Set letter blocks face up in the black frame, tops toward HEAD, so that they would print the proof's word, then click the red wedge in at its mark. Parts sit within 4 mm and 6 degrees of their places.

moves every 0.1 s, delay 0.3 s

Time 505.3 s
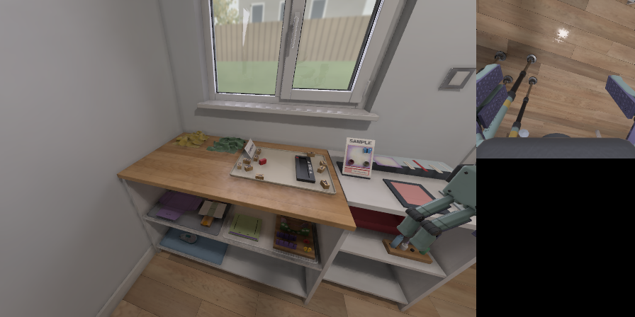C530 R597569296500600500600500502120e579548217

hold
B503499498
B511497494
B523494487
B534491481
B544489475
B552486471
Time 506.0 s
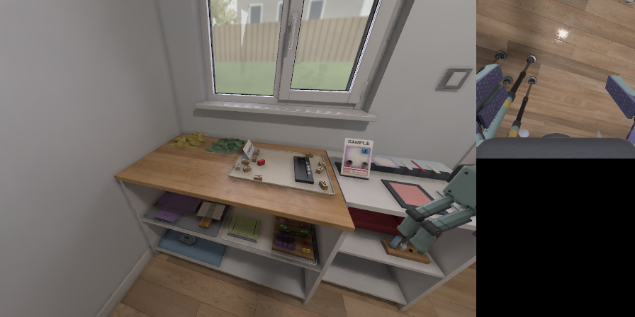C530 R597569296500600500600500502120e579548216

B560484467
B564482464
B566482462
B565482463
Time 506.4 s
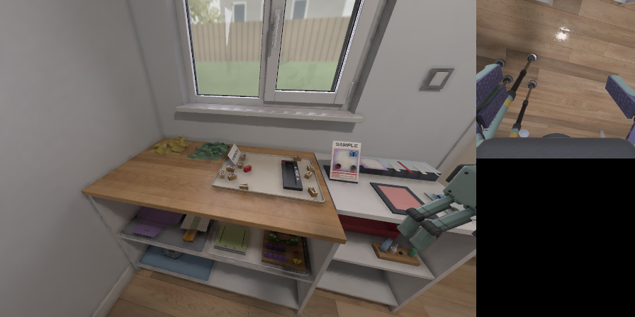C530 R597569296500600500600500502120e578548215

B562483464
B560483466
B554485470
B547487473
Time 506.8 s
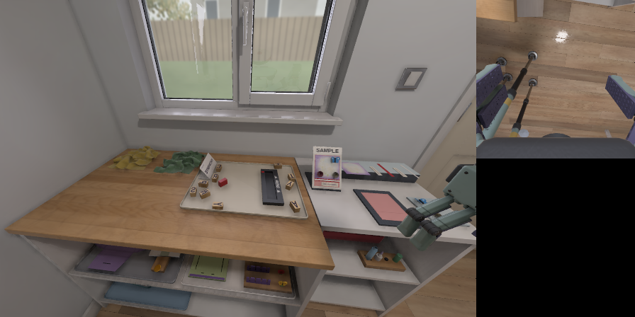C530 R597569296500600500600500502120e578548214

B537490478
B527493484
B515496492
hold
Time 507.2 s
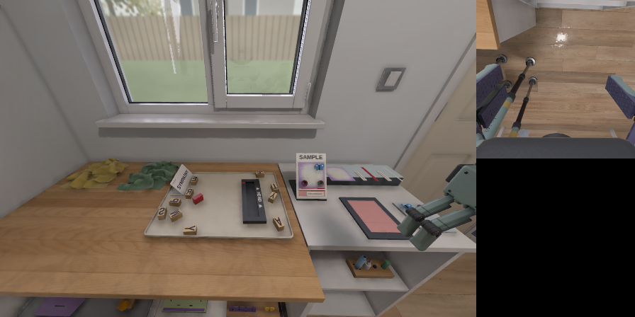C530 R597569296500600500600500502120e579548217

hold
hold
hold
hold
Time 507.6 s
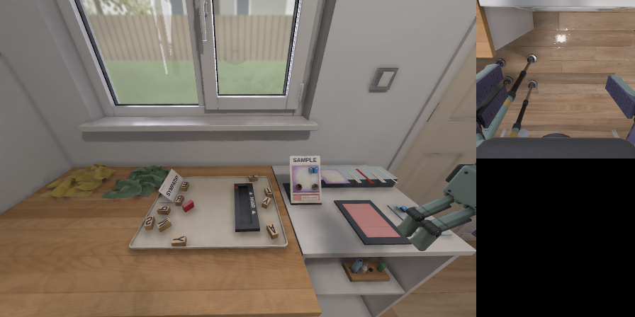C530 R597569296500600500600500502120e579548217

R483500504501500501460
R465500509501499501460
R452500513502498501460
R446500515503498502460
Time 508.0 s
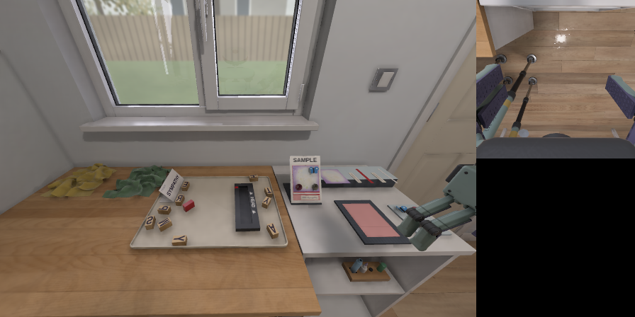C530 R596569296500600500600500502120e579548217

R443500515503499503460
R439500516503499503460
R439500516503498503460
R438500516503498504460e506499522
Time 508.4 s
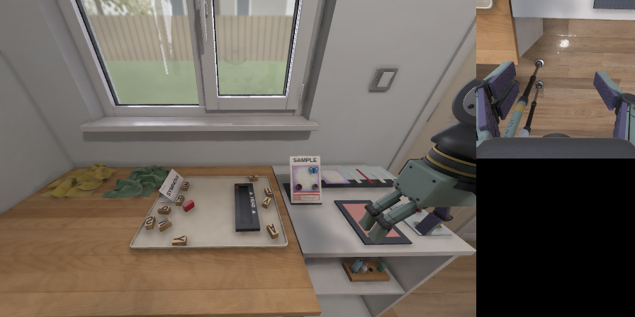C530 R573569302498600504600502504087e580547219

R438500516504498504467e507499526
R437500517504498504500e506497531
R438500516504497504500e508501539
R439500516504497504500e505499542
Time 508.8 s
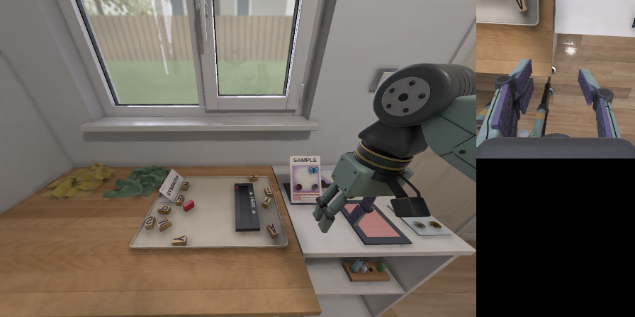C530 R547569309494599509600505507050e581545227

R438500516504498504500e503499549
R437500516504498504500e499497553
R438500517505498504500e496499558
R439500517505498504500e491498560
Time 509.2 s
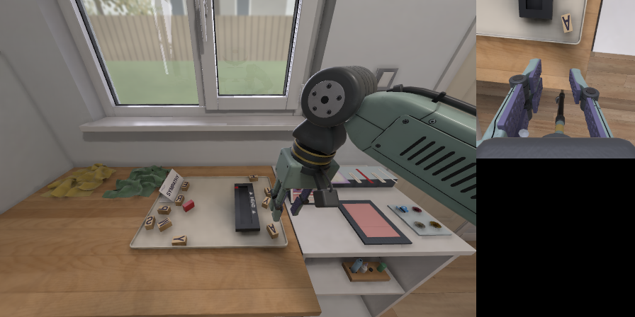C530 R521569315490599514599508510036e583543244

R438500516504497504500e485499564
R437500517504497504500e478500568
R439500517505498503500e473503567
R438499517505498503500e466505568
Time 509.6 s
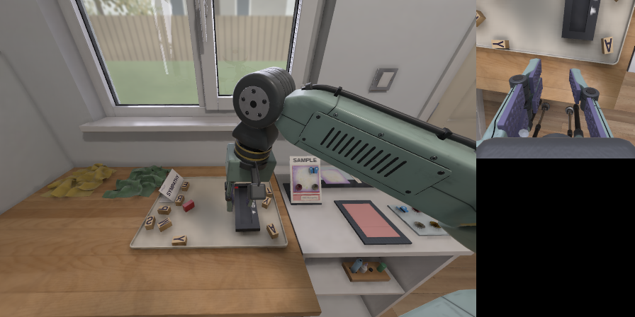C530 R495569322485597519598512514036e578542270

R437500517505498503500e459507567
R437501517505498504500e456504557
R438504517505498504500e453506551
R438509516505498503500e450510548
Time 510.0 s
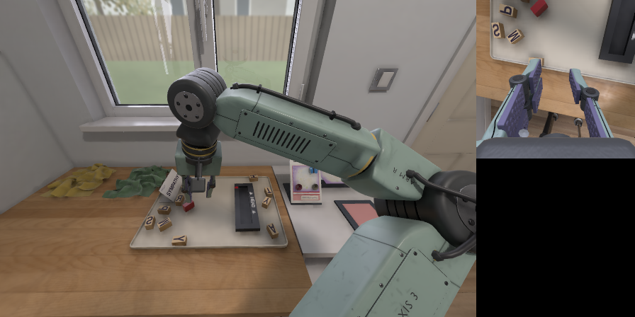C530 R470569328481595524597514518036e564543297

R441519516505498503500e453515542
R447528514504498503500
R456536512504498503500
R465543509504498502500
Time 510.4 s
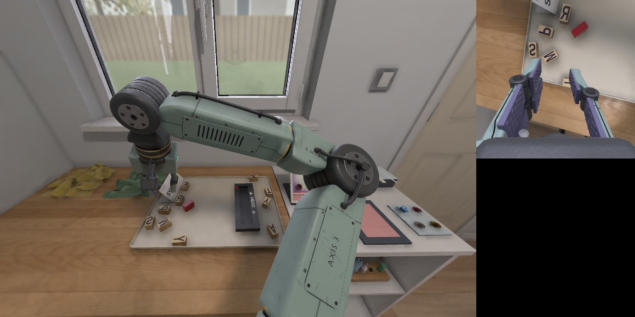C530 R447572334478593529596517521036e549545313

R478544506504499502500
R487542504503499502500e497516508
R493537502502499502500e501515505
R497531501e504512503
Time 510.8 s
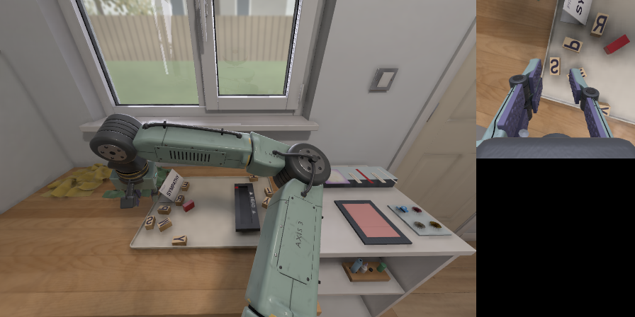C530 R430587338475591532595518524036e535550323

R499518500501499501500e503509502
R500507500
hold
hold
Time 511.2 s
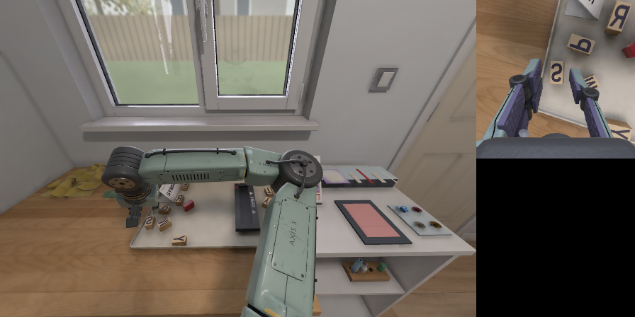C530 R428601339473590535595519526036e534556326

R495504504489500491500
R491509507479500483500
R491515505475500480500
R496519502477499482500
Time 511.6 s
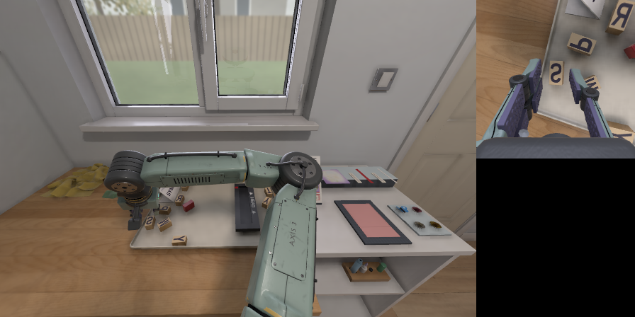C530 R428603339473590534595518526036e534557326

R499520500486499489500
R500518500495500496500
R501511500
R501505500500500500476
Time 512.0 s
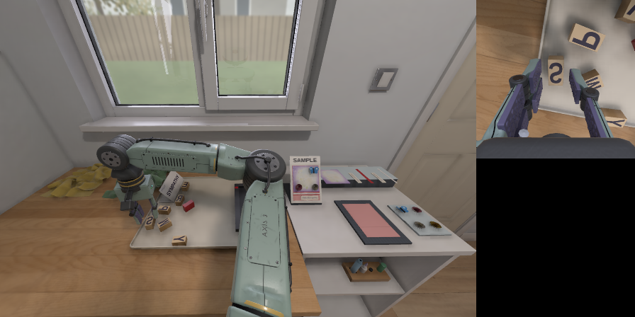C530 R425609341498600501597501524036e517558332

R500502500
hold
hold
hold
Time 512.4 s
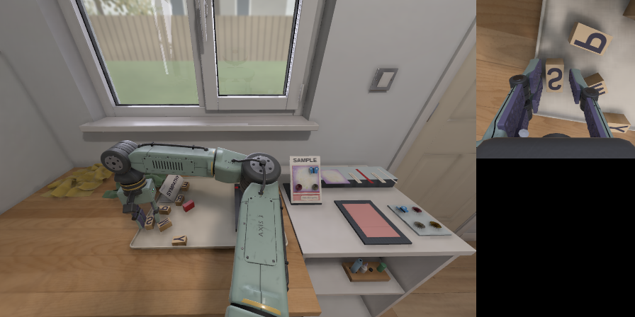C530 R425613341500600499597500524031e515562333

hold
hold
hold
hold
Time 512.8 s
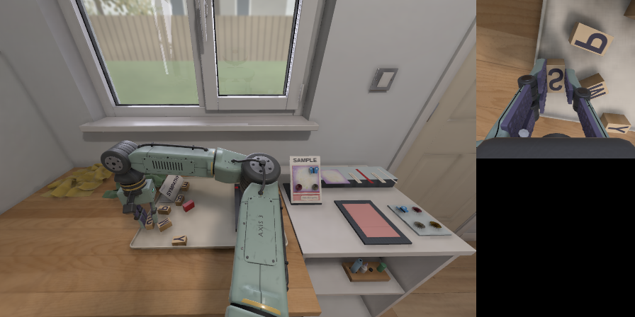C530 R425613341500600499597500524021e515562333

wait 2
R500487500e499489497
R503474500500499500500
R516472500501493500500
R533479501500486500500
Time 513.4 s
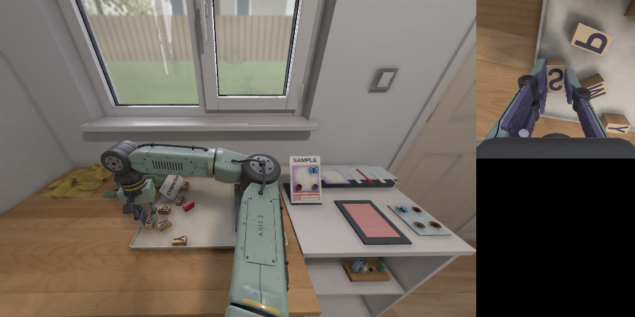C530 R425613341500600499597500524021e515561333

R547488501500479500500
R556493501499475500500e550508487
R561497502499472499500e554505481
R562500502499469499500e553499475
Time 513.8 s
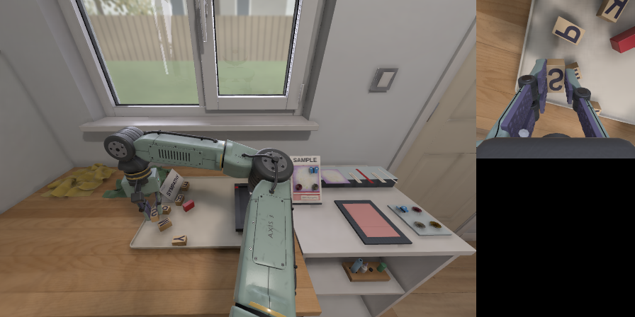C530 R434603341499600500593500537021e520557331

R562501501500467499500e553499470
R563500501500467499500e552498465
R562500501500468499500e546500464
R561500501500469499500e544501461
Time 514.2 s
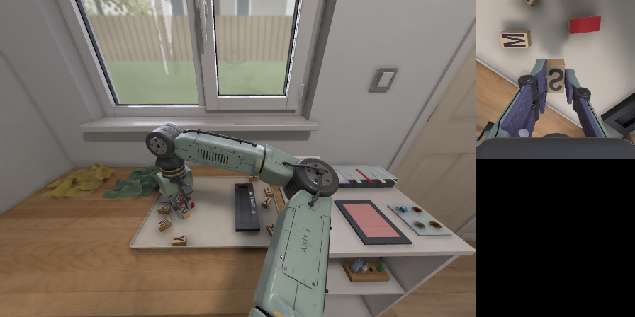C530 R459602342499600500570500572021e542559323

R558501501499471499500e538497460
R555501501499474499500e533497460
R549501501500478499500e527499464
R542503501500482500500e521497467
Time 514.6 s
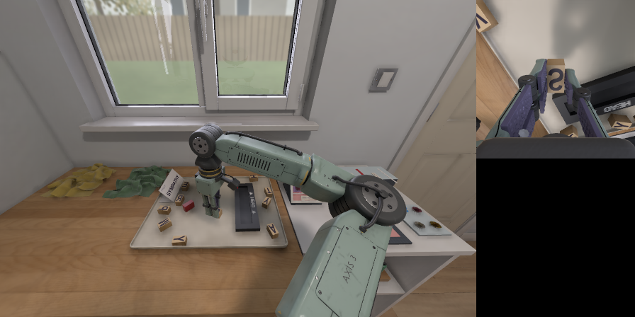C530 R485602343499600500531500595021e563560308

R532509501500487500500e516499474
R521513500500491499500
R511510500500495499500
hold
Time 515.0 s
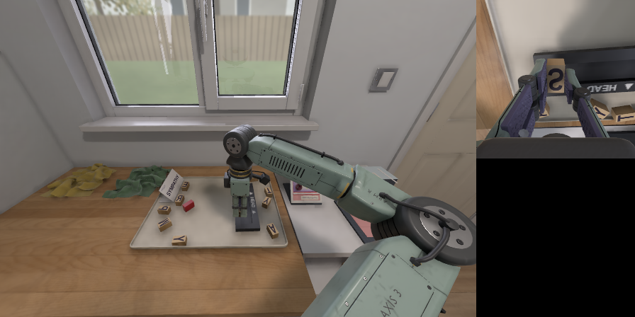C530 R505603343499600500500500600021e577559290

hold
hold
R499506499
R498511498
R499512499
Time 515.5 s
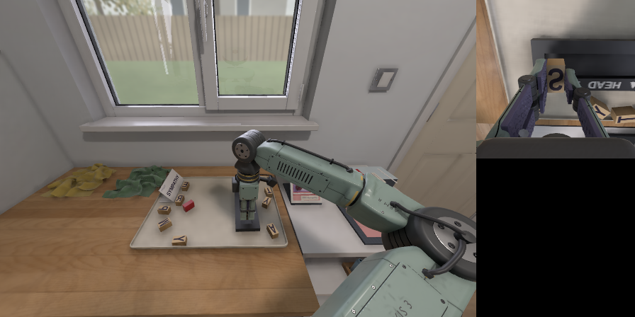C530 R508606343500600500495500600021e578561288

R500510500
R500508498
R500507496
R500504497
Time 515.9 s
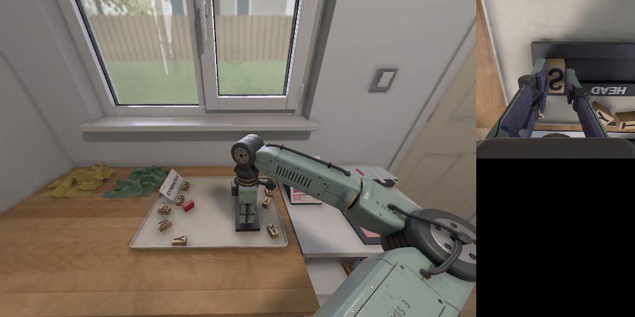C530 R508609343500600500495500600021e579563289

R500502498
R500501499
hold
R500500500500500500500
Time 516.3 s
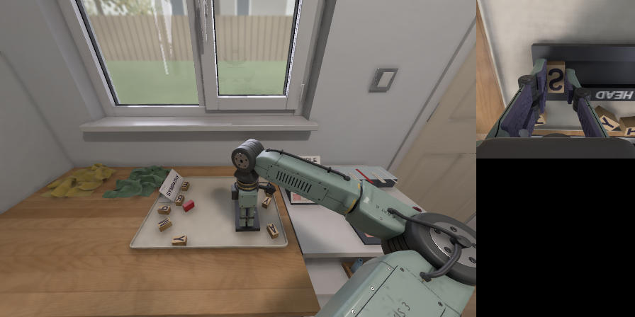C530 R508612342500600500496500600021e579564288

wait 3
R500500500500500500510
R500500500500500500505
hold
hold
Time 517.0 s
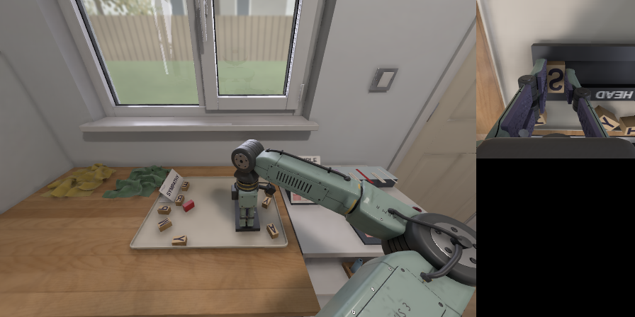C530 R508612342500600501496499600021e579564288

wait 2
R499488499501498500500
R495476498505493501500
R483473494514483501500
R471480490521474500528e503498493
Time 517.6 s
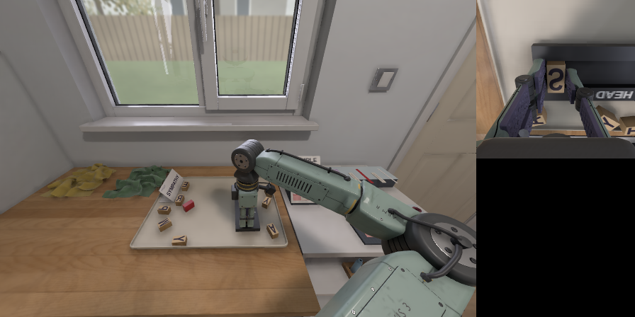C530 R508612342500600501496499600026e579564288

R463487488524468497500e501500498
R460491487524464495500e498502504
R457495485520460491500e492499514
R455497484515459487500e485491524
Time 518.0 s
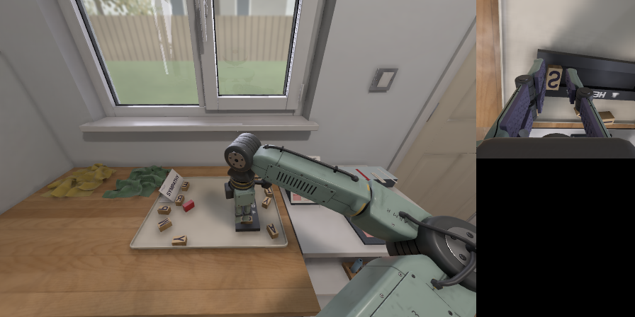C530 R500602339497597522469478592029e580563286

R454499483509458486500e475489532
R453499482505458486500e472489535
R455500482502461488500
R461502485500468491500
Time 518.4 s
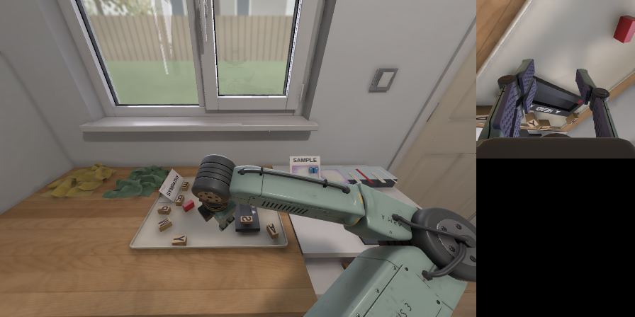C530 R484600333492590543426466558054e576561292

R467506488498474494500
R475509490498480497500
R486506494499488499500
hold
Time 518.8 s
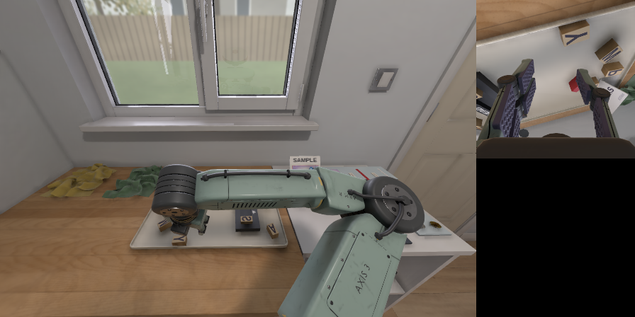C530 R465600326484590541402480507054e564557306

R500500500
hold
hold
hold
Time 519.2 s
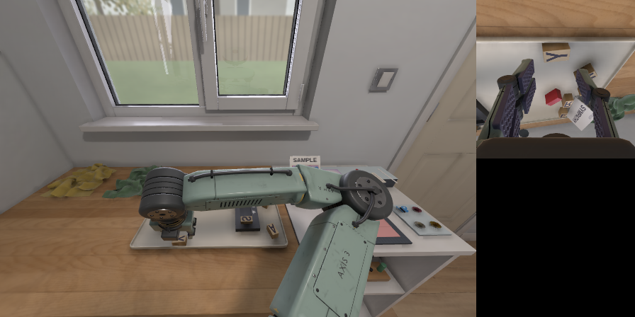C530 R458602323480591536402483488054e560559311

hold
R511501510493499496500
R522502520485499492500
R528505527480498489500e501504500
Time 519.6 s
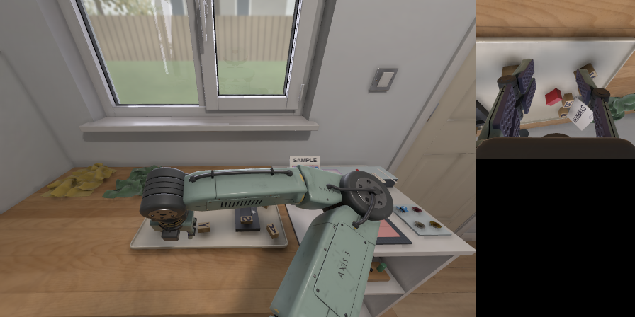C530 R459602323480591536402483489054e560559311

R527508526479498488500
R522514521483498489500
R514519513488499492500
R507520506494500496500
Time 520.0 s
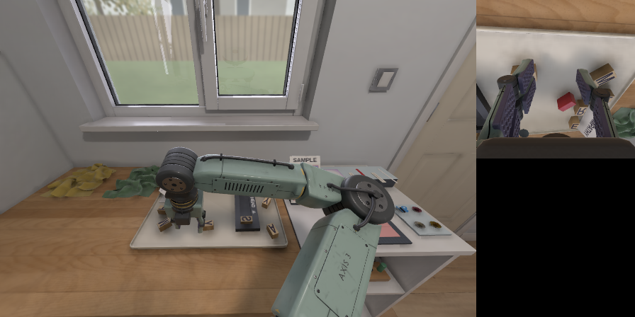C530 R467604331491598515401492489054e561561311

R502516502498500498500
R501510500
R499509500500500500475
hold
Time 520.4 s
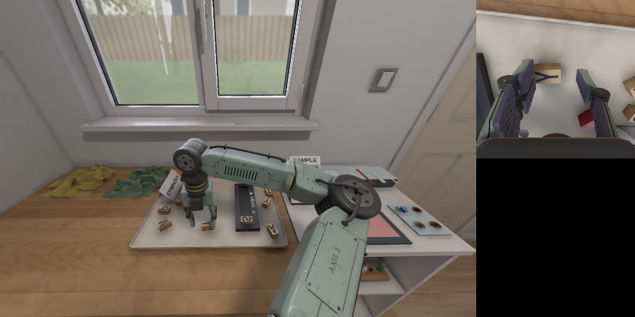C530 R472610336500600500401499489054e559565314

hold
hold
R497509499
hold
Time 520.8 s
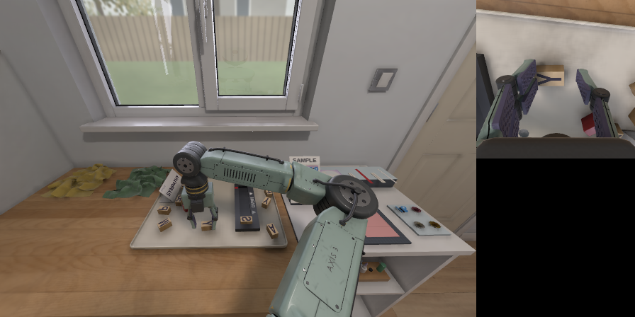C530 R473611337502600500401502489052e558565314

hold
hold
hold
hold
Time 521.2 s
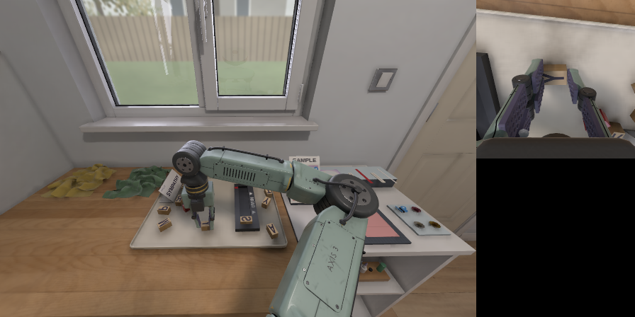C530 R474611337503600501401503489031e558564314

R498504500
R500499501499499504522e506502495
R503496503
R505494505500498502500
R504496504
hold
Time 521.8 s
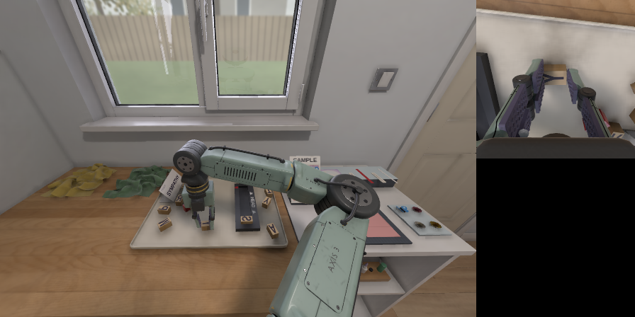C530 R474610337501600500401501488031e559563313

hold
hold
R500503500500499500500
R500507500500498500500
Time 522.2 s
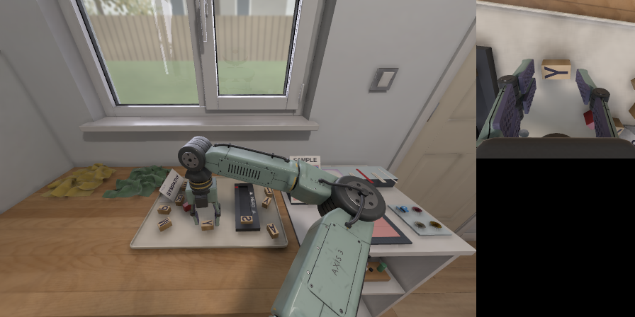C530 R475609338500600500401500487053e560564312

R500509500
R500509500
R500507500
R500504500
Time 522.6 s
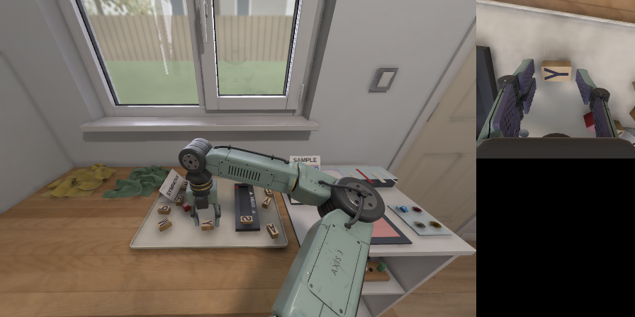C530 R475611338500600500401500485053e560565312

hold
hold
R500500500500500500477
hold
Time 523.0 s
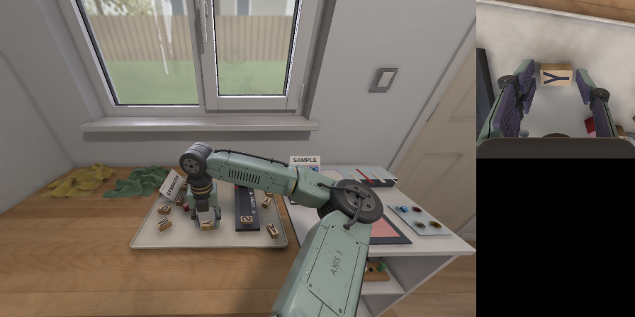C530 R475613338500600500401500485053e561567313

hold
hold
hold
hold
hold
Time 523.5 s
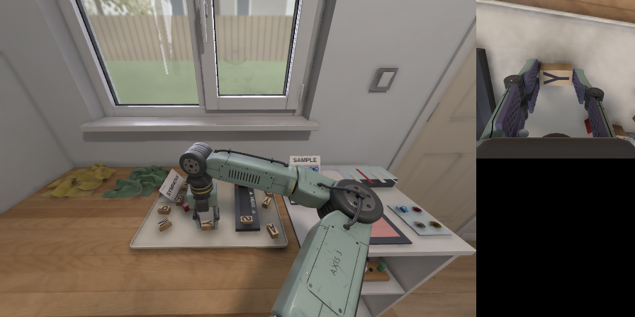C530 R475613338500600500401500485039e561567313

hold
hold
hold
R500487500
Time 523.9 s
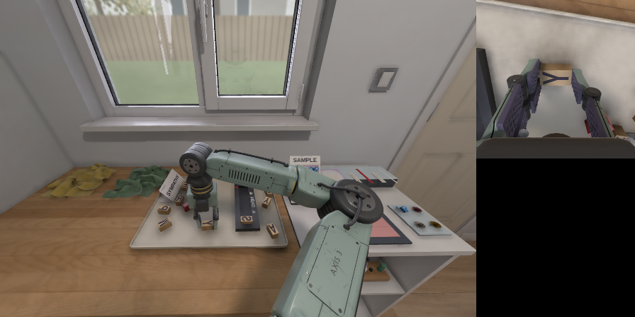C530 R475613338500600500401500485039e561567313

R503474501e500482495
R517470505500502500500e509470482
R533476510500504500500e519476473
R546484515500505500500e525493471
R552493516500505500500e525505472
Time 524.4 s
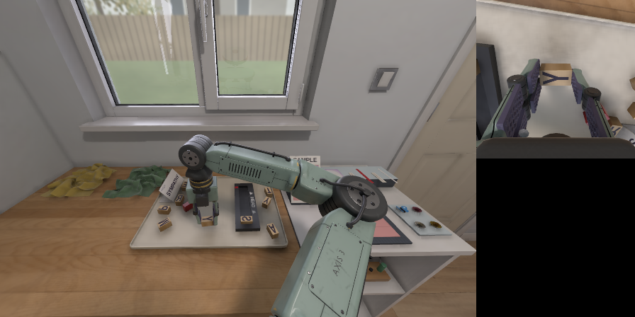C530 R476606338500600500401500485039e560563312

R549499515500504500500e521503473
R544502514500504499500e517492472
R532508510500503499500e512493479
R522513507e509502487
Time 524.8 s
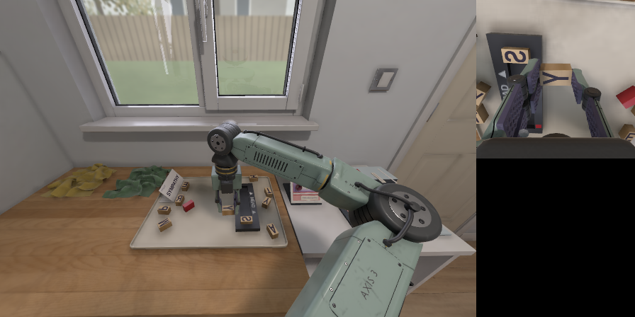C530 R498601345499600500400499492039e572559297

R512510504500501500500
hold
R500500500
hold
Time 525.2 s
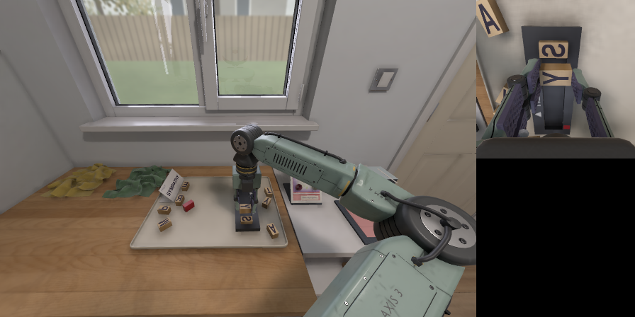C530 R508604349500600499400500496039e576559291

R500501499
R500503498500500503500
R501507498500500506500
R502509499500500507500
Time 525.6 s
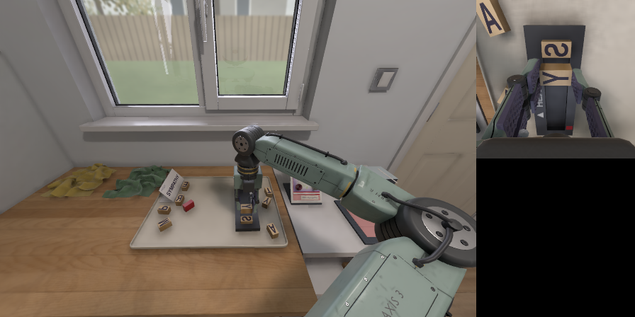C530 R508604349500600500400500496039e576559291

R501510499500500505500
R501510499
R500510500500500499500
R498508499500500495500e497494504
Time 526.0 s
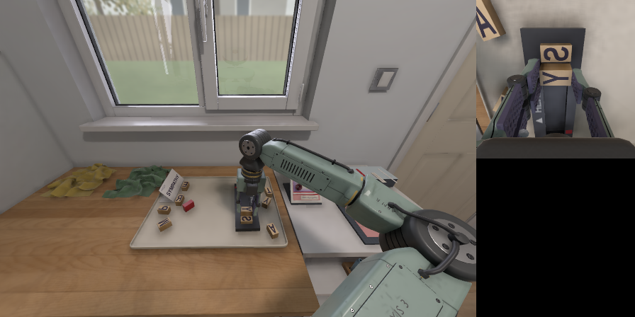C530 R509607348492600500400492496039e579563289

R498508497500500492500e493487507
R499504497501500493500
hold
hold
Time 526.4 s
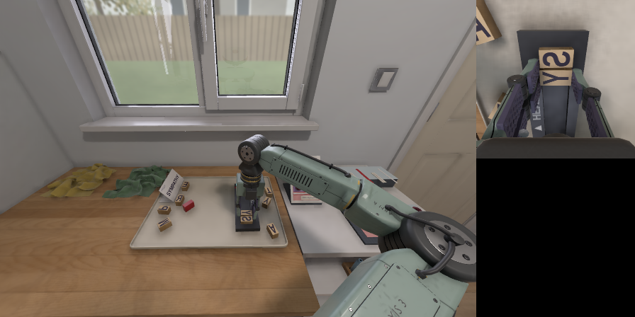C530 R508611348496600499400496496039e579565289

R500500500500500500500
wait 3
R500500500500500500510
R500500500500500500509
hold
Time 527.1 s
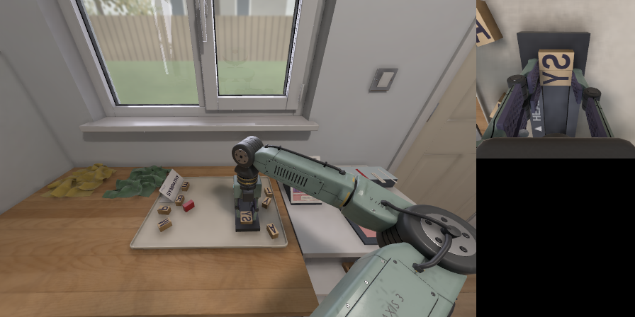C530 R508612347500600501400500496039e578562290

hold
hold
hold
R497487499502499501500
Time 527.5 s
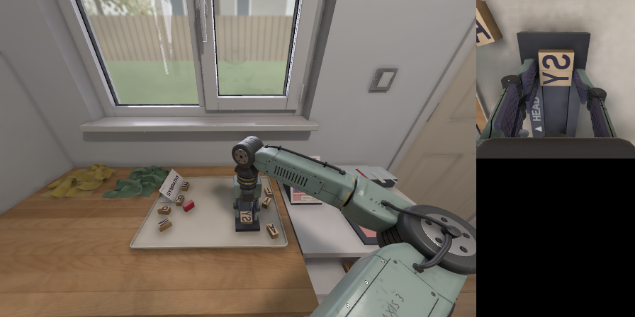C530 R508612347500600501400500496048e578562290

R491475499506497502500
R475475497514493503500e500491495
R457483495522489504506e500494497
R444491493528485504500e496498504
R436495492529483503500e491497514
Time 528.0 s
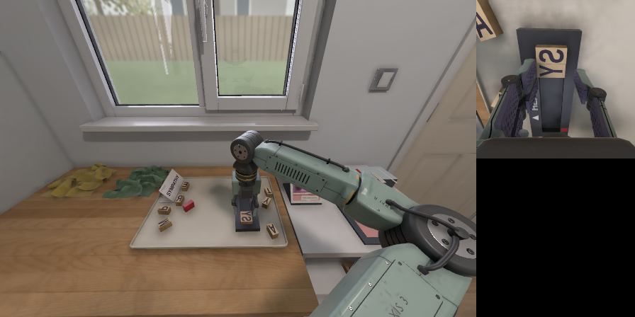C530 R505605347498600507400499493048e578561290

R431498491524481500500e478489529
R432499490516481497500e465481539
R433500490508481497500e458483543
R438500490503482499500e459491539
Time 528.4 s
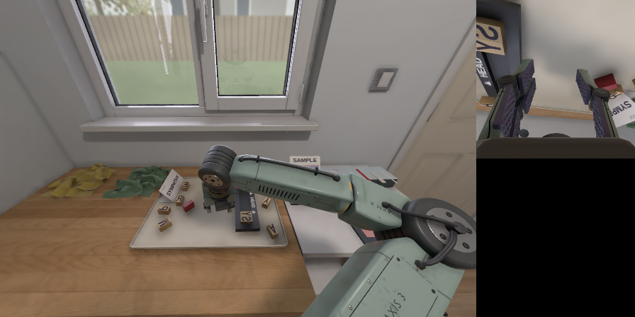C530 R482602344489590542404502471054e576558292

R443500491501483501500e463496533
R451501492500486502500e468501527
R461505494500489503500e477505520
R471509495500492503500e485506514
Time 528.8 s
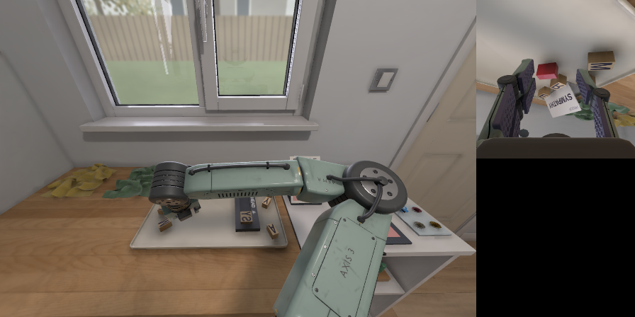C530 R455602339480585548415510448054e559552308

R483507497500495502500
R494503499
hold
hold
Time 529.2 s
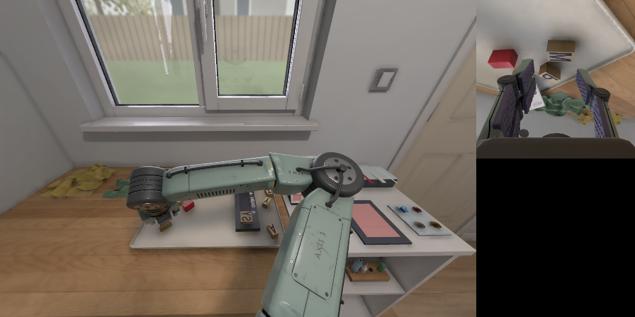C530 R439604337471585544424507436054e547552318

R499502504490500494500
R498504507480500487500
R497506506476500484500
R498507503476500484500
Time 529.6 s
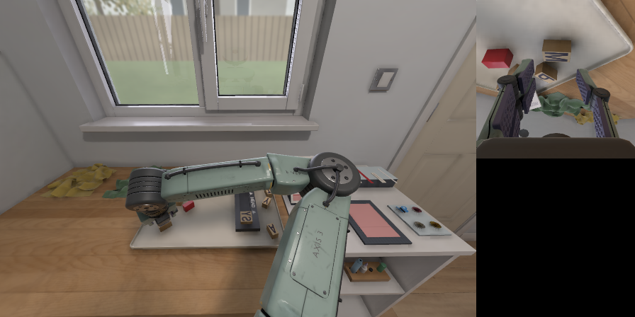C530 R439604337471585543424507435054e547553318

R499510501479500485500
R500513499484500489500
R501515499491500493500e485505507
R501514500e495503503
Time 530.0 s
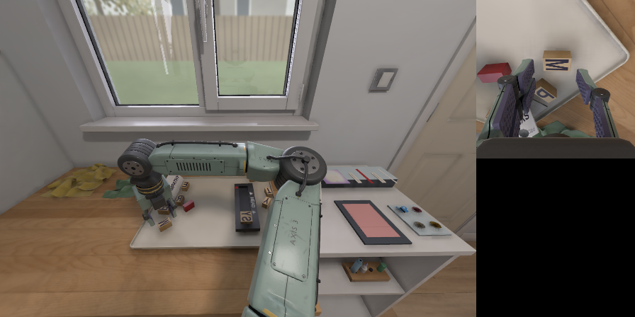C530 R438607339492599511425501434054e535552324

R500509500e500502501
R500504500500500500476e502501500
hold
R500500501
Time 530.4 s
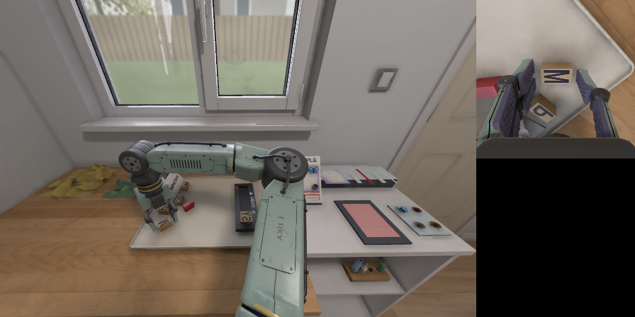C530 R438613339500600500425500434054e528555328

hold
hold
hold
hold
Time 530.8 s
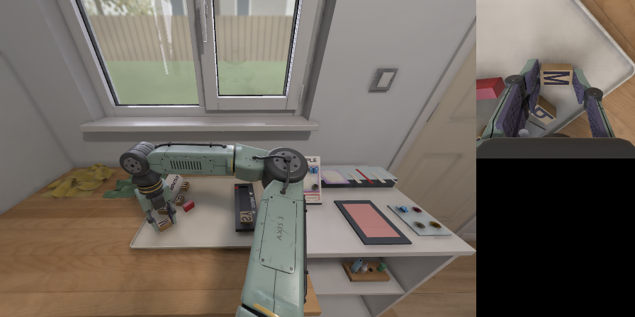C530 R438613339501600500425500434039e528555328

hold
hold
hold
R500487500500501501500
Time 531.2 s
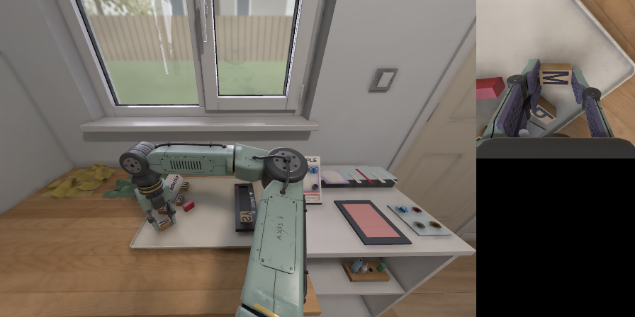C530 R438613339501600500425500434039e528555328

R502474500500506500500
R514471503500522500500
R526478505500538500500e522493489
R533486507500547500500
R534493507500550500500
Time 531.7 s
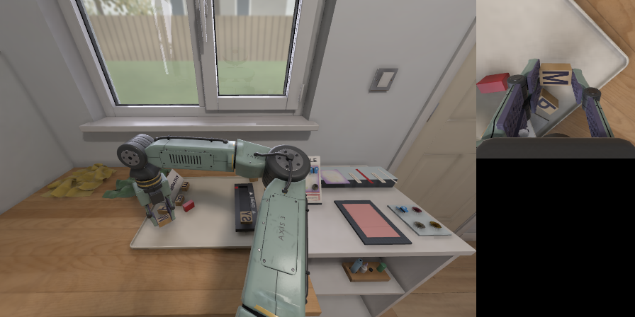C530 R439606339500600500420500439039e528553327

R532497507500550499500e526502488
R531498506499550500500e524501487
R530499506499550500500e523496484
R530499506500549499500e522501486
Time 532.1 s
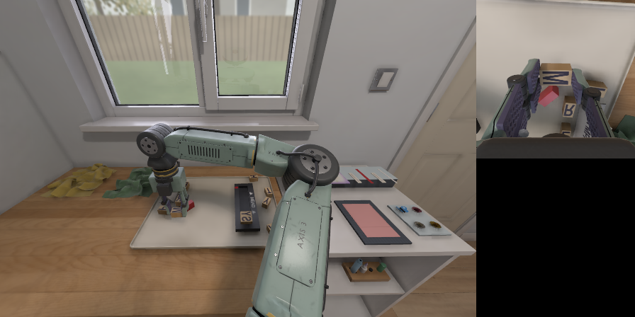C530 R453601342500600500400500503039e539550322

R529500506500549499500e521501486
R528500507500549500500e519492482
R529499506500550500500e519500485
R529500506500550499500
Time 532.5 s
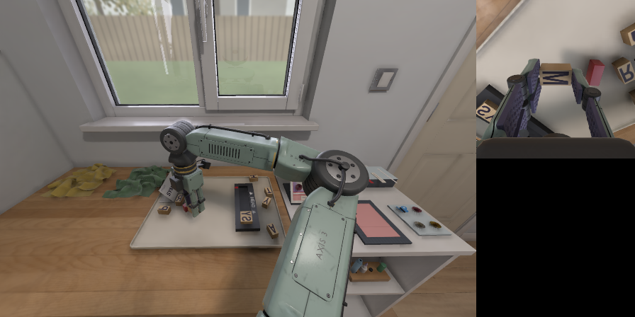C530 R465600345500600500427500568039e549550316

R529501506500550499500
R528500506500549499500e516501485
R529500506500549500500e517503484
R530500507500549500500e516496481
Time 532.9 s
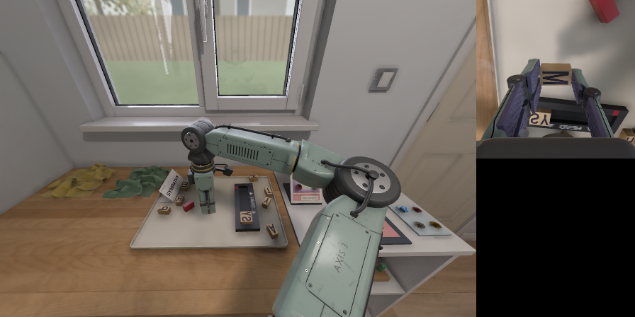C530 R477601347500600500491500600039e557550309

R531499506500549500500e516502483
R532500506500550500500e516504483
R534502507500549500500e514497480
R535503508500548499500e513498481
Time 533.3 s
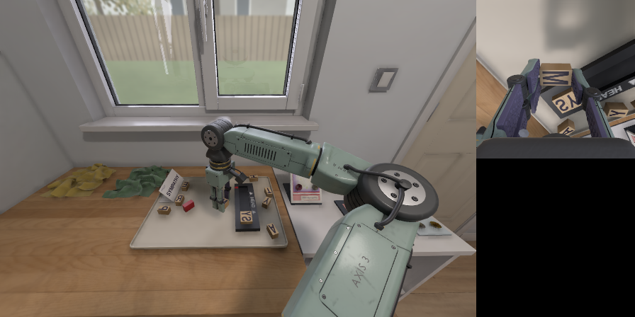C530 R490601350500600500559500581039e564549302

R529508506500540499500e513510488
R521513505500529500500
R512509502500517500500
hold
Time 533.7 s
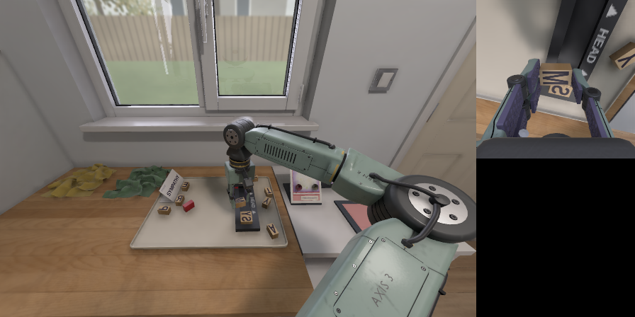C530 R504601353500600500597500525039e570550294

R500500500
hold
R500501500500500499500
R498503498500500497500
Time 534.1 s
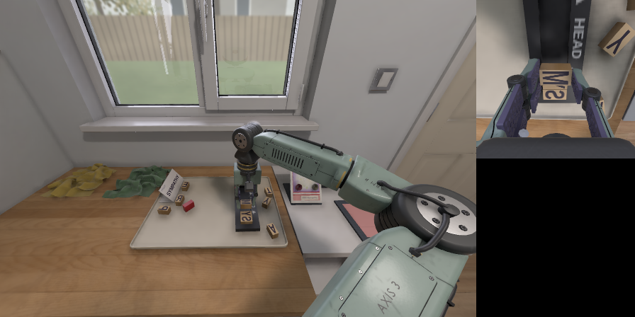C530 R508604354500600500600500504039e573552292

R497507497500500494500
R497509498500500494500
R498510499500500495500
R500510500500500498500
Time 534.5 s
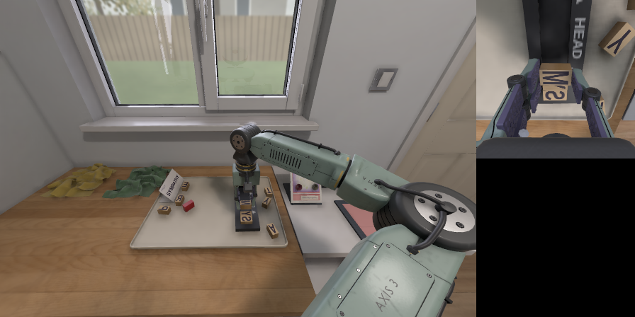C530 R508605353503600500600497504039e573552293

R500509500500500501500
R502508499500500506500
R503508497500500508500
R502505497500500506500
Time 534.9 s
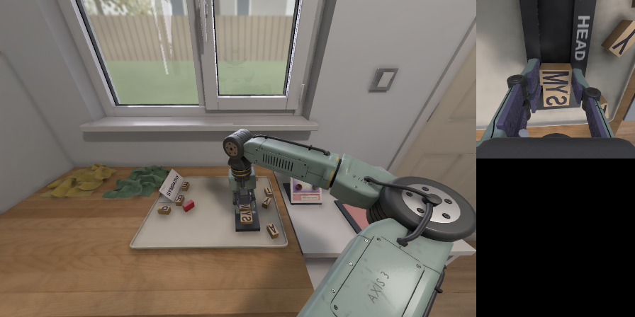C530 R507610353509600500600491504039e571551295

hold
R500501499
hold
R500501499499500500510
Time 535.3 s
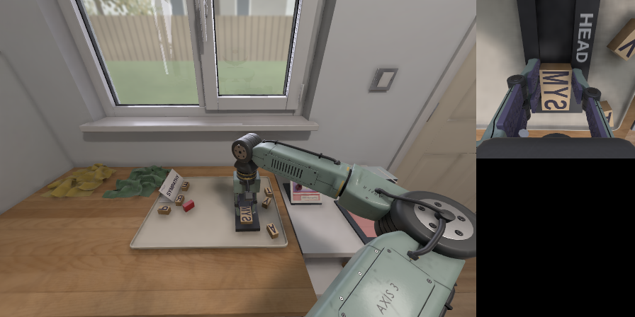C530 R508612353500600501600500504039e575556292

R500501499499500500509
hold
hold
hold
hold
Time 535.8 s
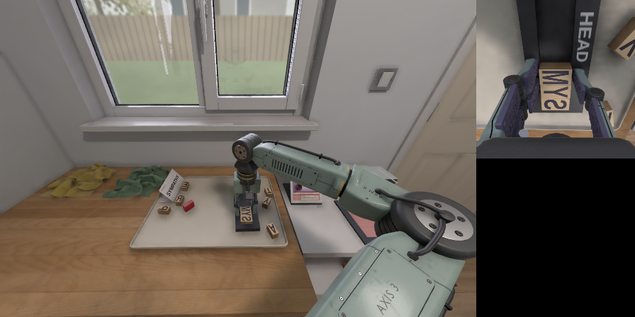C530 R508612352500600500600500504048e575556292

R499487500502500500500e499491496
R495476500505500501500e499487493
R480474501513501503500e501488491
R465480502520502505506e501491492
R453487502524502507500e500496498
R444491502526503508500e498509511
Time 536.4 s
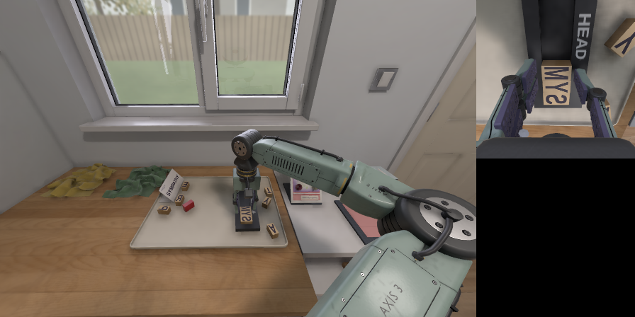C530 R506606353499600505600501504048e575552290

R440495502523503509500e489509523
R438498502518503508500
R438499501511502507500e468497539
R438500500504502506500e460506548
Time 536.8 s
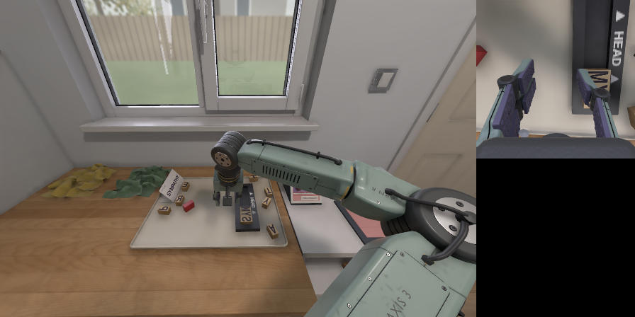C530 R485601353490591539600510502054e572553294

R441500500498502506500
R445501500495501506500
R452501499494500506500
R457501499493500506500
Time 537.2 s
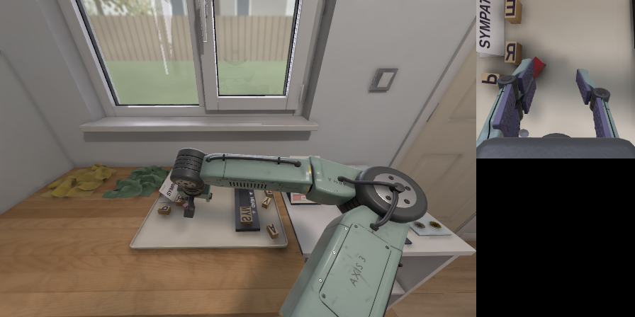C530 R463600353485585551598518500054e561553307

R467505500493500504500e475503516
R475509500494500503500
R486506500
hold
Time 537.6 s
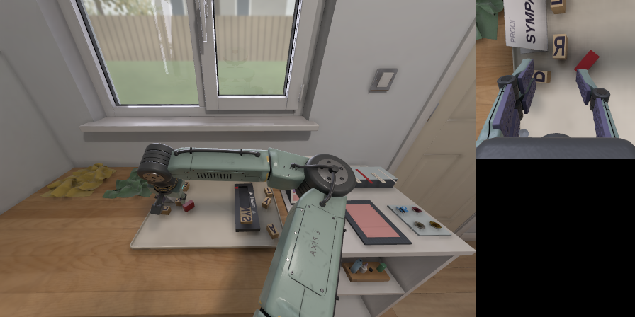C530 R442600353479587544597525497054e545555320

R500500500
hold
R499501500498499499500
R495502503491500495500
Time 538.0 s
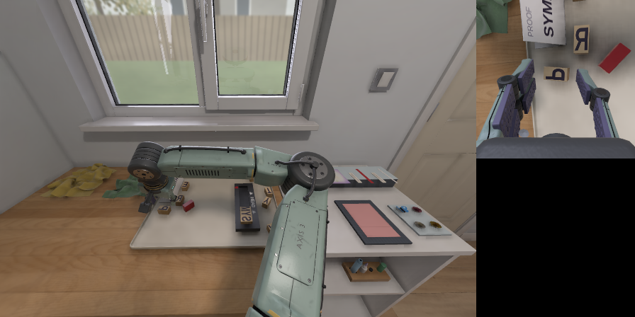C530 R435603353477589539596527495054e539555323

R491505505483500490500
R491508505479500487500
R494511503478500486500
R497514501483500489500
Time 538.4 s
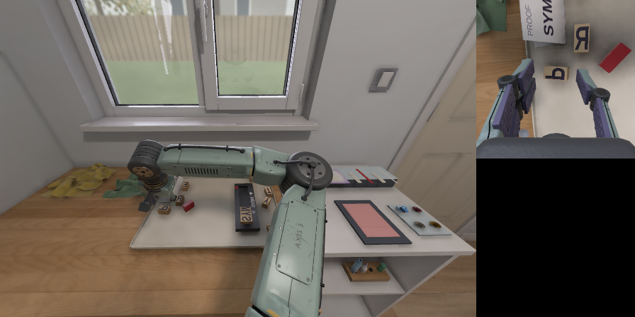C530 R434603353479592534597525494054e537556325

R499516499488500492500e479506507
R500516499494500496500e490505504
R500512500498500499500e497504502
R500508500
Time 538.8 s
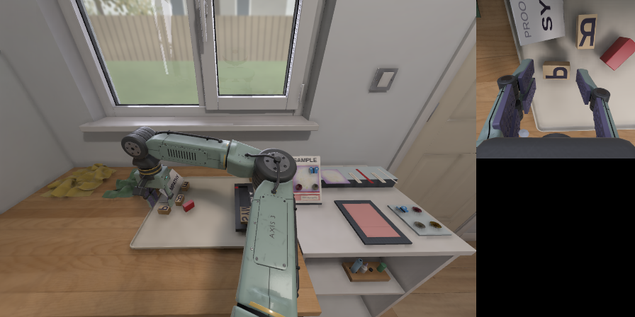C530 R432607355496600506599504490054e521557331

R500504500500500500476
hold
hold
hold
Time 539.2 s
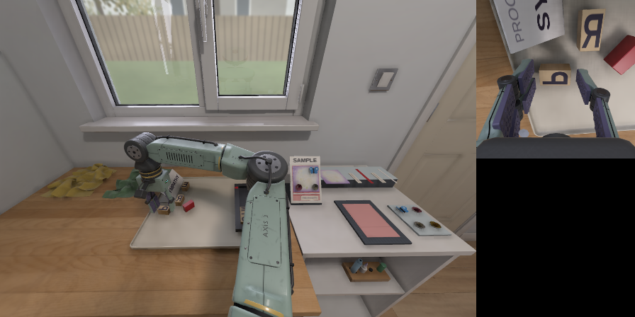C530 R432613354500600500600500490054e519560332

hold
hold
hold
hold
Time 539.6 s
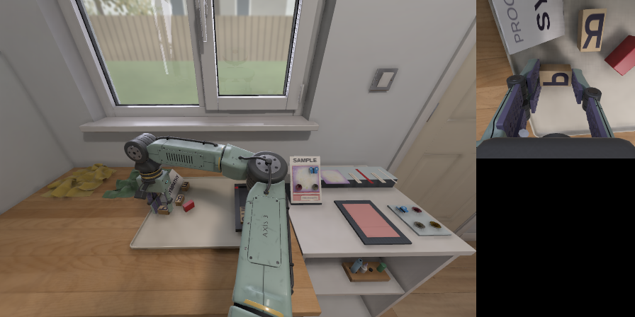C530 R432613355500600500600500490039e519560332

hold
hold
R500486500
R503473501
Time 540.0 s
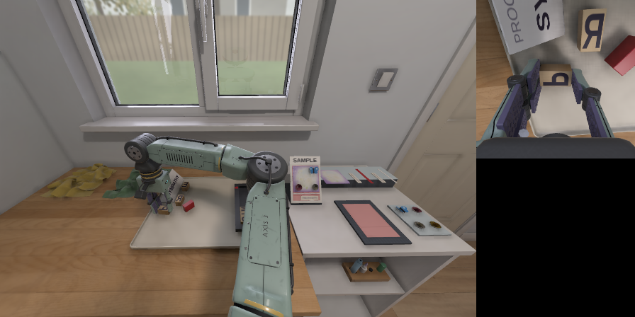C530 R432613355500600500600500490039e519560332

R518470501500499500500
R536477502500498500500e530489489
R552486504500497500500e545494484
R561492504500497500500e551500481
R565497504499497499500e551505479
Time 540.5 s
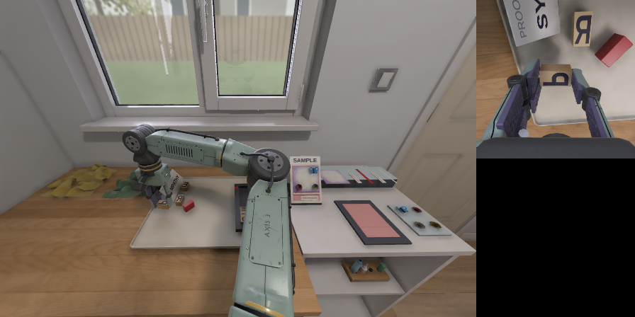C530 R434605355500600500600500491039e520557331

R566499504499497499500e550506476
R566500504499496499500e548508473
R566501504500496500500e545509471
R561500504500496500500e539507470
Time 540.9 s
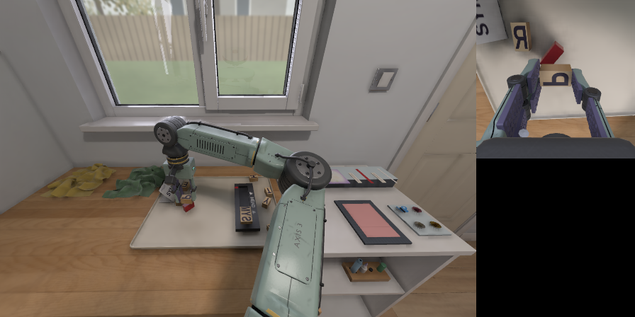C530 R458601356500600500600500495039e541556323

R560501504500497499500e534494466
R554501503499497499500e527493469
R547503503e523500474
R535509502500499500500e517507482
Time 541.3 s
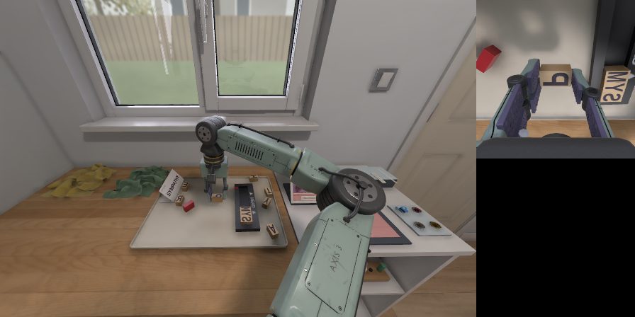C530 R485601358499600500600501501039e560559311

R524512502500499499500
R512509501
hold
hold
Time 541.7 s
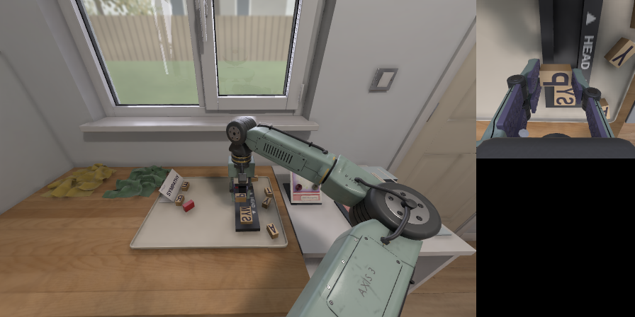C530 R505602360499600500600501503039e570559300

hold
R498504498501500497500
R497507497501500494500
R497509498500500493500
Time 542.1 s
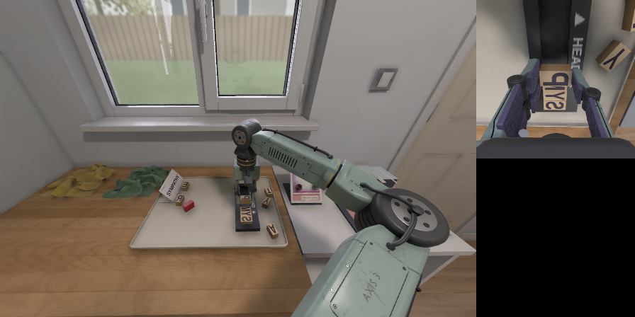C530 R508605360500600500600500504039e572560299

R498510499500500495500
R500511500500500498500
R501510499500500501500
R502508498500500506500
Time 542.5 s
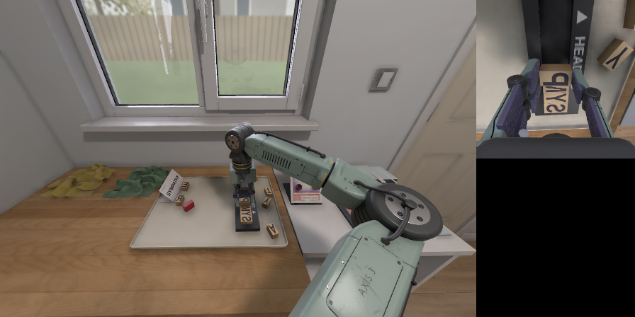C530 R507607359508600500600492504039e570559300

R502507497500500508500
R502504498500500506500
hold
hold
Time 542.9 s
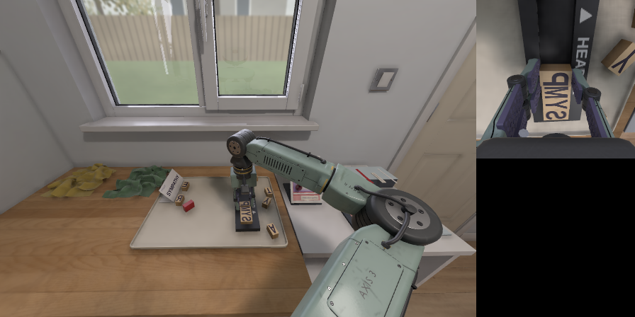C530 R507612358504600500600496504039e571562300

R500501499499500500510
R500501499499500500509
hold
hold
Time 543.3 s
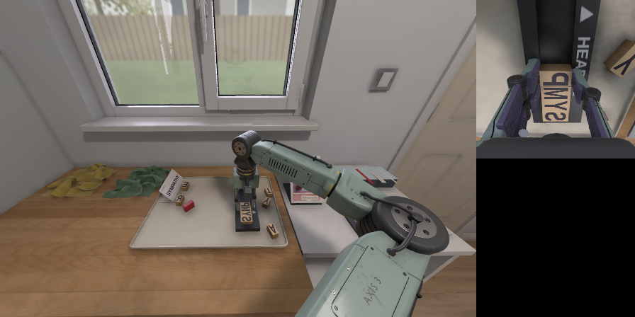C530 R508612358500600501600500504039e573565298

hold
hold
R501488500501502500500e499489497
R503477497502507500500
R510473487506518499500
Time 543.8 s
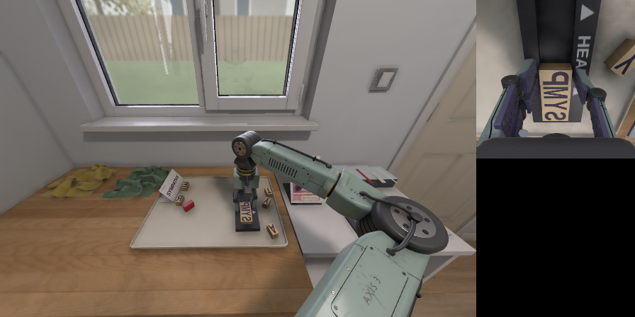C530 R508612358500600500600500504048e573565298

R517479477509530498506
R522485472512537499500
R523491470513540501500e519485448
R523496470514541503500e518489445
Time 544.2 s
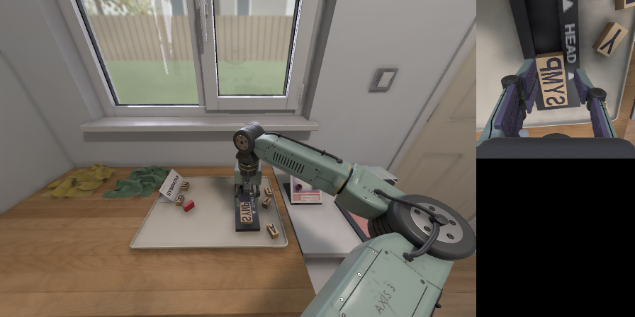C530 R512603353503600508598499479048e577557289

R524497469515541505500e515493442
R523499470515538507500e513500442
R522500471514535507500e510503444
R518504476511528507500e507508454
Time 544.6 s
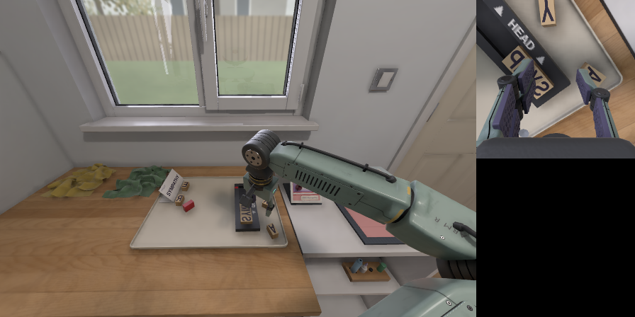C530 R520600342508597523575510435054e583553273

R514508481509521506500e504510463
R508507490505511503500
R503503496501504501500
hold
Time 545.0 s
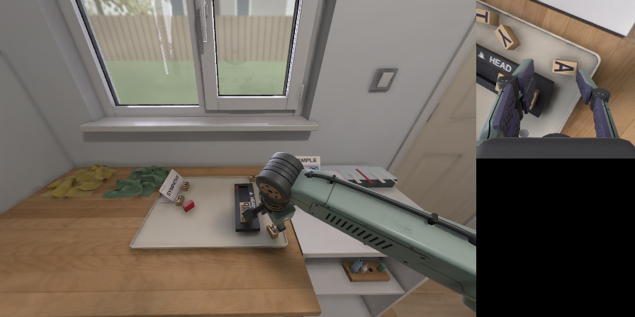C530 R529601331512592537536531412054e587555250

hold
R500504507487498503500
R500508513475497507500
R499515513471496509500
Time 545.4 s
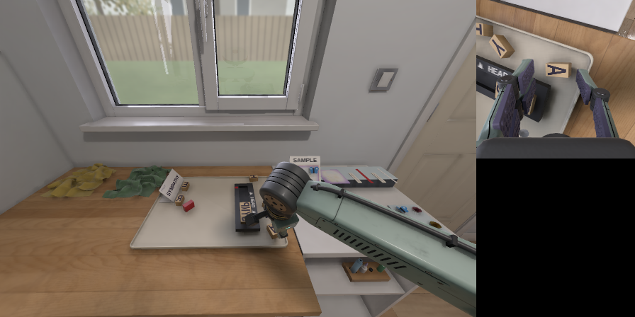C530 R530602329513591539530534411054e588556244

R499519506476497508500
R499520501486498505500
R500517500
R500510500
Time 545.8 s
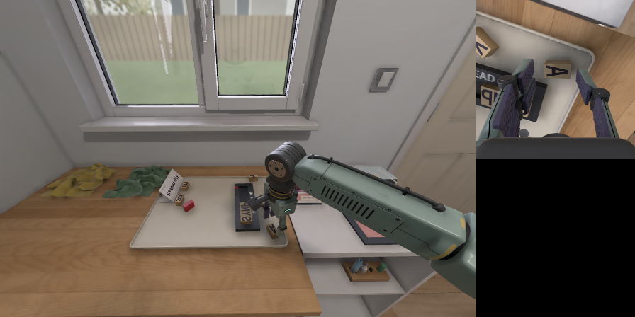C530 R530607333503600508532507406054e587555258

R500505500501500500476
R500502500500500500500
hold
hold
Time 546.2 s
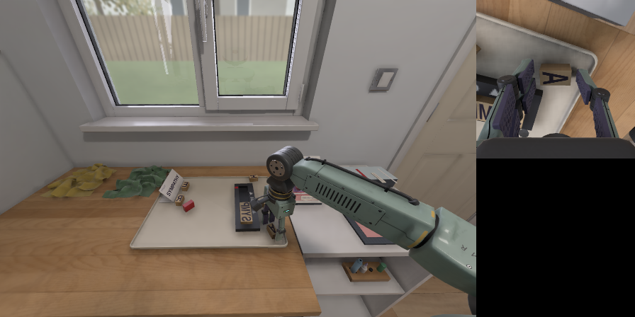C530 R530613333500600500533500406054e587559264

hold
hold
hold
hold
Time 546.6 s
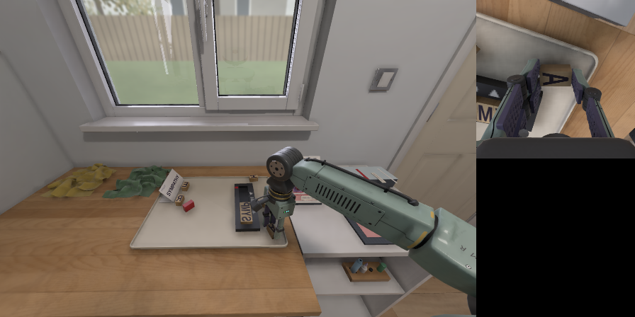C530 R530613333500600500533500406039e587559264

hold
hold
R500487500e498492499
R498475502500498500500e496486501
R492471512500486500500e493489516
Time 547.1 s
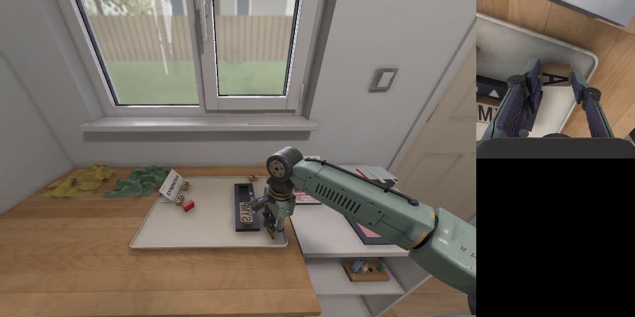C530 R530613333500600500533500406039e587559264

R484477524500472500500e490496533
R478485533500462500500e487503545
R474492537500457500500e484507550
R473497538500455500500e482510549
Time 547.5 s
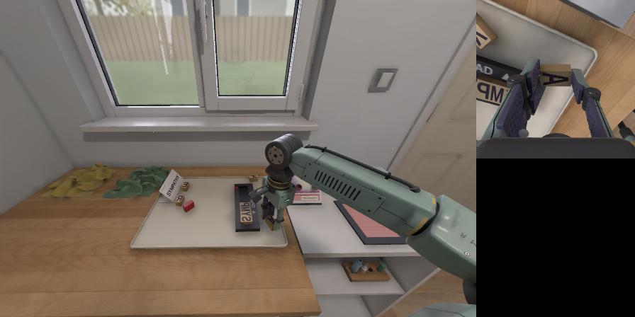C530 R526603338500600500551500414039e584555270

R474499538501455500500e480510545
R475501536501458500500e479507540
R478504533501464500500e479495530
R483509526501473500500e483494521
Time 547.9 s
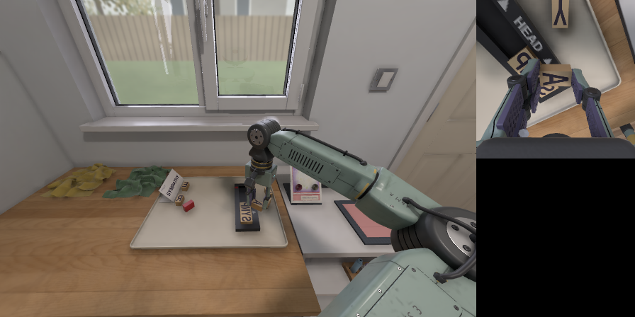C530 R517600352500600499589500454039e579558286

R489512518502482500500e490501513
R494509509501491500500
hold
hold
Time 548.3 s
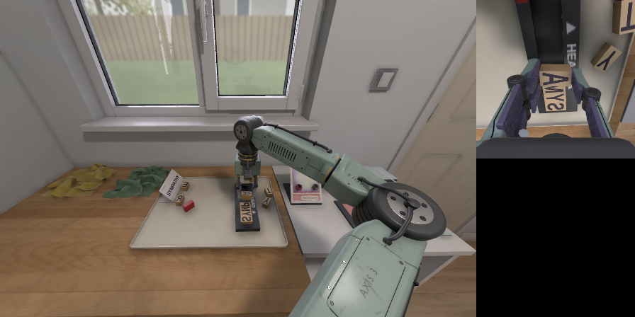C530 R508603364500600499600500499039e570558300

hold
R500504498501500497500
R499507497501500494500
R498509498500500494500
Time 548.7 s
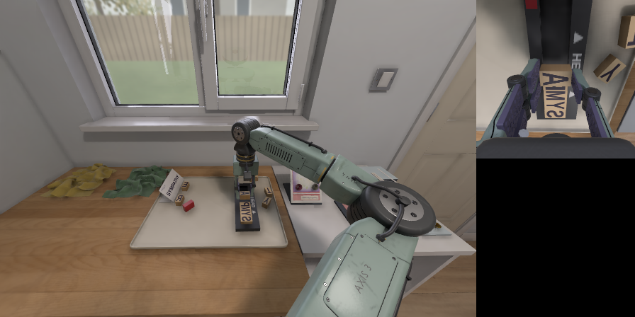C530 R507604365500600500600500504039e569559301

R498510499500500495500
R499511500
R500510499500500501500
R502508498500500505500
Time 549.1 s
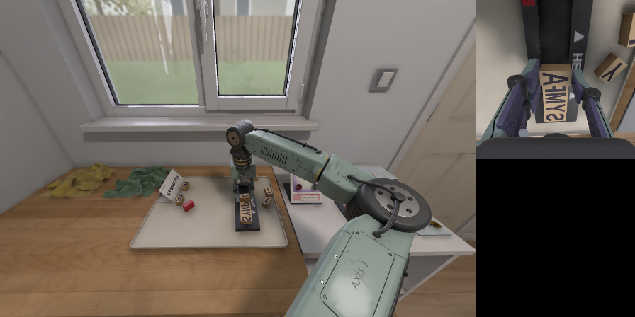C530 R507607365507600500600493504039e568558302

R503507497500500508500
R502504498500500507500
hold
R501501499
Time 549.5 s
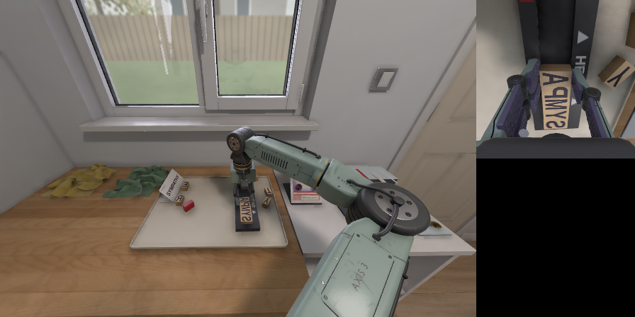C530 R507611364504600500600496504039e569560302

hold
R501501499499500499510
R501501499499500499509
hold
R500500500
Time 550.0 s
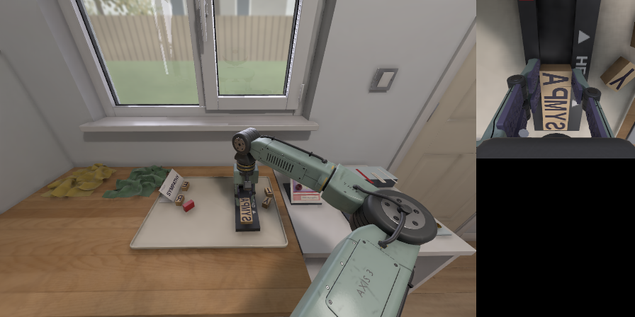C530 R507612364500600501600500504039e571563300

hold
hold
R501488500502504500500
R503476501504509500500e500483493
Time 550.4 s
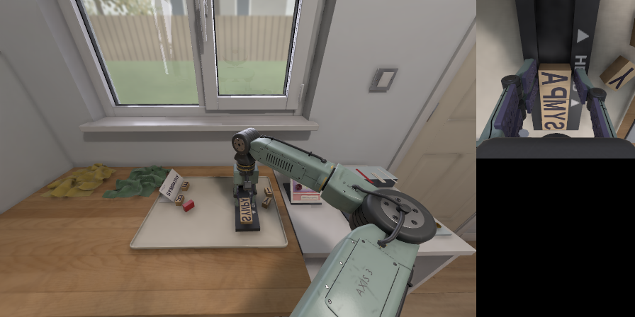C530 R508612364500600500600500504048e571563301

R510472503509521499500e505478484
R518477505514532499500e509478476
R524485506516538501500
R526490506517539503500
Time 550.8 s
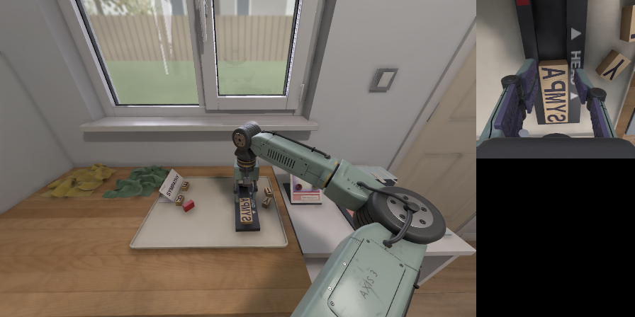C530 R508606364501600504600499495048e571560299

R526494506518539506500
R527496507520538508500e515497467
R528497507520537510500
R528499506520536511500
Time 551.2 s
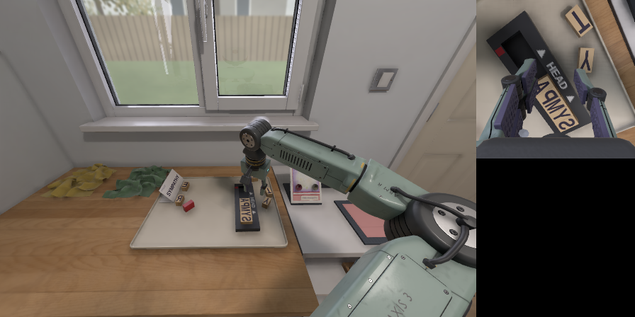C530 R518600367507597525583509445048e576554288

R525504506518531512500
R521508505516525511500e511514479
R512507503510515507500
R504502501
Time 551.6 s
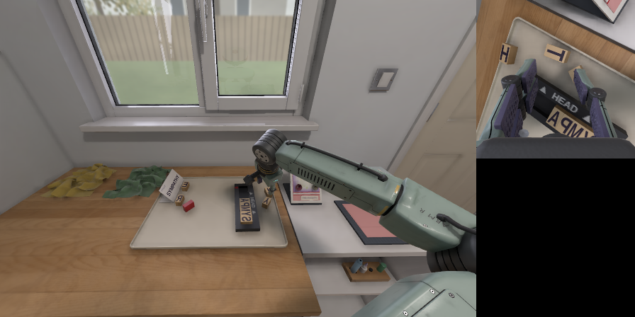C530 R530599369512587547541538417048e582555275

R500500500500501501500
hold
hold
R500502509488500502500
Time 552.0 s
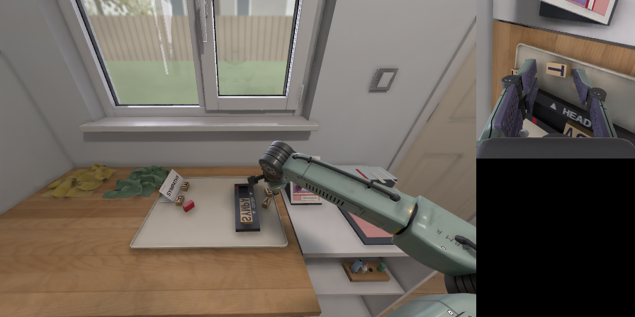C530 R534601371514583554522551417048e585559270

R500505518477500506500
R498508521471500508500
R498511516471500508500
R498515510474500507500e477503543
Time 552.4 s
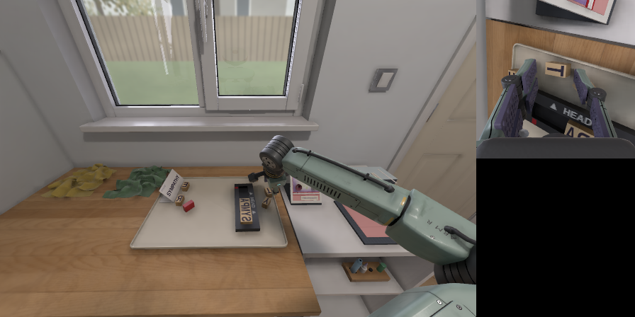C530 R534602373512588545520542412048e584558273

R499520505479500505500
R500520502488500503500
R500516500
R500509500
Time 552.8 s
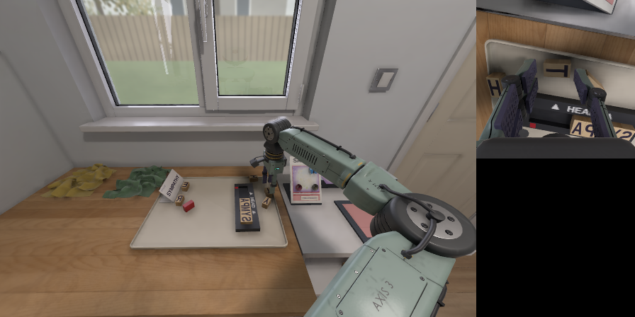C530 R534607379501600507518506402048e575559293

R500505500501500499482
hold
hold
hold
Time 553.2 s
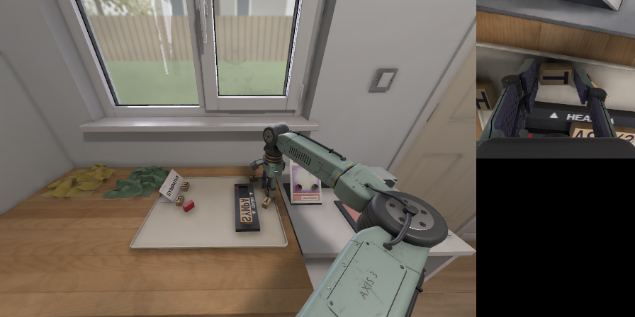C530 R533613379500600500518500402048e573562298

hold
hold
hold
hold
hold
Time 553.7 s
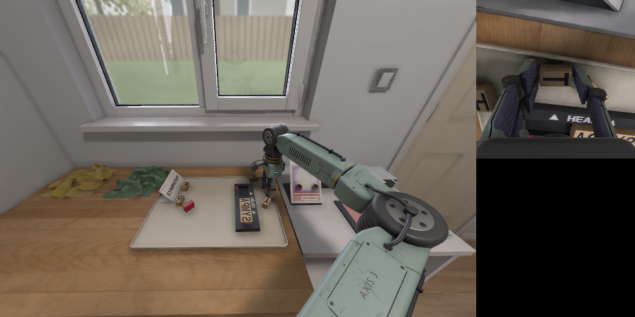C530 R533613379500600500518500402047e573562298

hold
hold
hold
R500488500
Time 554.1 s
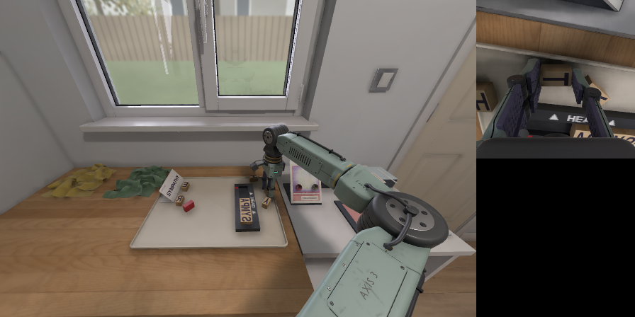C530 R533613379500600500518500402039e573562298

R499476500500498500500
R491472498500483500500e494487502
R482475495499467500500e493490504
R474484492499458500500e494497506
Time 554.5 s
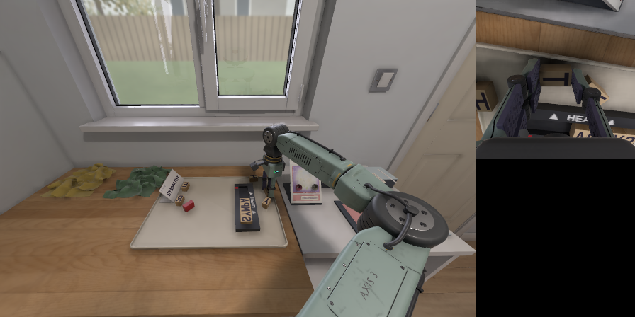C530 R533612379500600500518500402039e572562298

R472491491500456500500e495502508
R472496492500455500500e496504507
R472499492500456500500e495505509
R471501491499456500500e494507510
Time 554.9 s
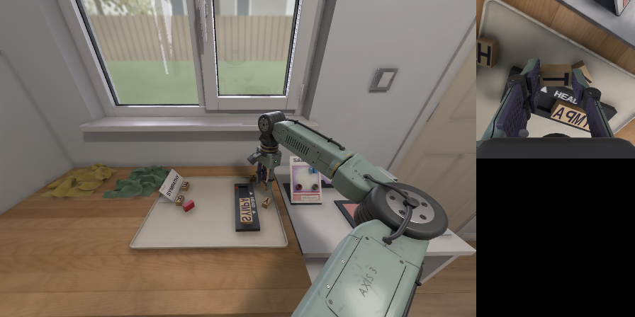C530 R527602377500600500554500416039e570558299

R470503491499457500500e493505510
R476508493500465500500e495496504
R483512495500475501500e497496502
R492509497500487501500e500499500
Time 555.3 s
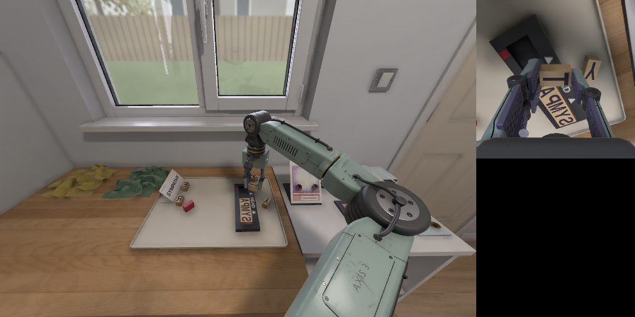C530 R515601373500600500594500466039e568560303

hold
hold
hold
R499504499500500496500
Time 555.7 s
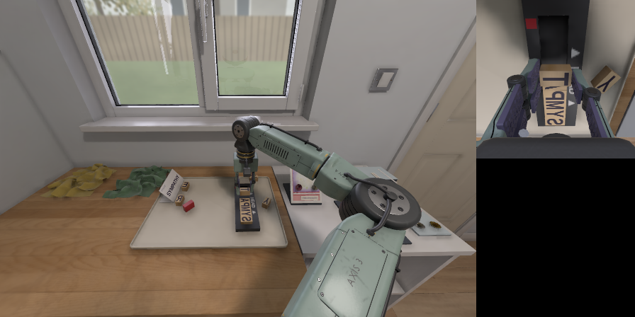C530 R507605371500600500600500504039e566559304

R498507498500500493500
R497509498500500493500
R498510499500500496500
R499510500
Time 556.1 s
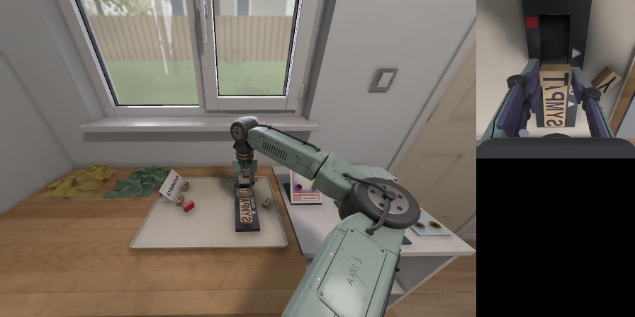C530 R507606370505600500600495504039e565559305

R501510500500500501500
R502509498500500505500
R503508496500500508500
R502504497500500506500
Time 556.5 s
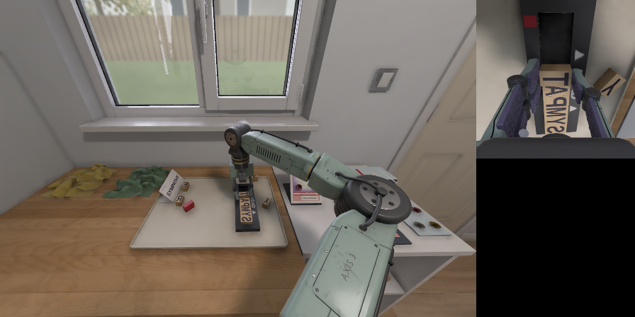C530 R506610370508600500600492505039e564559306

hold
hold
R500500500500500500500
hold
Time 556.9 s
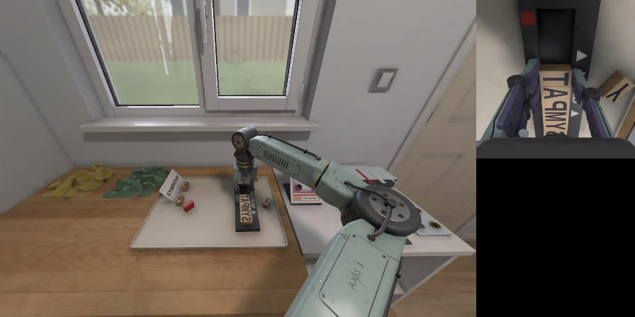C530 R507612369500600501600500504039e568564304

hold
hold
R500500500500500500510
R500500500500500500509
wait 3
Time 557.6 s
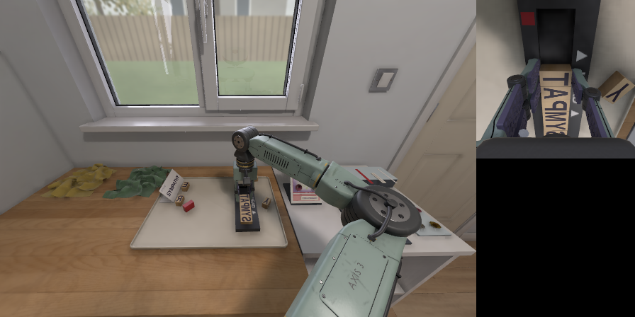C530 R507612369500600501600500504039e568564304

hold
R501488501
R502477504502499499500
R506474516509498498500
R510479531515496498506e501490495
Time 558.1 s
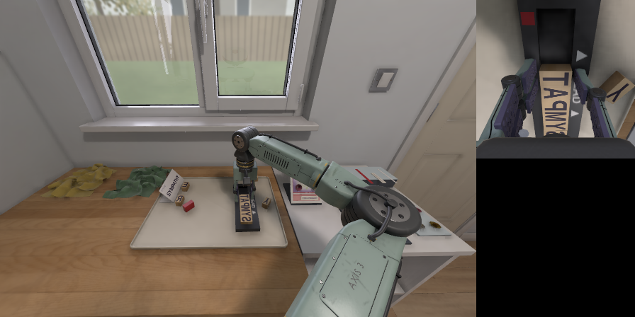C530 R507612369500600500600500504048e568563304

R515486542519495497500e503495494
R517491546522495496500e505501494
R516496545521495496500e506506495
R514499539518496497500e505507497
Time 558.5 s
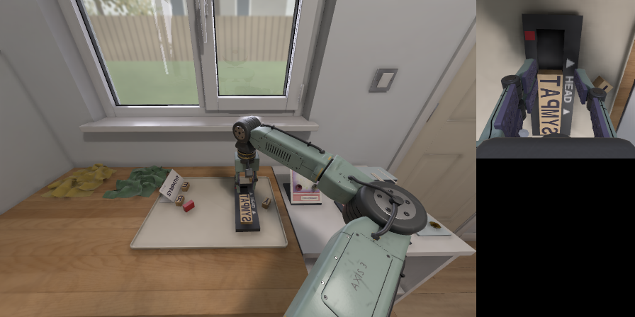C530 R509603376501599512600498507048e568560303

R511504532515497497500e505508497
R509508525512498498500
R505508514507499499500
hold
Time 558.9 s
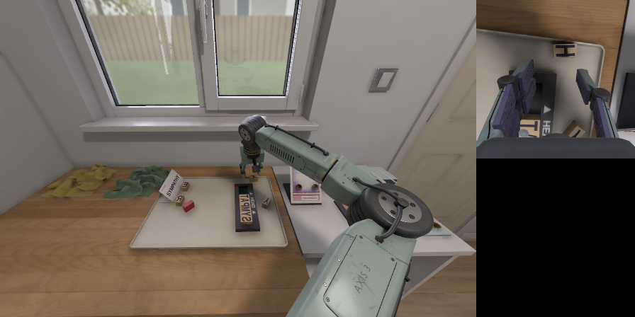C530 R516600394504592539599490512054e569561302

hold
hold
R503503504489500501500
R504506508478500502500
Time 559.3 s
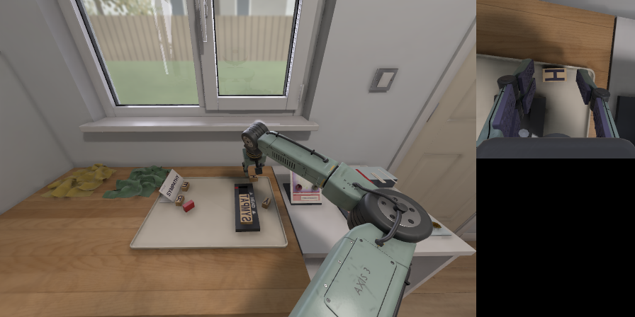C530 R518603401505587549598487513054e570564301

R503509508473500503500
R501511504473500503500
R501514501477500503500
R500516499483500502500e474505522
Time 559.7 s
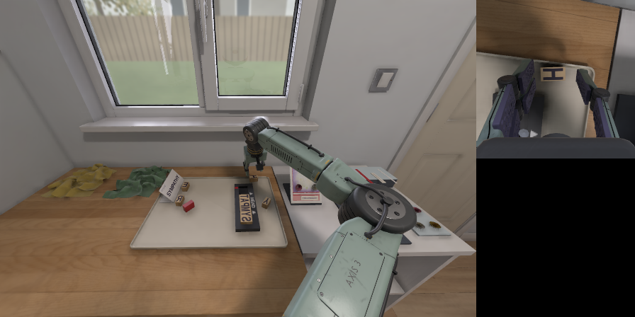C530 R519604403504594535598490514054e565563307

R500516499491500501500e487504511
R500513499
R500509500
R501504500500500499476
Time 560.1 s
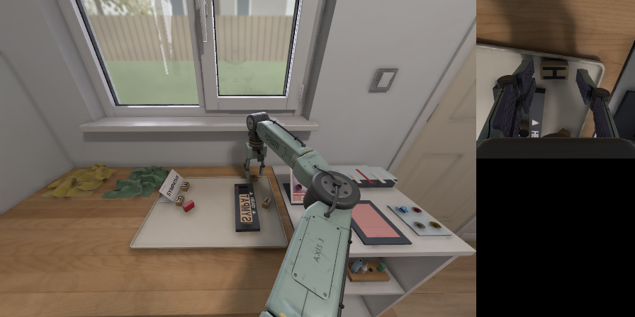C530 R520610403500600501599500516054e551565320

R500501500
hold
hold
hold
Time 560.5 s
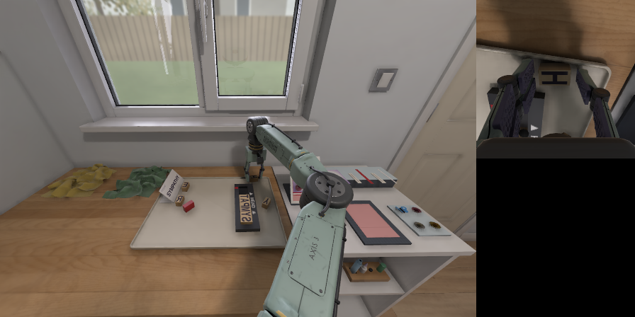C530 R520614403500600500599500517053e551567320

hold
hold
hold
hold
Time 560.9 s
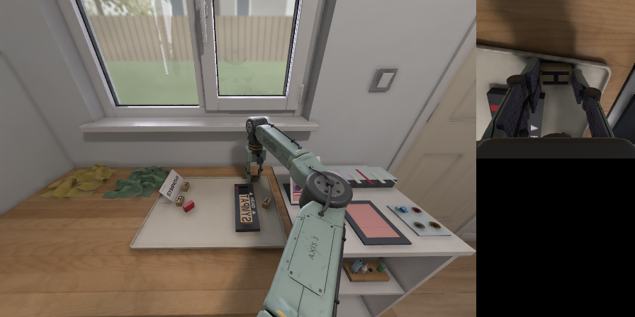C530 R520614403500600500599500517039e551567320

hold
R500487500
R499475498500501500500
R494471487500502500500
R488476474500504500500e513485486
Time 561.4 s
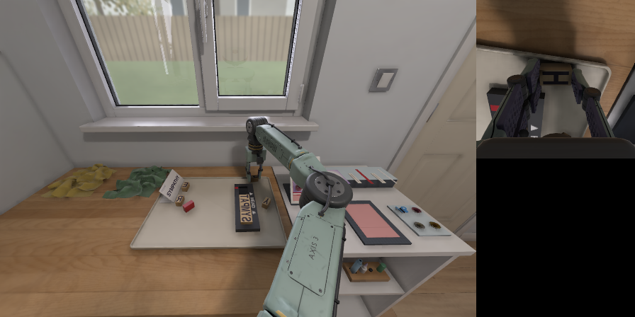C530 R520614403500600500599500517039e551567320

R483483463500505500500e520488481
R480491457499505501500e522493480
R480498458499505501500e520497482
R482503462499505500500e516499485
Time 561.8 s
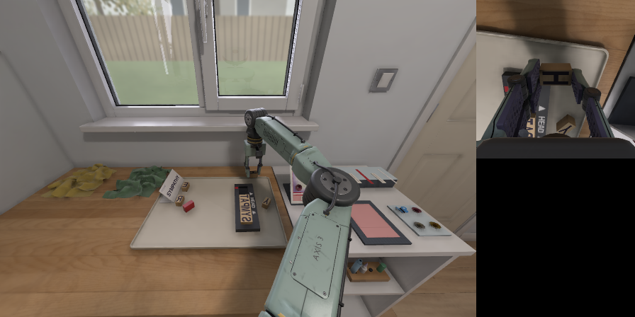C530 R517603398501600500599499514039e553561317

R487509472e511502490
R491513481499502501500
R495510490
R498504496
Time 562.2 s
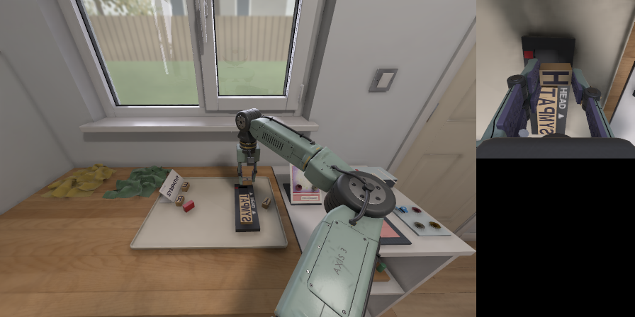C530 R509601381501600501600499506039e562559309

hold
hold
R499504499500500496500
R498507498500500493500
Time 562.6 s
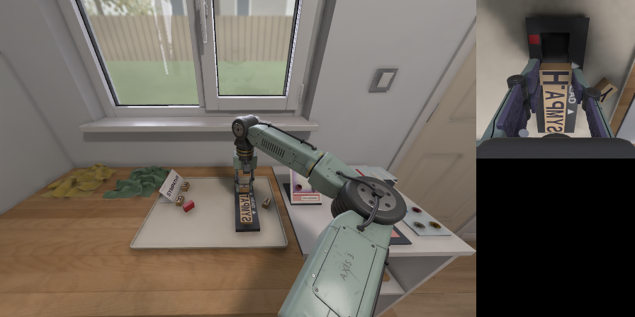C530 R507605376500600500600500505039e564561308

R498509499500500493500
R499510500500500496500
R499511499
R500510499500500501500
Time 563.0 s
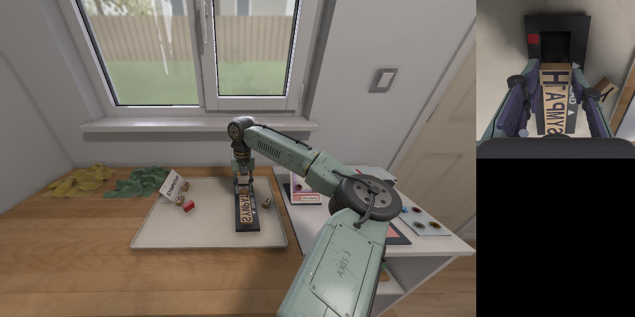C530 R506607375506600500600494505039e563560308

R502508498500500505500
R503507498500500508500
R502504498500500507500
hold
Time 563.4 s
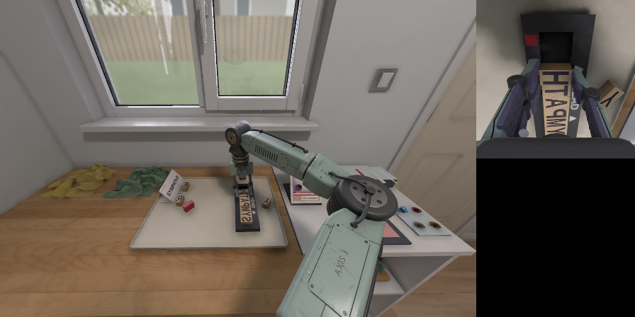C530 R506611375506600500600494505039e563562309

hold
R500501499500500499510
R500501499500500500509
hold
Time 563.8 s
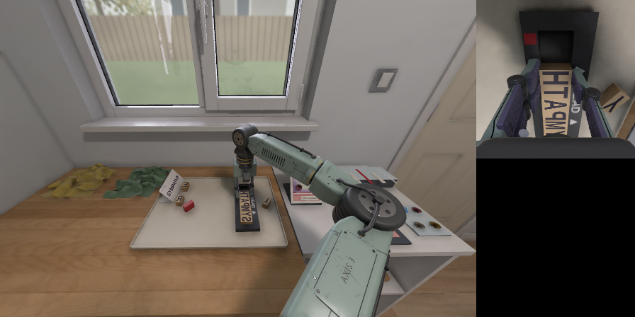C530 R507612374500600500600500505039e566565307

hold
R500500501
hold
hold
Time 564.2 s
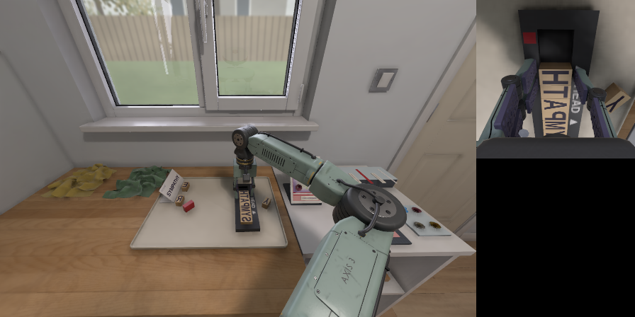C530 R507613374500600500600500505048e566565307

hold
R501488499500506500500e498489499
R503478498500513500500e498484497
R509477496500527500500e501482492
R515486494500540500506e506485487
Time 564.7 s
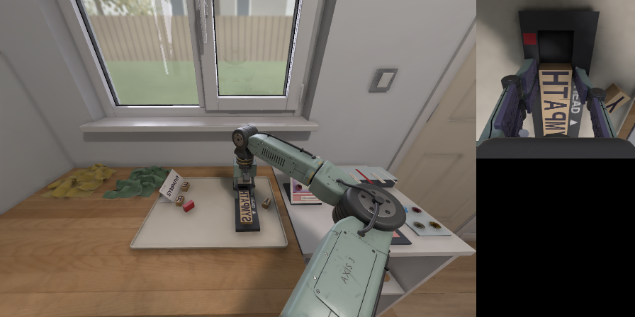C530 R507613374500600500600500505048e566565307

R518492492499547500500e508486485
R518495492500548500500e508488485
R517497492500549500500e508488484
R517498492500547500500e507488484
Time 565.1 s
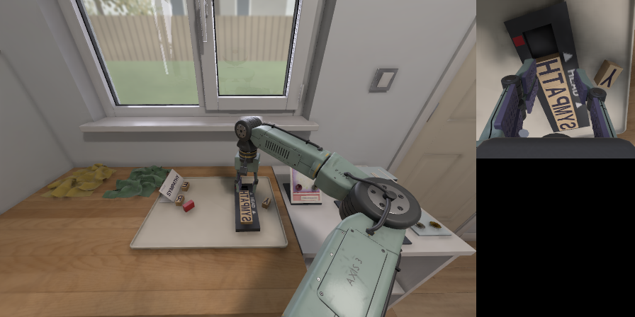C530 R510605373500600500595500469049e567558304

R517498492500548500500e506487484
R517499492500548500500e506489484
R518500492500549500500e507493485
R518501492500548500500e509502487
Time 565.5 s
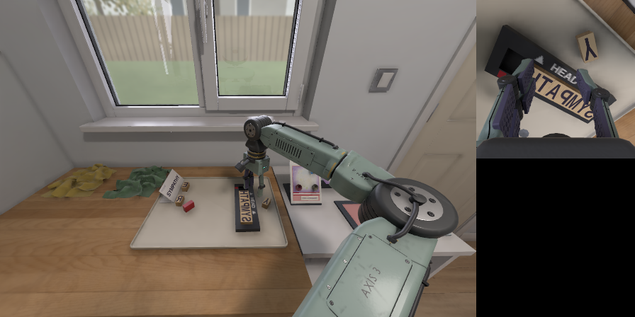C530 R518603370500600500553500415054e570553297

R517505492500546500500
R515509493500542500500
R510507496500527500500
hold
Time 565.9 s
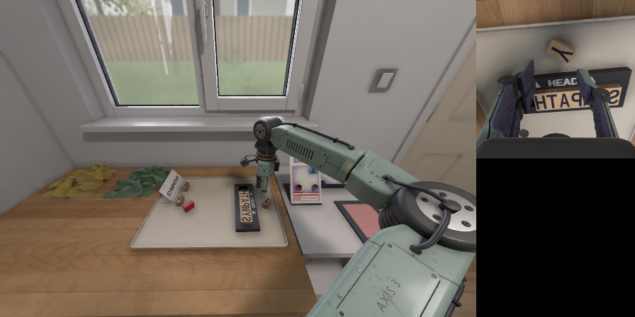C530 R525603366500600500485500401054e574551290

hold
R500500500500500500500
hold
R500502500
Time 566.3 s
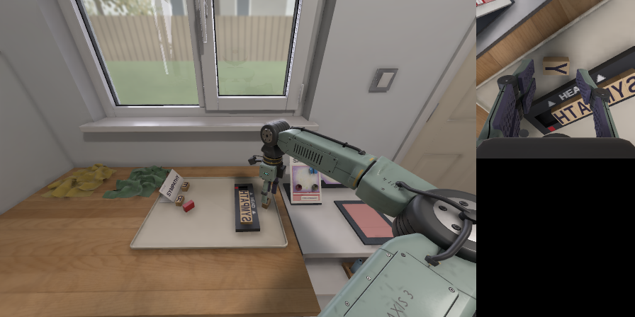C530 R529606364500600500448500415054e575551287

R500509500
R500517500
R500518500
R500514500
R500508500e500500500
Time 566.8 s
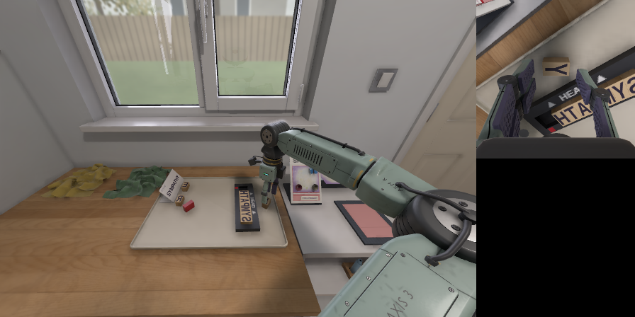C530 R529607364500600500447500415054e576551287

R500504500
hold
hold
R500500500500500500476
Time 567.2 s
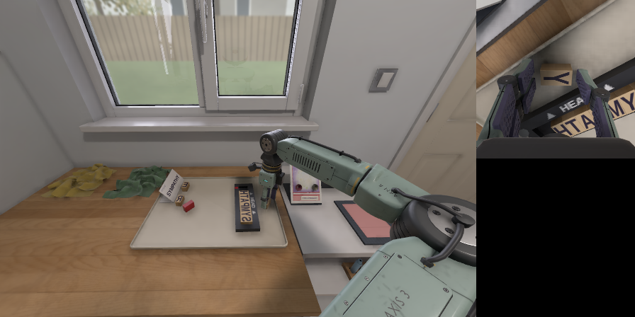C530 R529613364500600500447500415054e577554287

hold
hold
hold
hold
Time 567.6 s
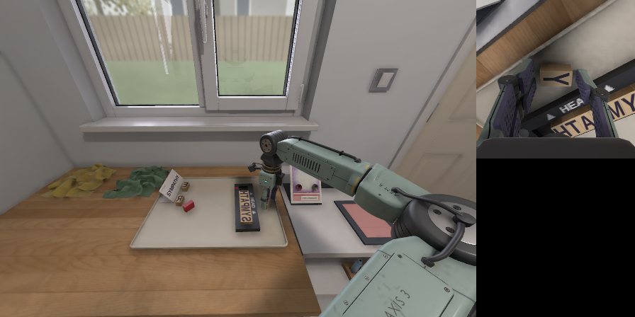C530 R529614364500600500447500415051e577554287

hold
hold
hold
hold
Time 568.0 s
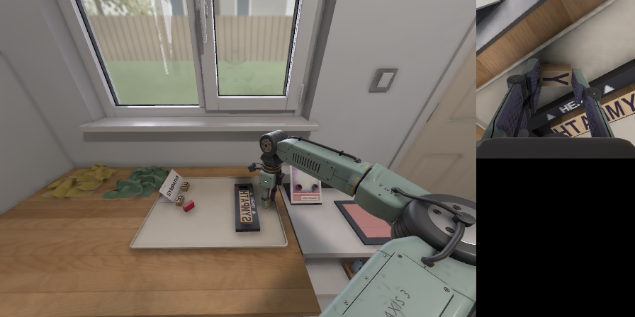C530 R529614364500600500448500415039e577554287

hold
R500486500500498500500
R499473501500493500500
R493470505500476500500
R486480510499459500500e491501517
R482488514499450500500e489506522
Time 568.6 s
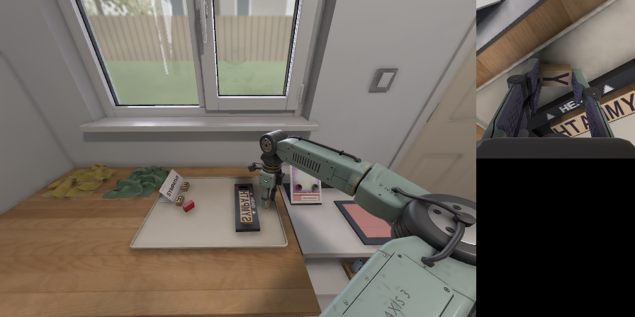C530 R529612364500600500448500414039e576553287

R481493515500450500500e489509522
R481497515500449500500e489511522
R482498514500448500500e489510521
R482499514500449500500e488510520
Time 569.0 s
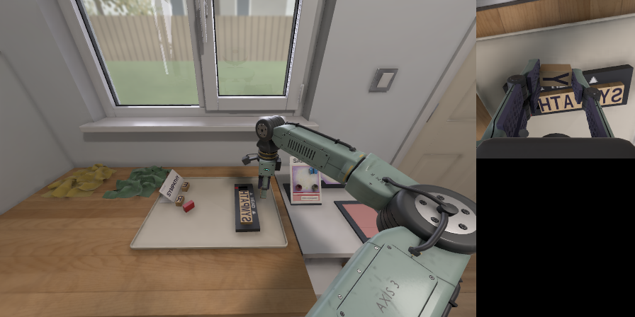C530 R525602368500600500496500400039e573553293

R482500514501449500500e487510520
R481501515501448500500e486510520
R481502515500450500500e485510520
R481508514500455500500e486510518
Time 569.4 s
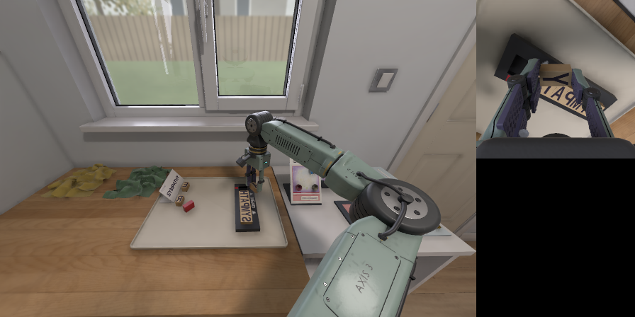C530 R517601374500600499565500424039e568557302

R485513511500463500500e490510513
R492510506501478500500
hold
hold
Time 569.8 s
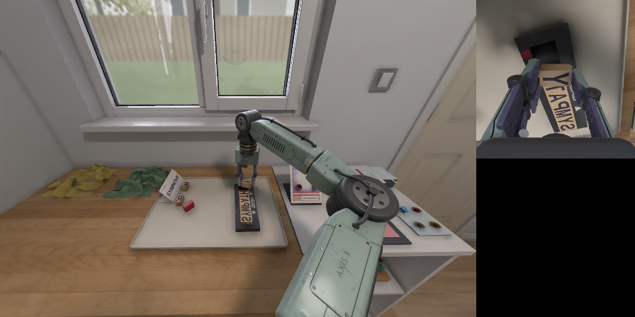C530 R508603381500600499600500491039e561562311

hold
R498504499500500497500
R497507498500500494500
R497509498500500493500
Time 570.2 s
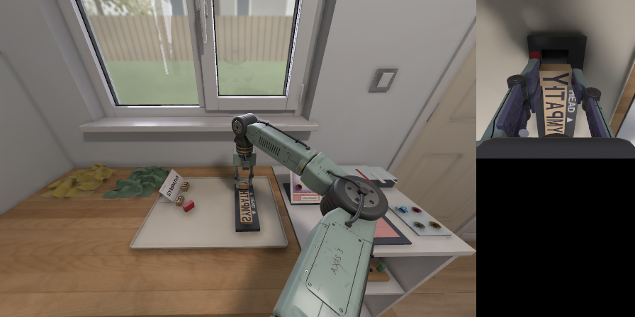C530 R507605382500600500600500504039e561563312

R499510499500500495500
R500510500
R501510500500500501500
R502509498500500505500
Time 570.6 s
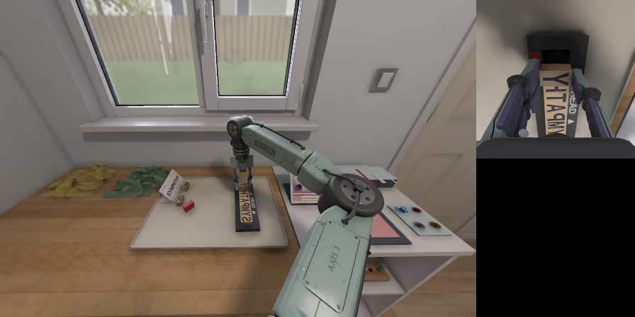C530 R506607381507600500600493504039e559563313

R503508497500500508500
R502504498500500507500
hold
R500501499499500500500
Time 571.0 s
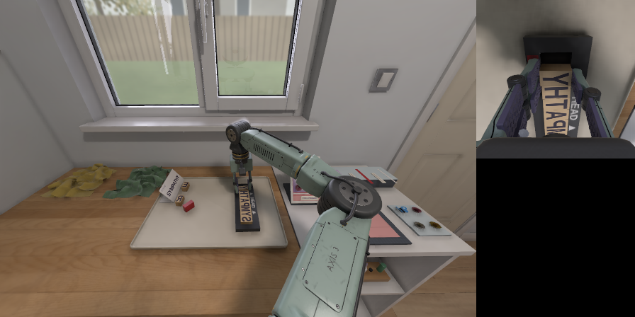C530 R506612381504600500600496504039e562567312

hold
hold
R500501499500500500510
R500501499500500500509
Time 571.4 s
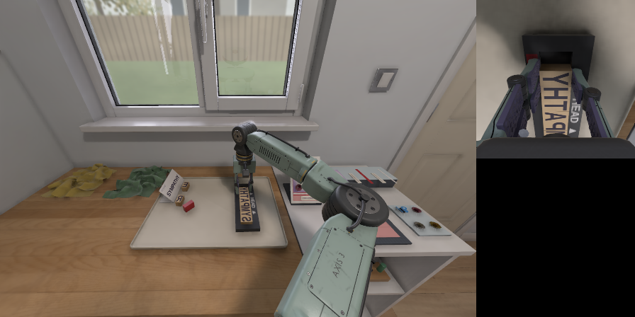C530 R507612380500600500600500504039e563568311

hold
hold
hold
hold
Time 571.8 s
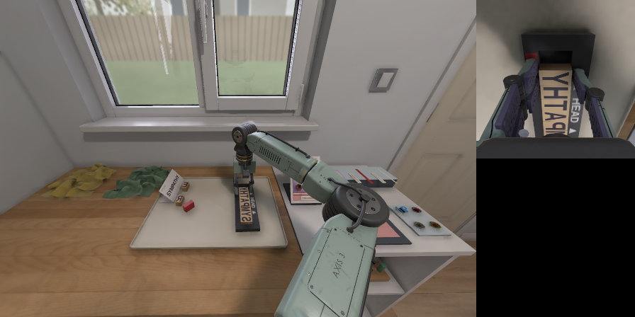C530 R507613380500600500600500504048e563568311

R499487500502499500500e500492498
R496475499507497500500e503485493
R483472494516492501500e511487485
R470478489525488501506
R461485485530484501500
R457490483529482499500
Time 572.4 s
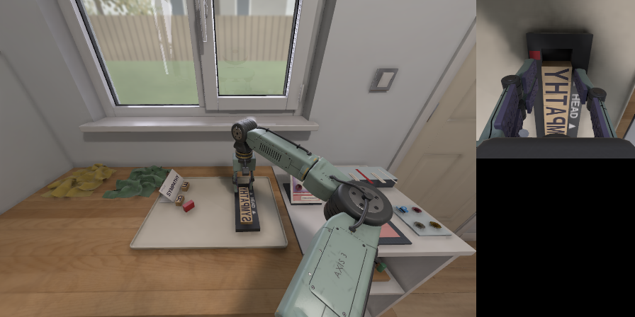C530 R506608380500600504600500506048e563565310

R449495479524479496500e502497497
R446497477517478493500e490491509
R445499476509478492500e481488518
R447500476502479493500e475488522
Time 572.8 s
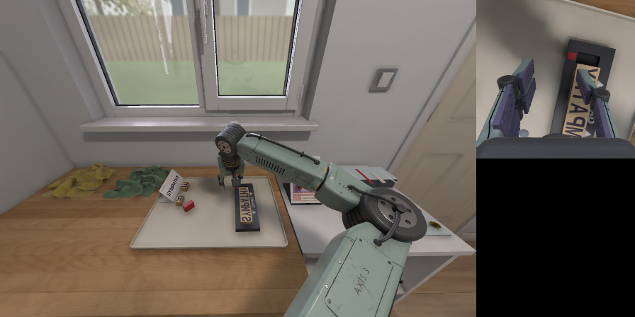C530 R488600373494589546595492529054e569563303

R453501479497481495500
R460502481494484496500
R468505485493488498500
R475508489493490499500
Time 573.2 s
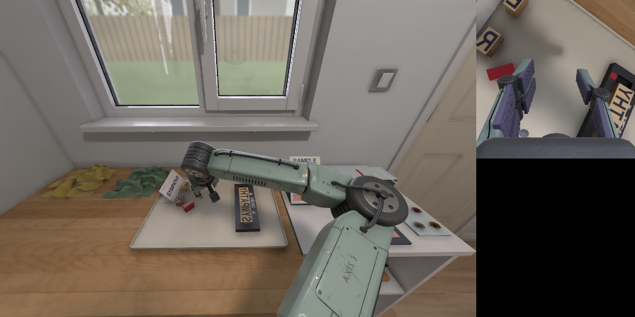C530 R466600363487584552580478555054e560559311

R486507494
R495503498498498500500
hold
hold
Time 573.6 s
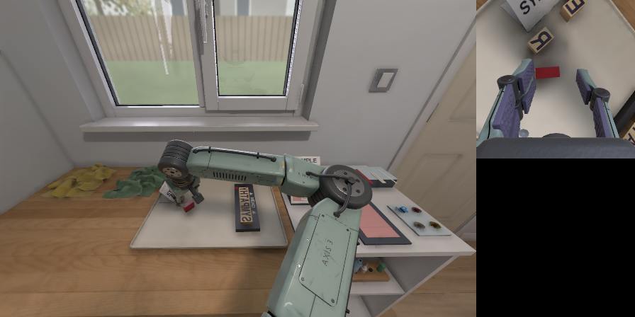C530 R454602357483589543570480569054e553559316

R500502505490499495500
R500505508480499491500e474494515
R500509508475499489500e467496519
R501511504476498489500e468501518
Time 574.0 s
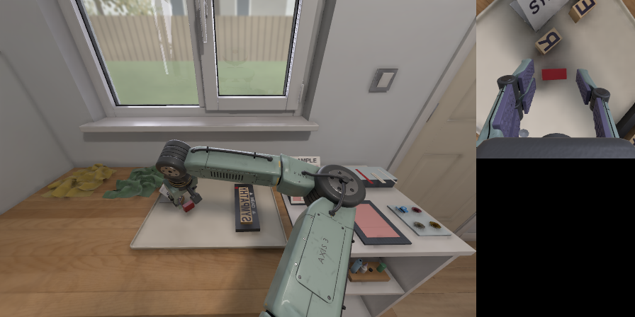C530 R453603357482590540568482571054e551560318

R501515501481498491500e474505515
R500517500489499495500
R500516500495500498500
R500513500
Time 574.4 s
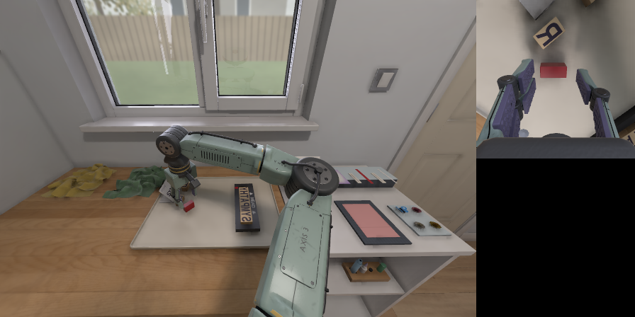C530 R453606359495599511565495576054e541559324

R500509500
R500505500501500500476
hold
hold
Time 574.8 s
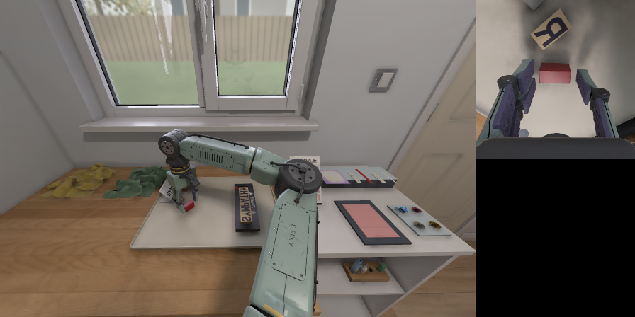C530 R453612359500600499564500577054e537562327

hold
hold
hold
hold
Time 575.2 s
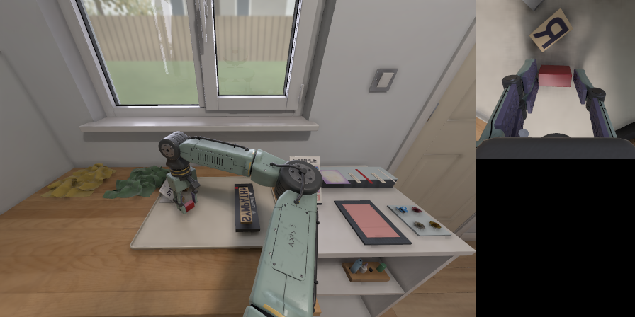C530 R453614359500600500564500577043e537563327

hold
hold
hold
R500487500
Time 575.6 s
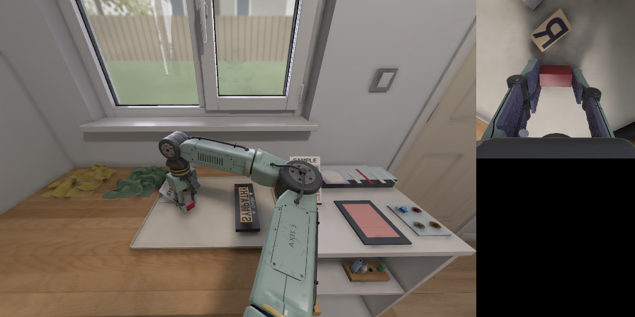C530 R453614359500600500564500577039e537563327

R503474501500502500500
R515471507500507500500e506484493
R530477515499513500500e516486488
R544485522499519500500e522492486
R552492526500523500500e526497484
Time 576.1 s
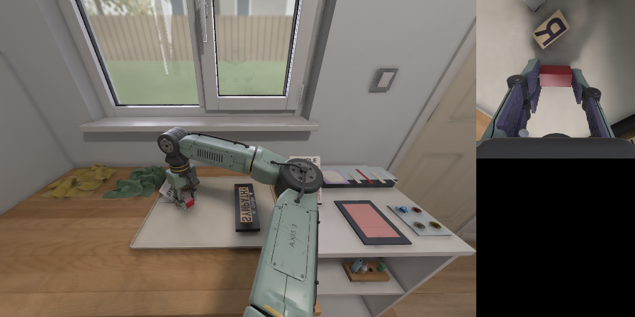C530 R454608360500600501565500576039e537561326

R556496528500526499500e526499484
R555499528500527499500e522498485
R554500527500526499500e519498486
R551501525501523500500e516501489
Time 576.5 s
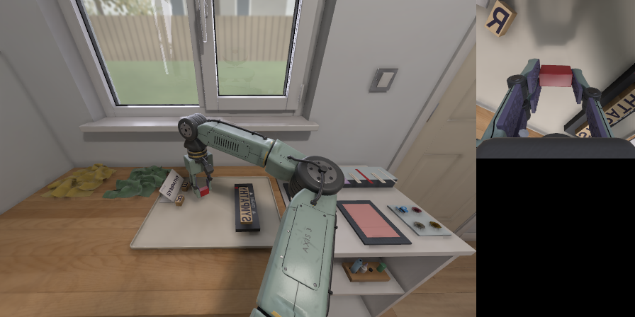C530 R473601369499600500584501553039e548557319

R545502522501520500500e513502491
R540504520500517499500e509501493
R530508515500512499500
R520512510501507499500
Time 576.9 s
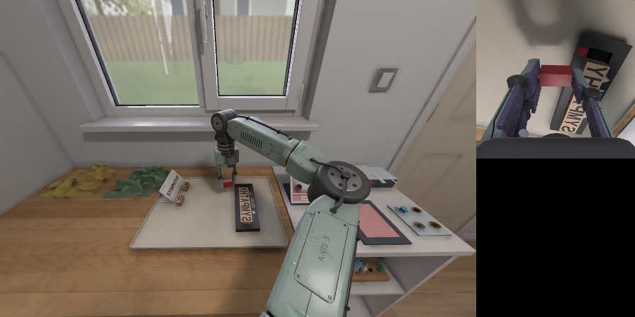C530 R492601379500600500597500524039e554557315

R510509505501504500500
R503503502
R500500500500500500500
hold
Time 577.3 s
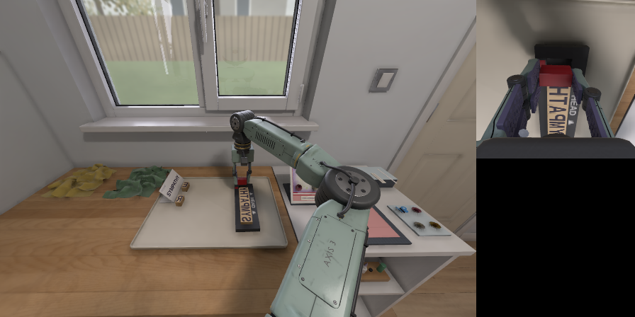C530 R506604386500600500600500505039e557559313

R500501500500499499500
R499503499500499496500
R497506497500498494500
R497509497500498494500
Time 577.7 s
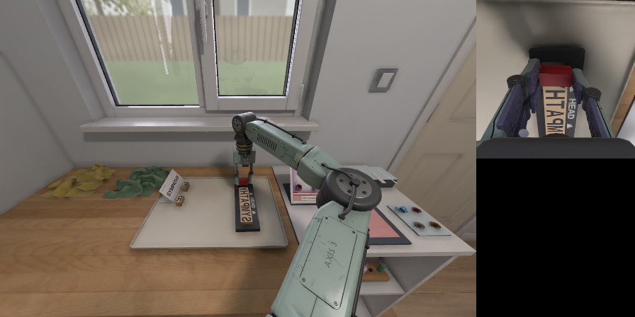C530 R507605386500600500600500504039e557559313

R498510499500499496500
R499510500
R500510500500500501500
R502509500500500505500
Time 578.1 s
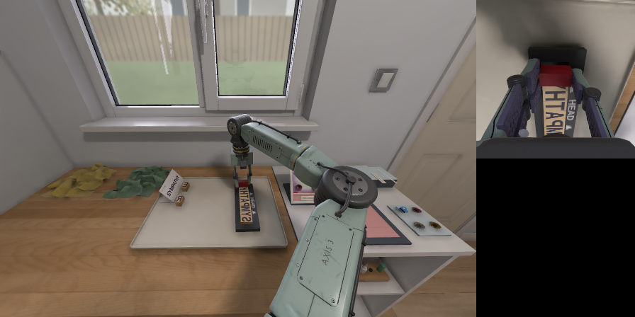C530 R506608386507600500600493506039e556559314

R503507500500500508500e510507494
R502504500500500506500e507503495
Re503502498
hold
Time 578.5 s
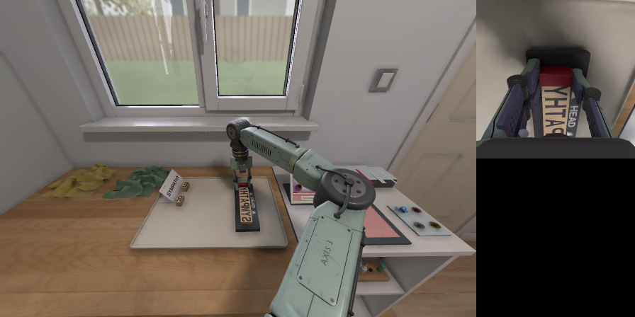C530 R506612386505600500600495507039e557562314

hold
R500506500
R500510500
hold
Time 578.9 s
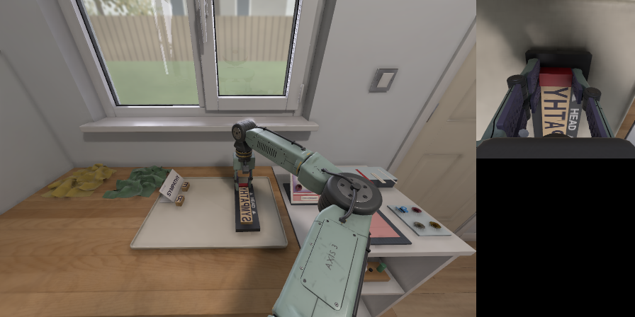C530 R506612386500600500600500506039e559562313

R501510500
hold
hold
R500504499
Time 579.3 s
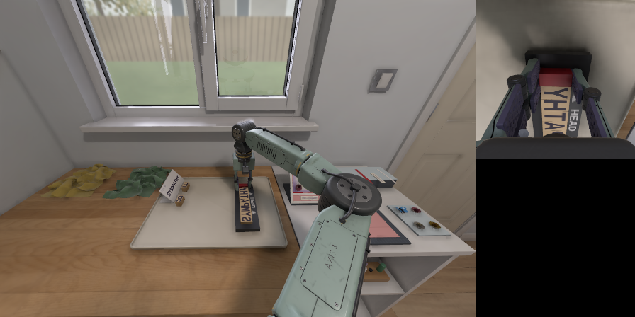C530 R506613386500600501600500506039e559563313

R500500499
hold
R500499499
hold
hold
R500499499499500500511
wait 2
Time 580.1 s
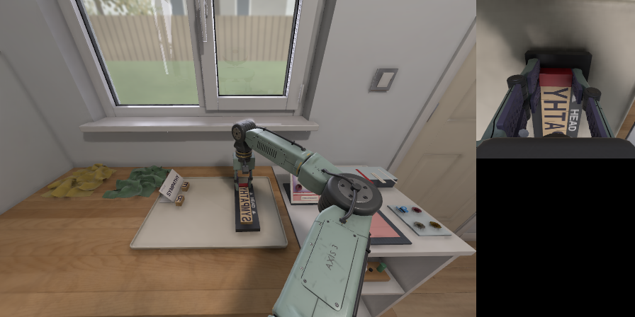C530 R506612386500600501600500506039e559563313

hold
hold
hold
hold
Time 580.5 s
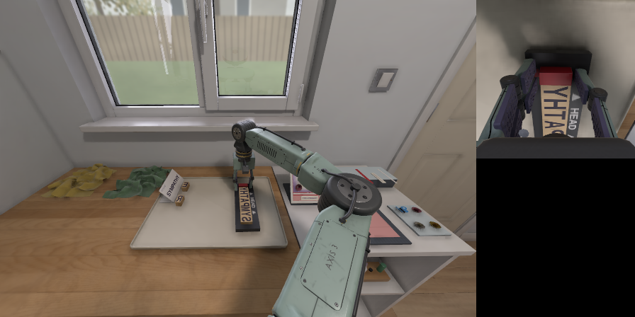C530 R506612385500600500600500506050e559563313

hold
R500487500
R500473500502500500500
R500460498507500500500e503479490
R501456494512500499530e509474481
R500453483516500499500e518474470
R500457473518500499500e525479462
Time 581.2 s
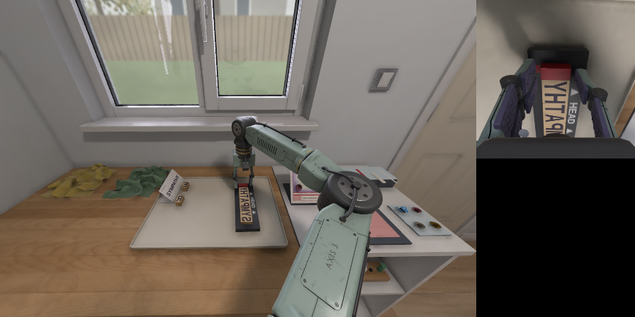C530 R506605385500600502600500506050e559558311

R500466464520500499500e529484455
R499477458519500499500e530499458
R499488458516500500500e528515467
R500495460514500500500
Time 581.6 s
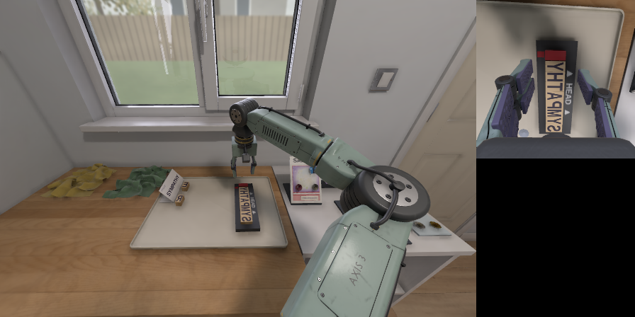C530 R506588379501597522600497506061e565550301

R500503467511500500500
R499508475508500500500
R500507487504500500500
R500504495
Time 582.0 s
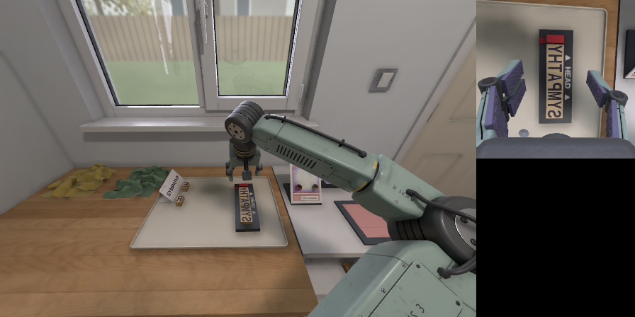C530 R506581362502588547600495505080e577553285

hold
hold
hold
hold
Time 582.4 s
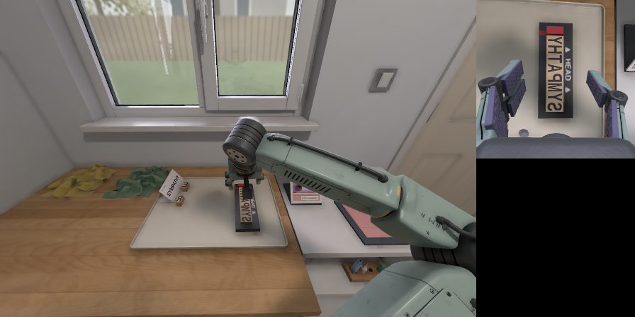C530 R506584355503584554600494504080e581556280

hold
hold
hold
hold
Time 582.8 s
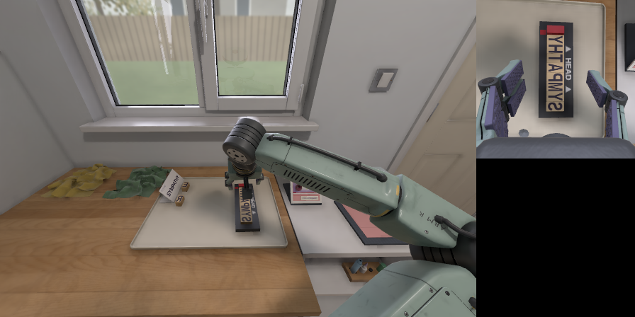C530 R506584355502585553600494504080e581556280

hold
hold
hold
hold
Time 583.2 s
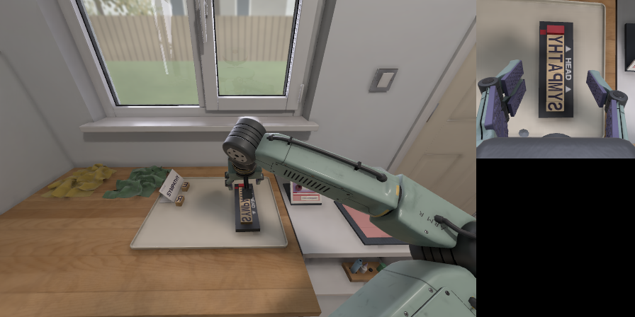C530 R506584355502585553600494504080e581556280

done
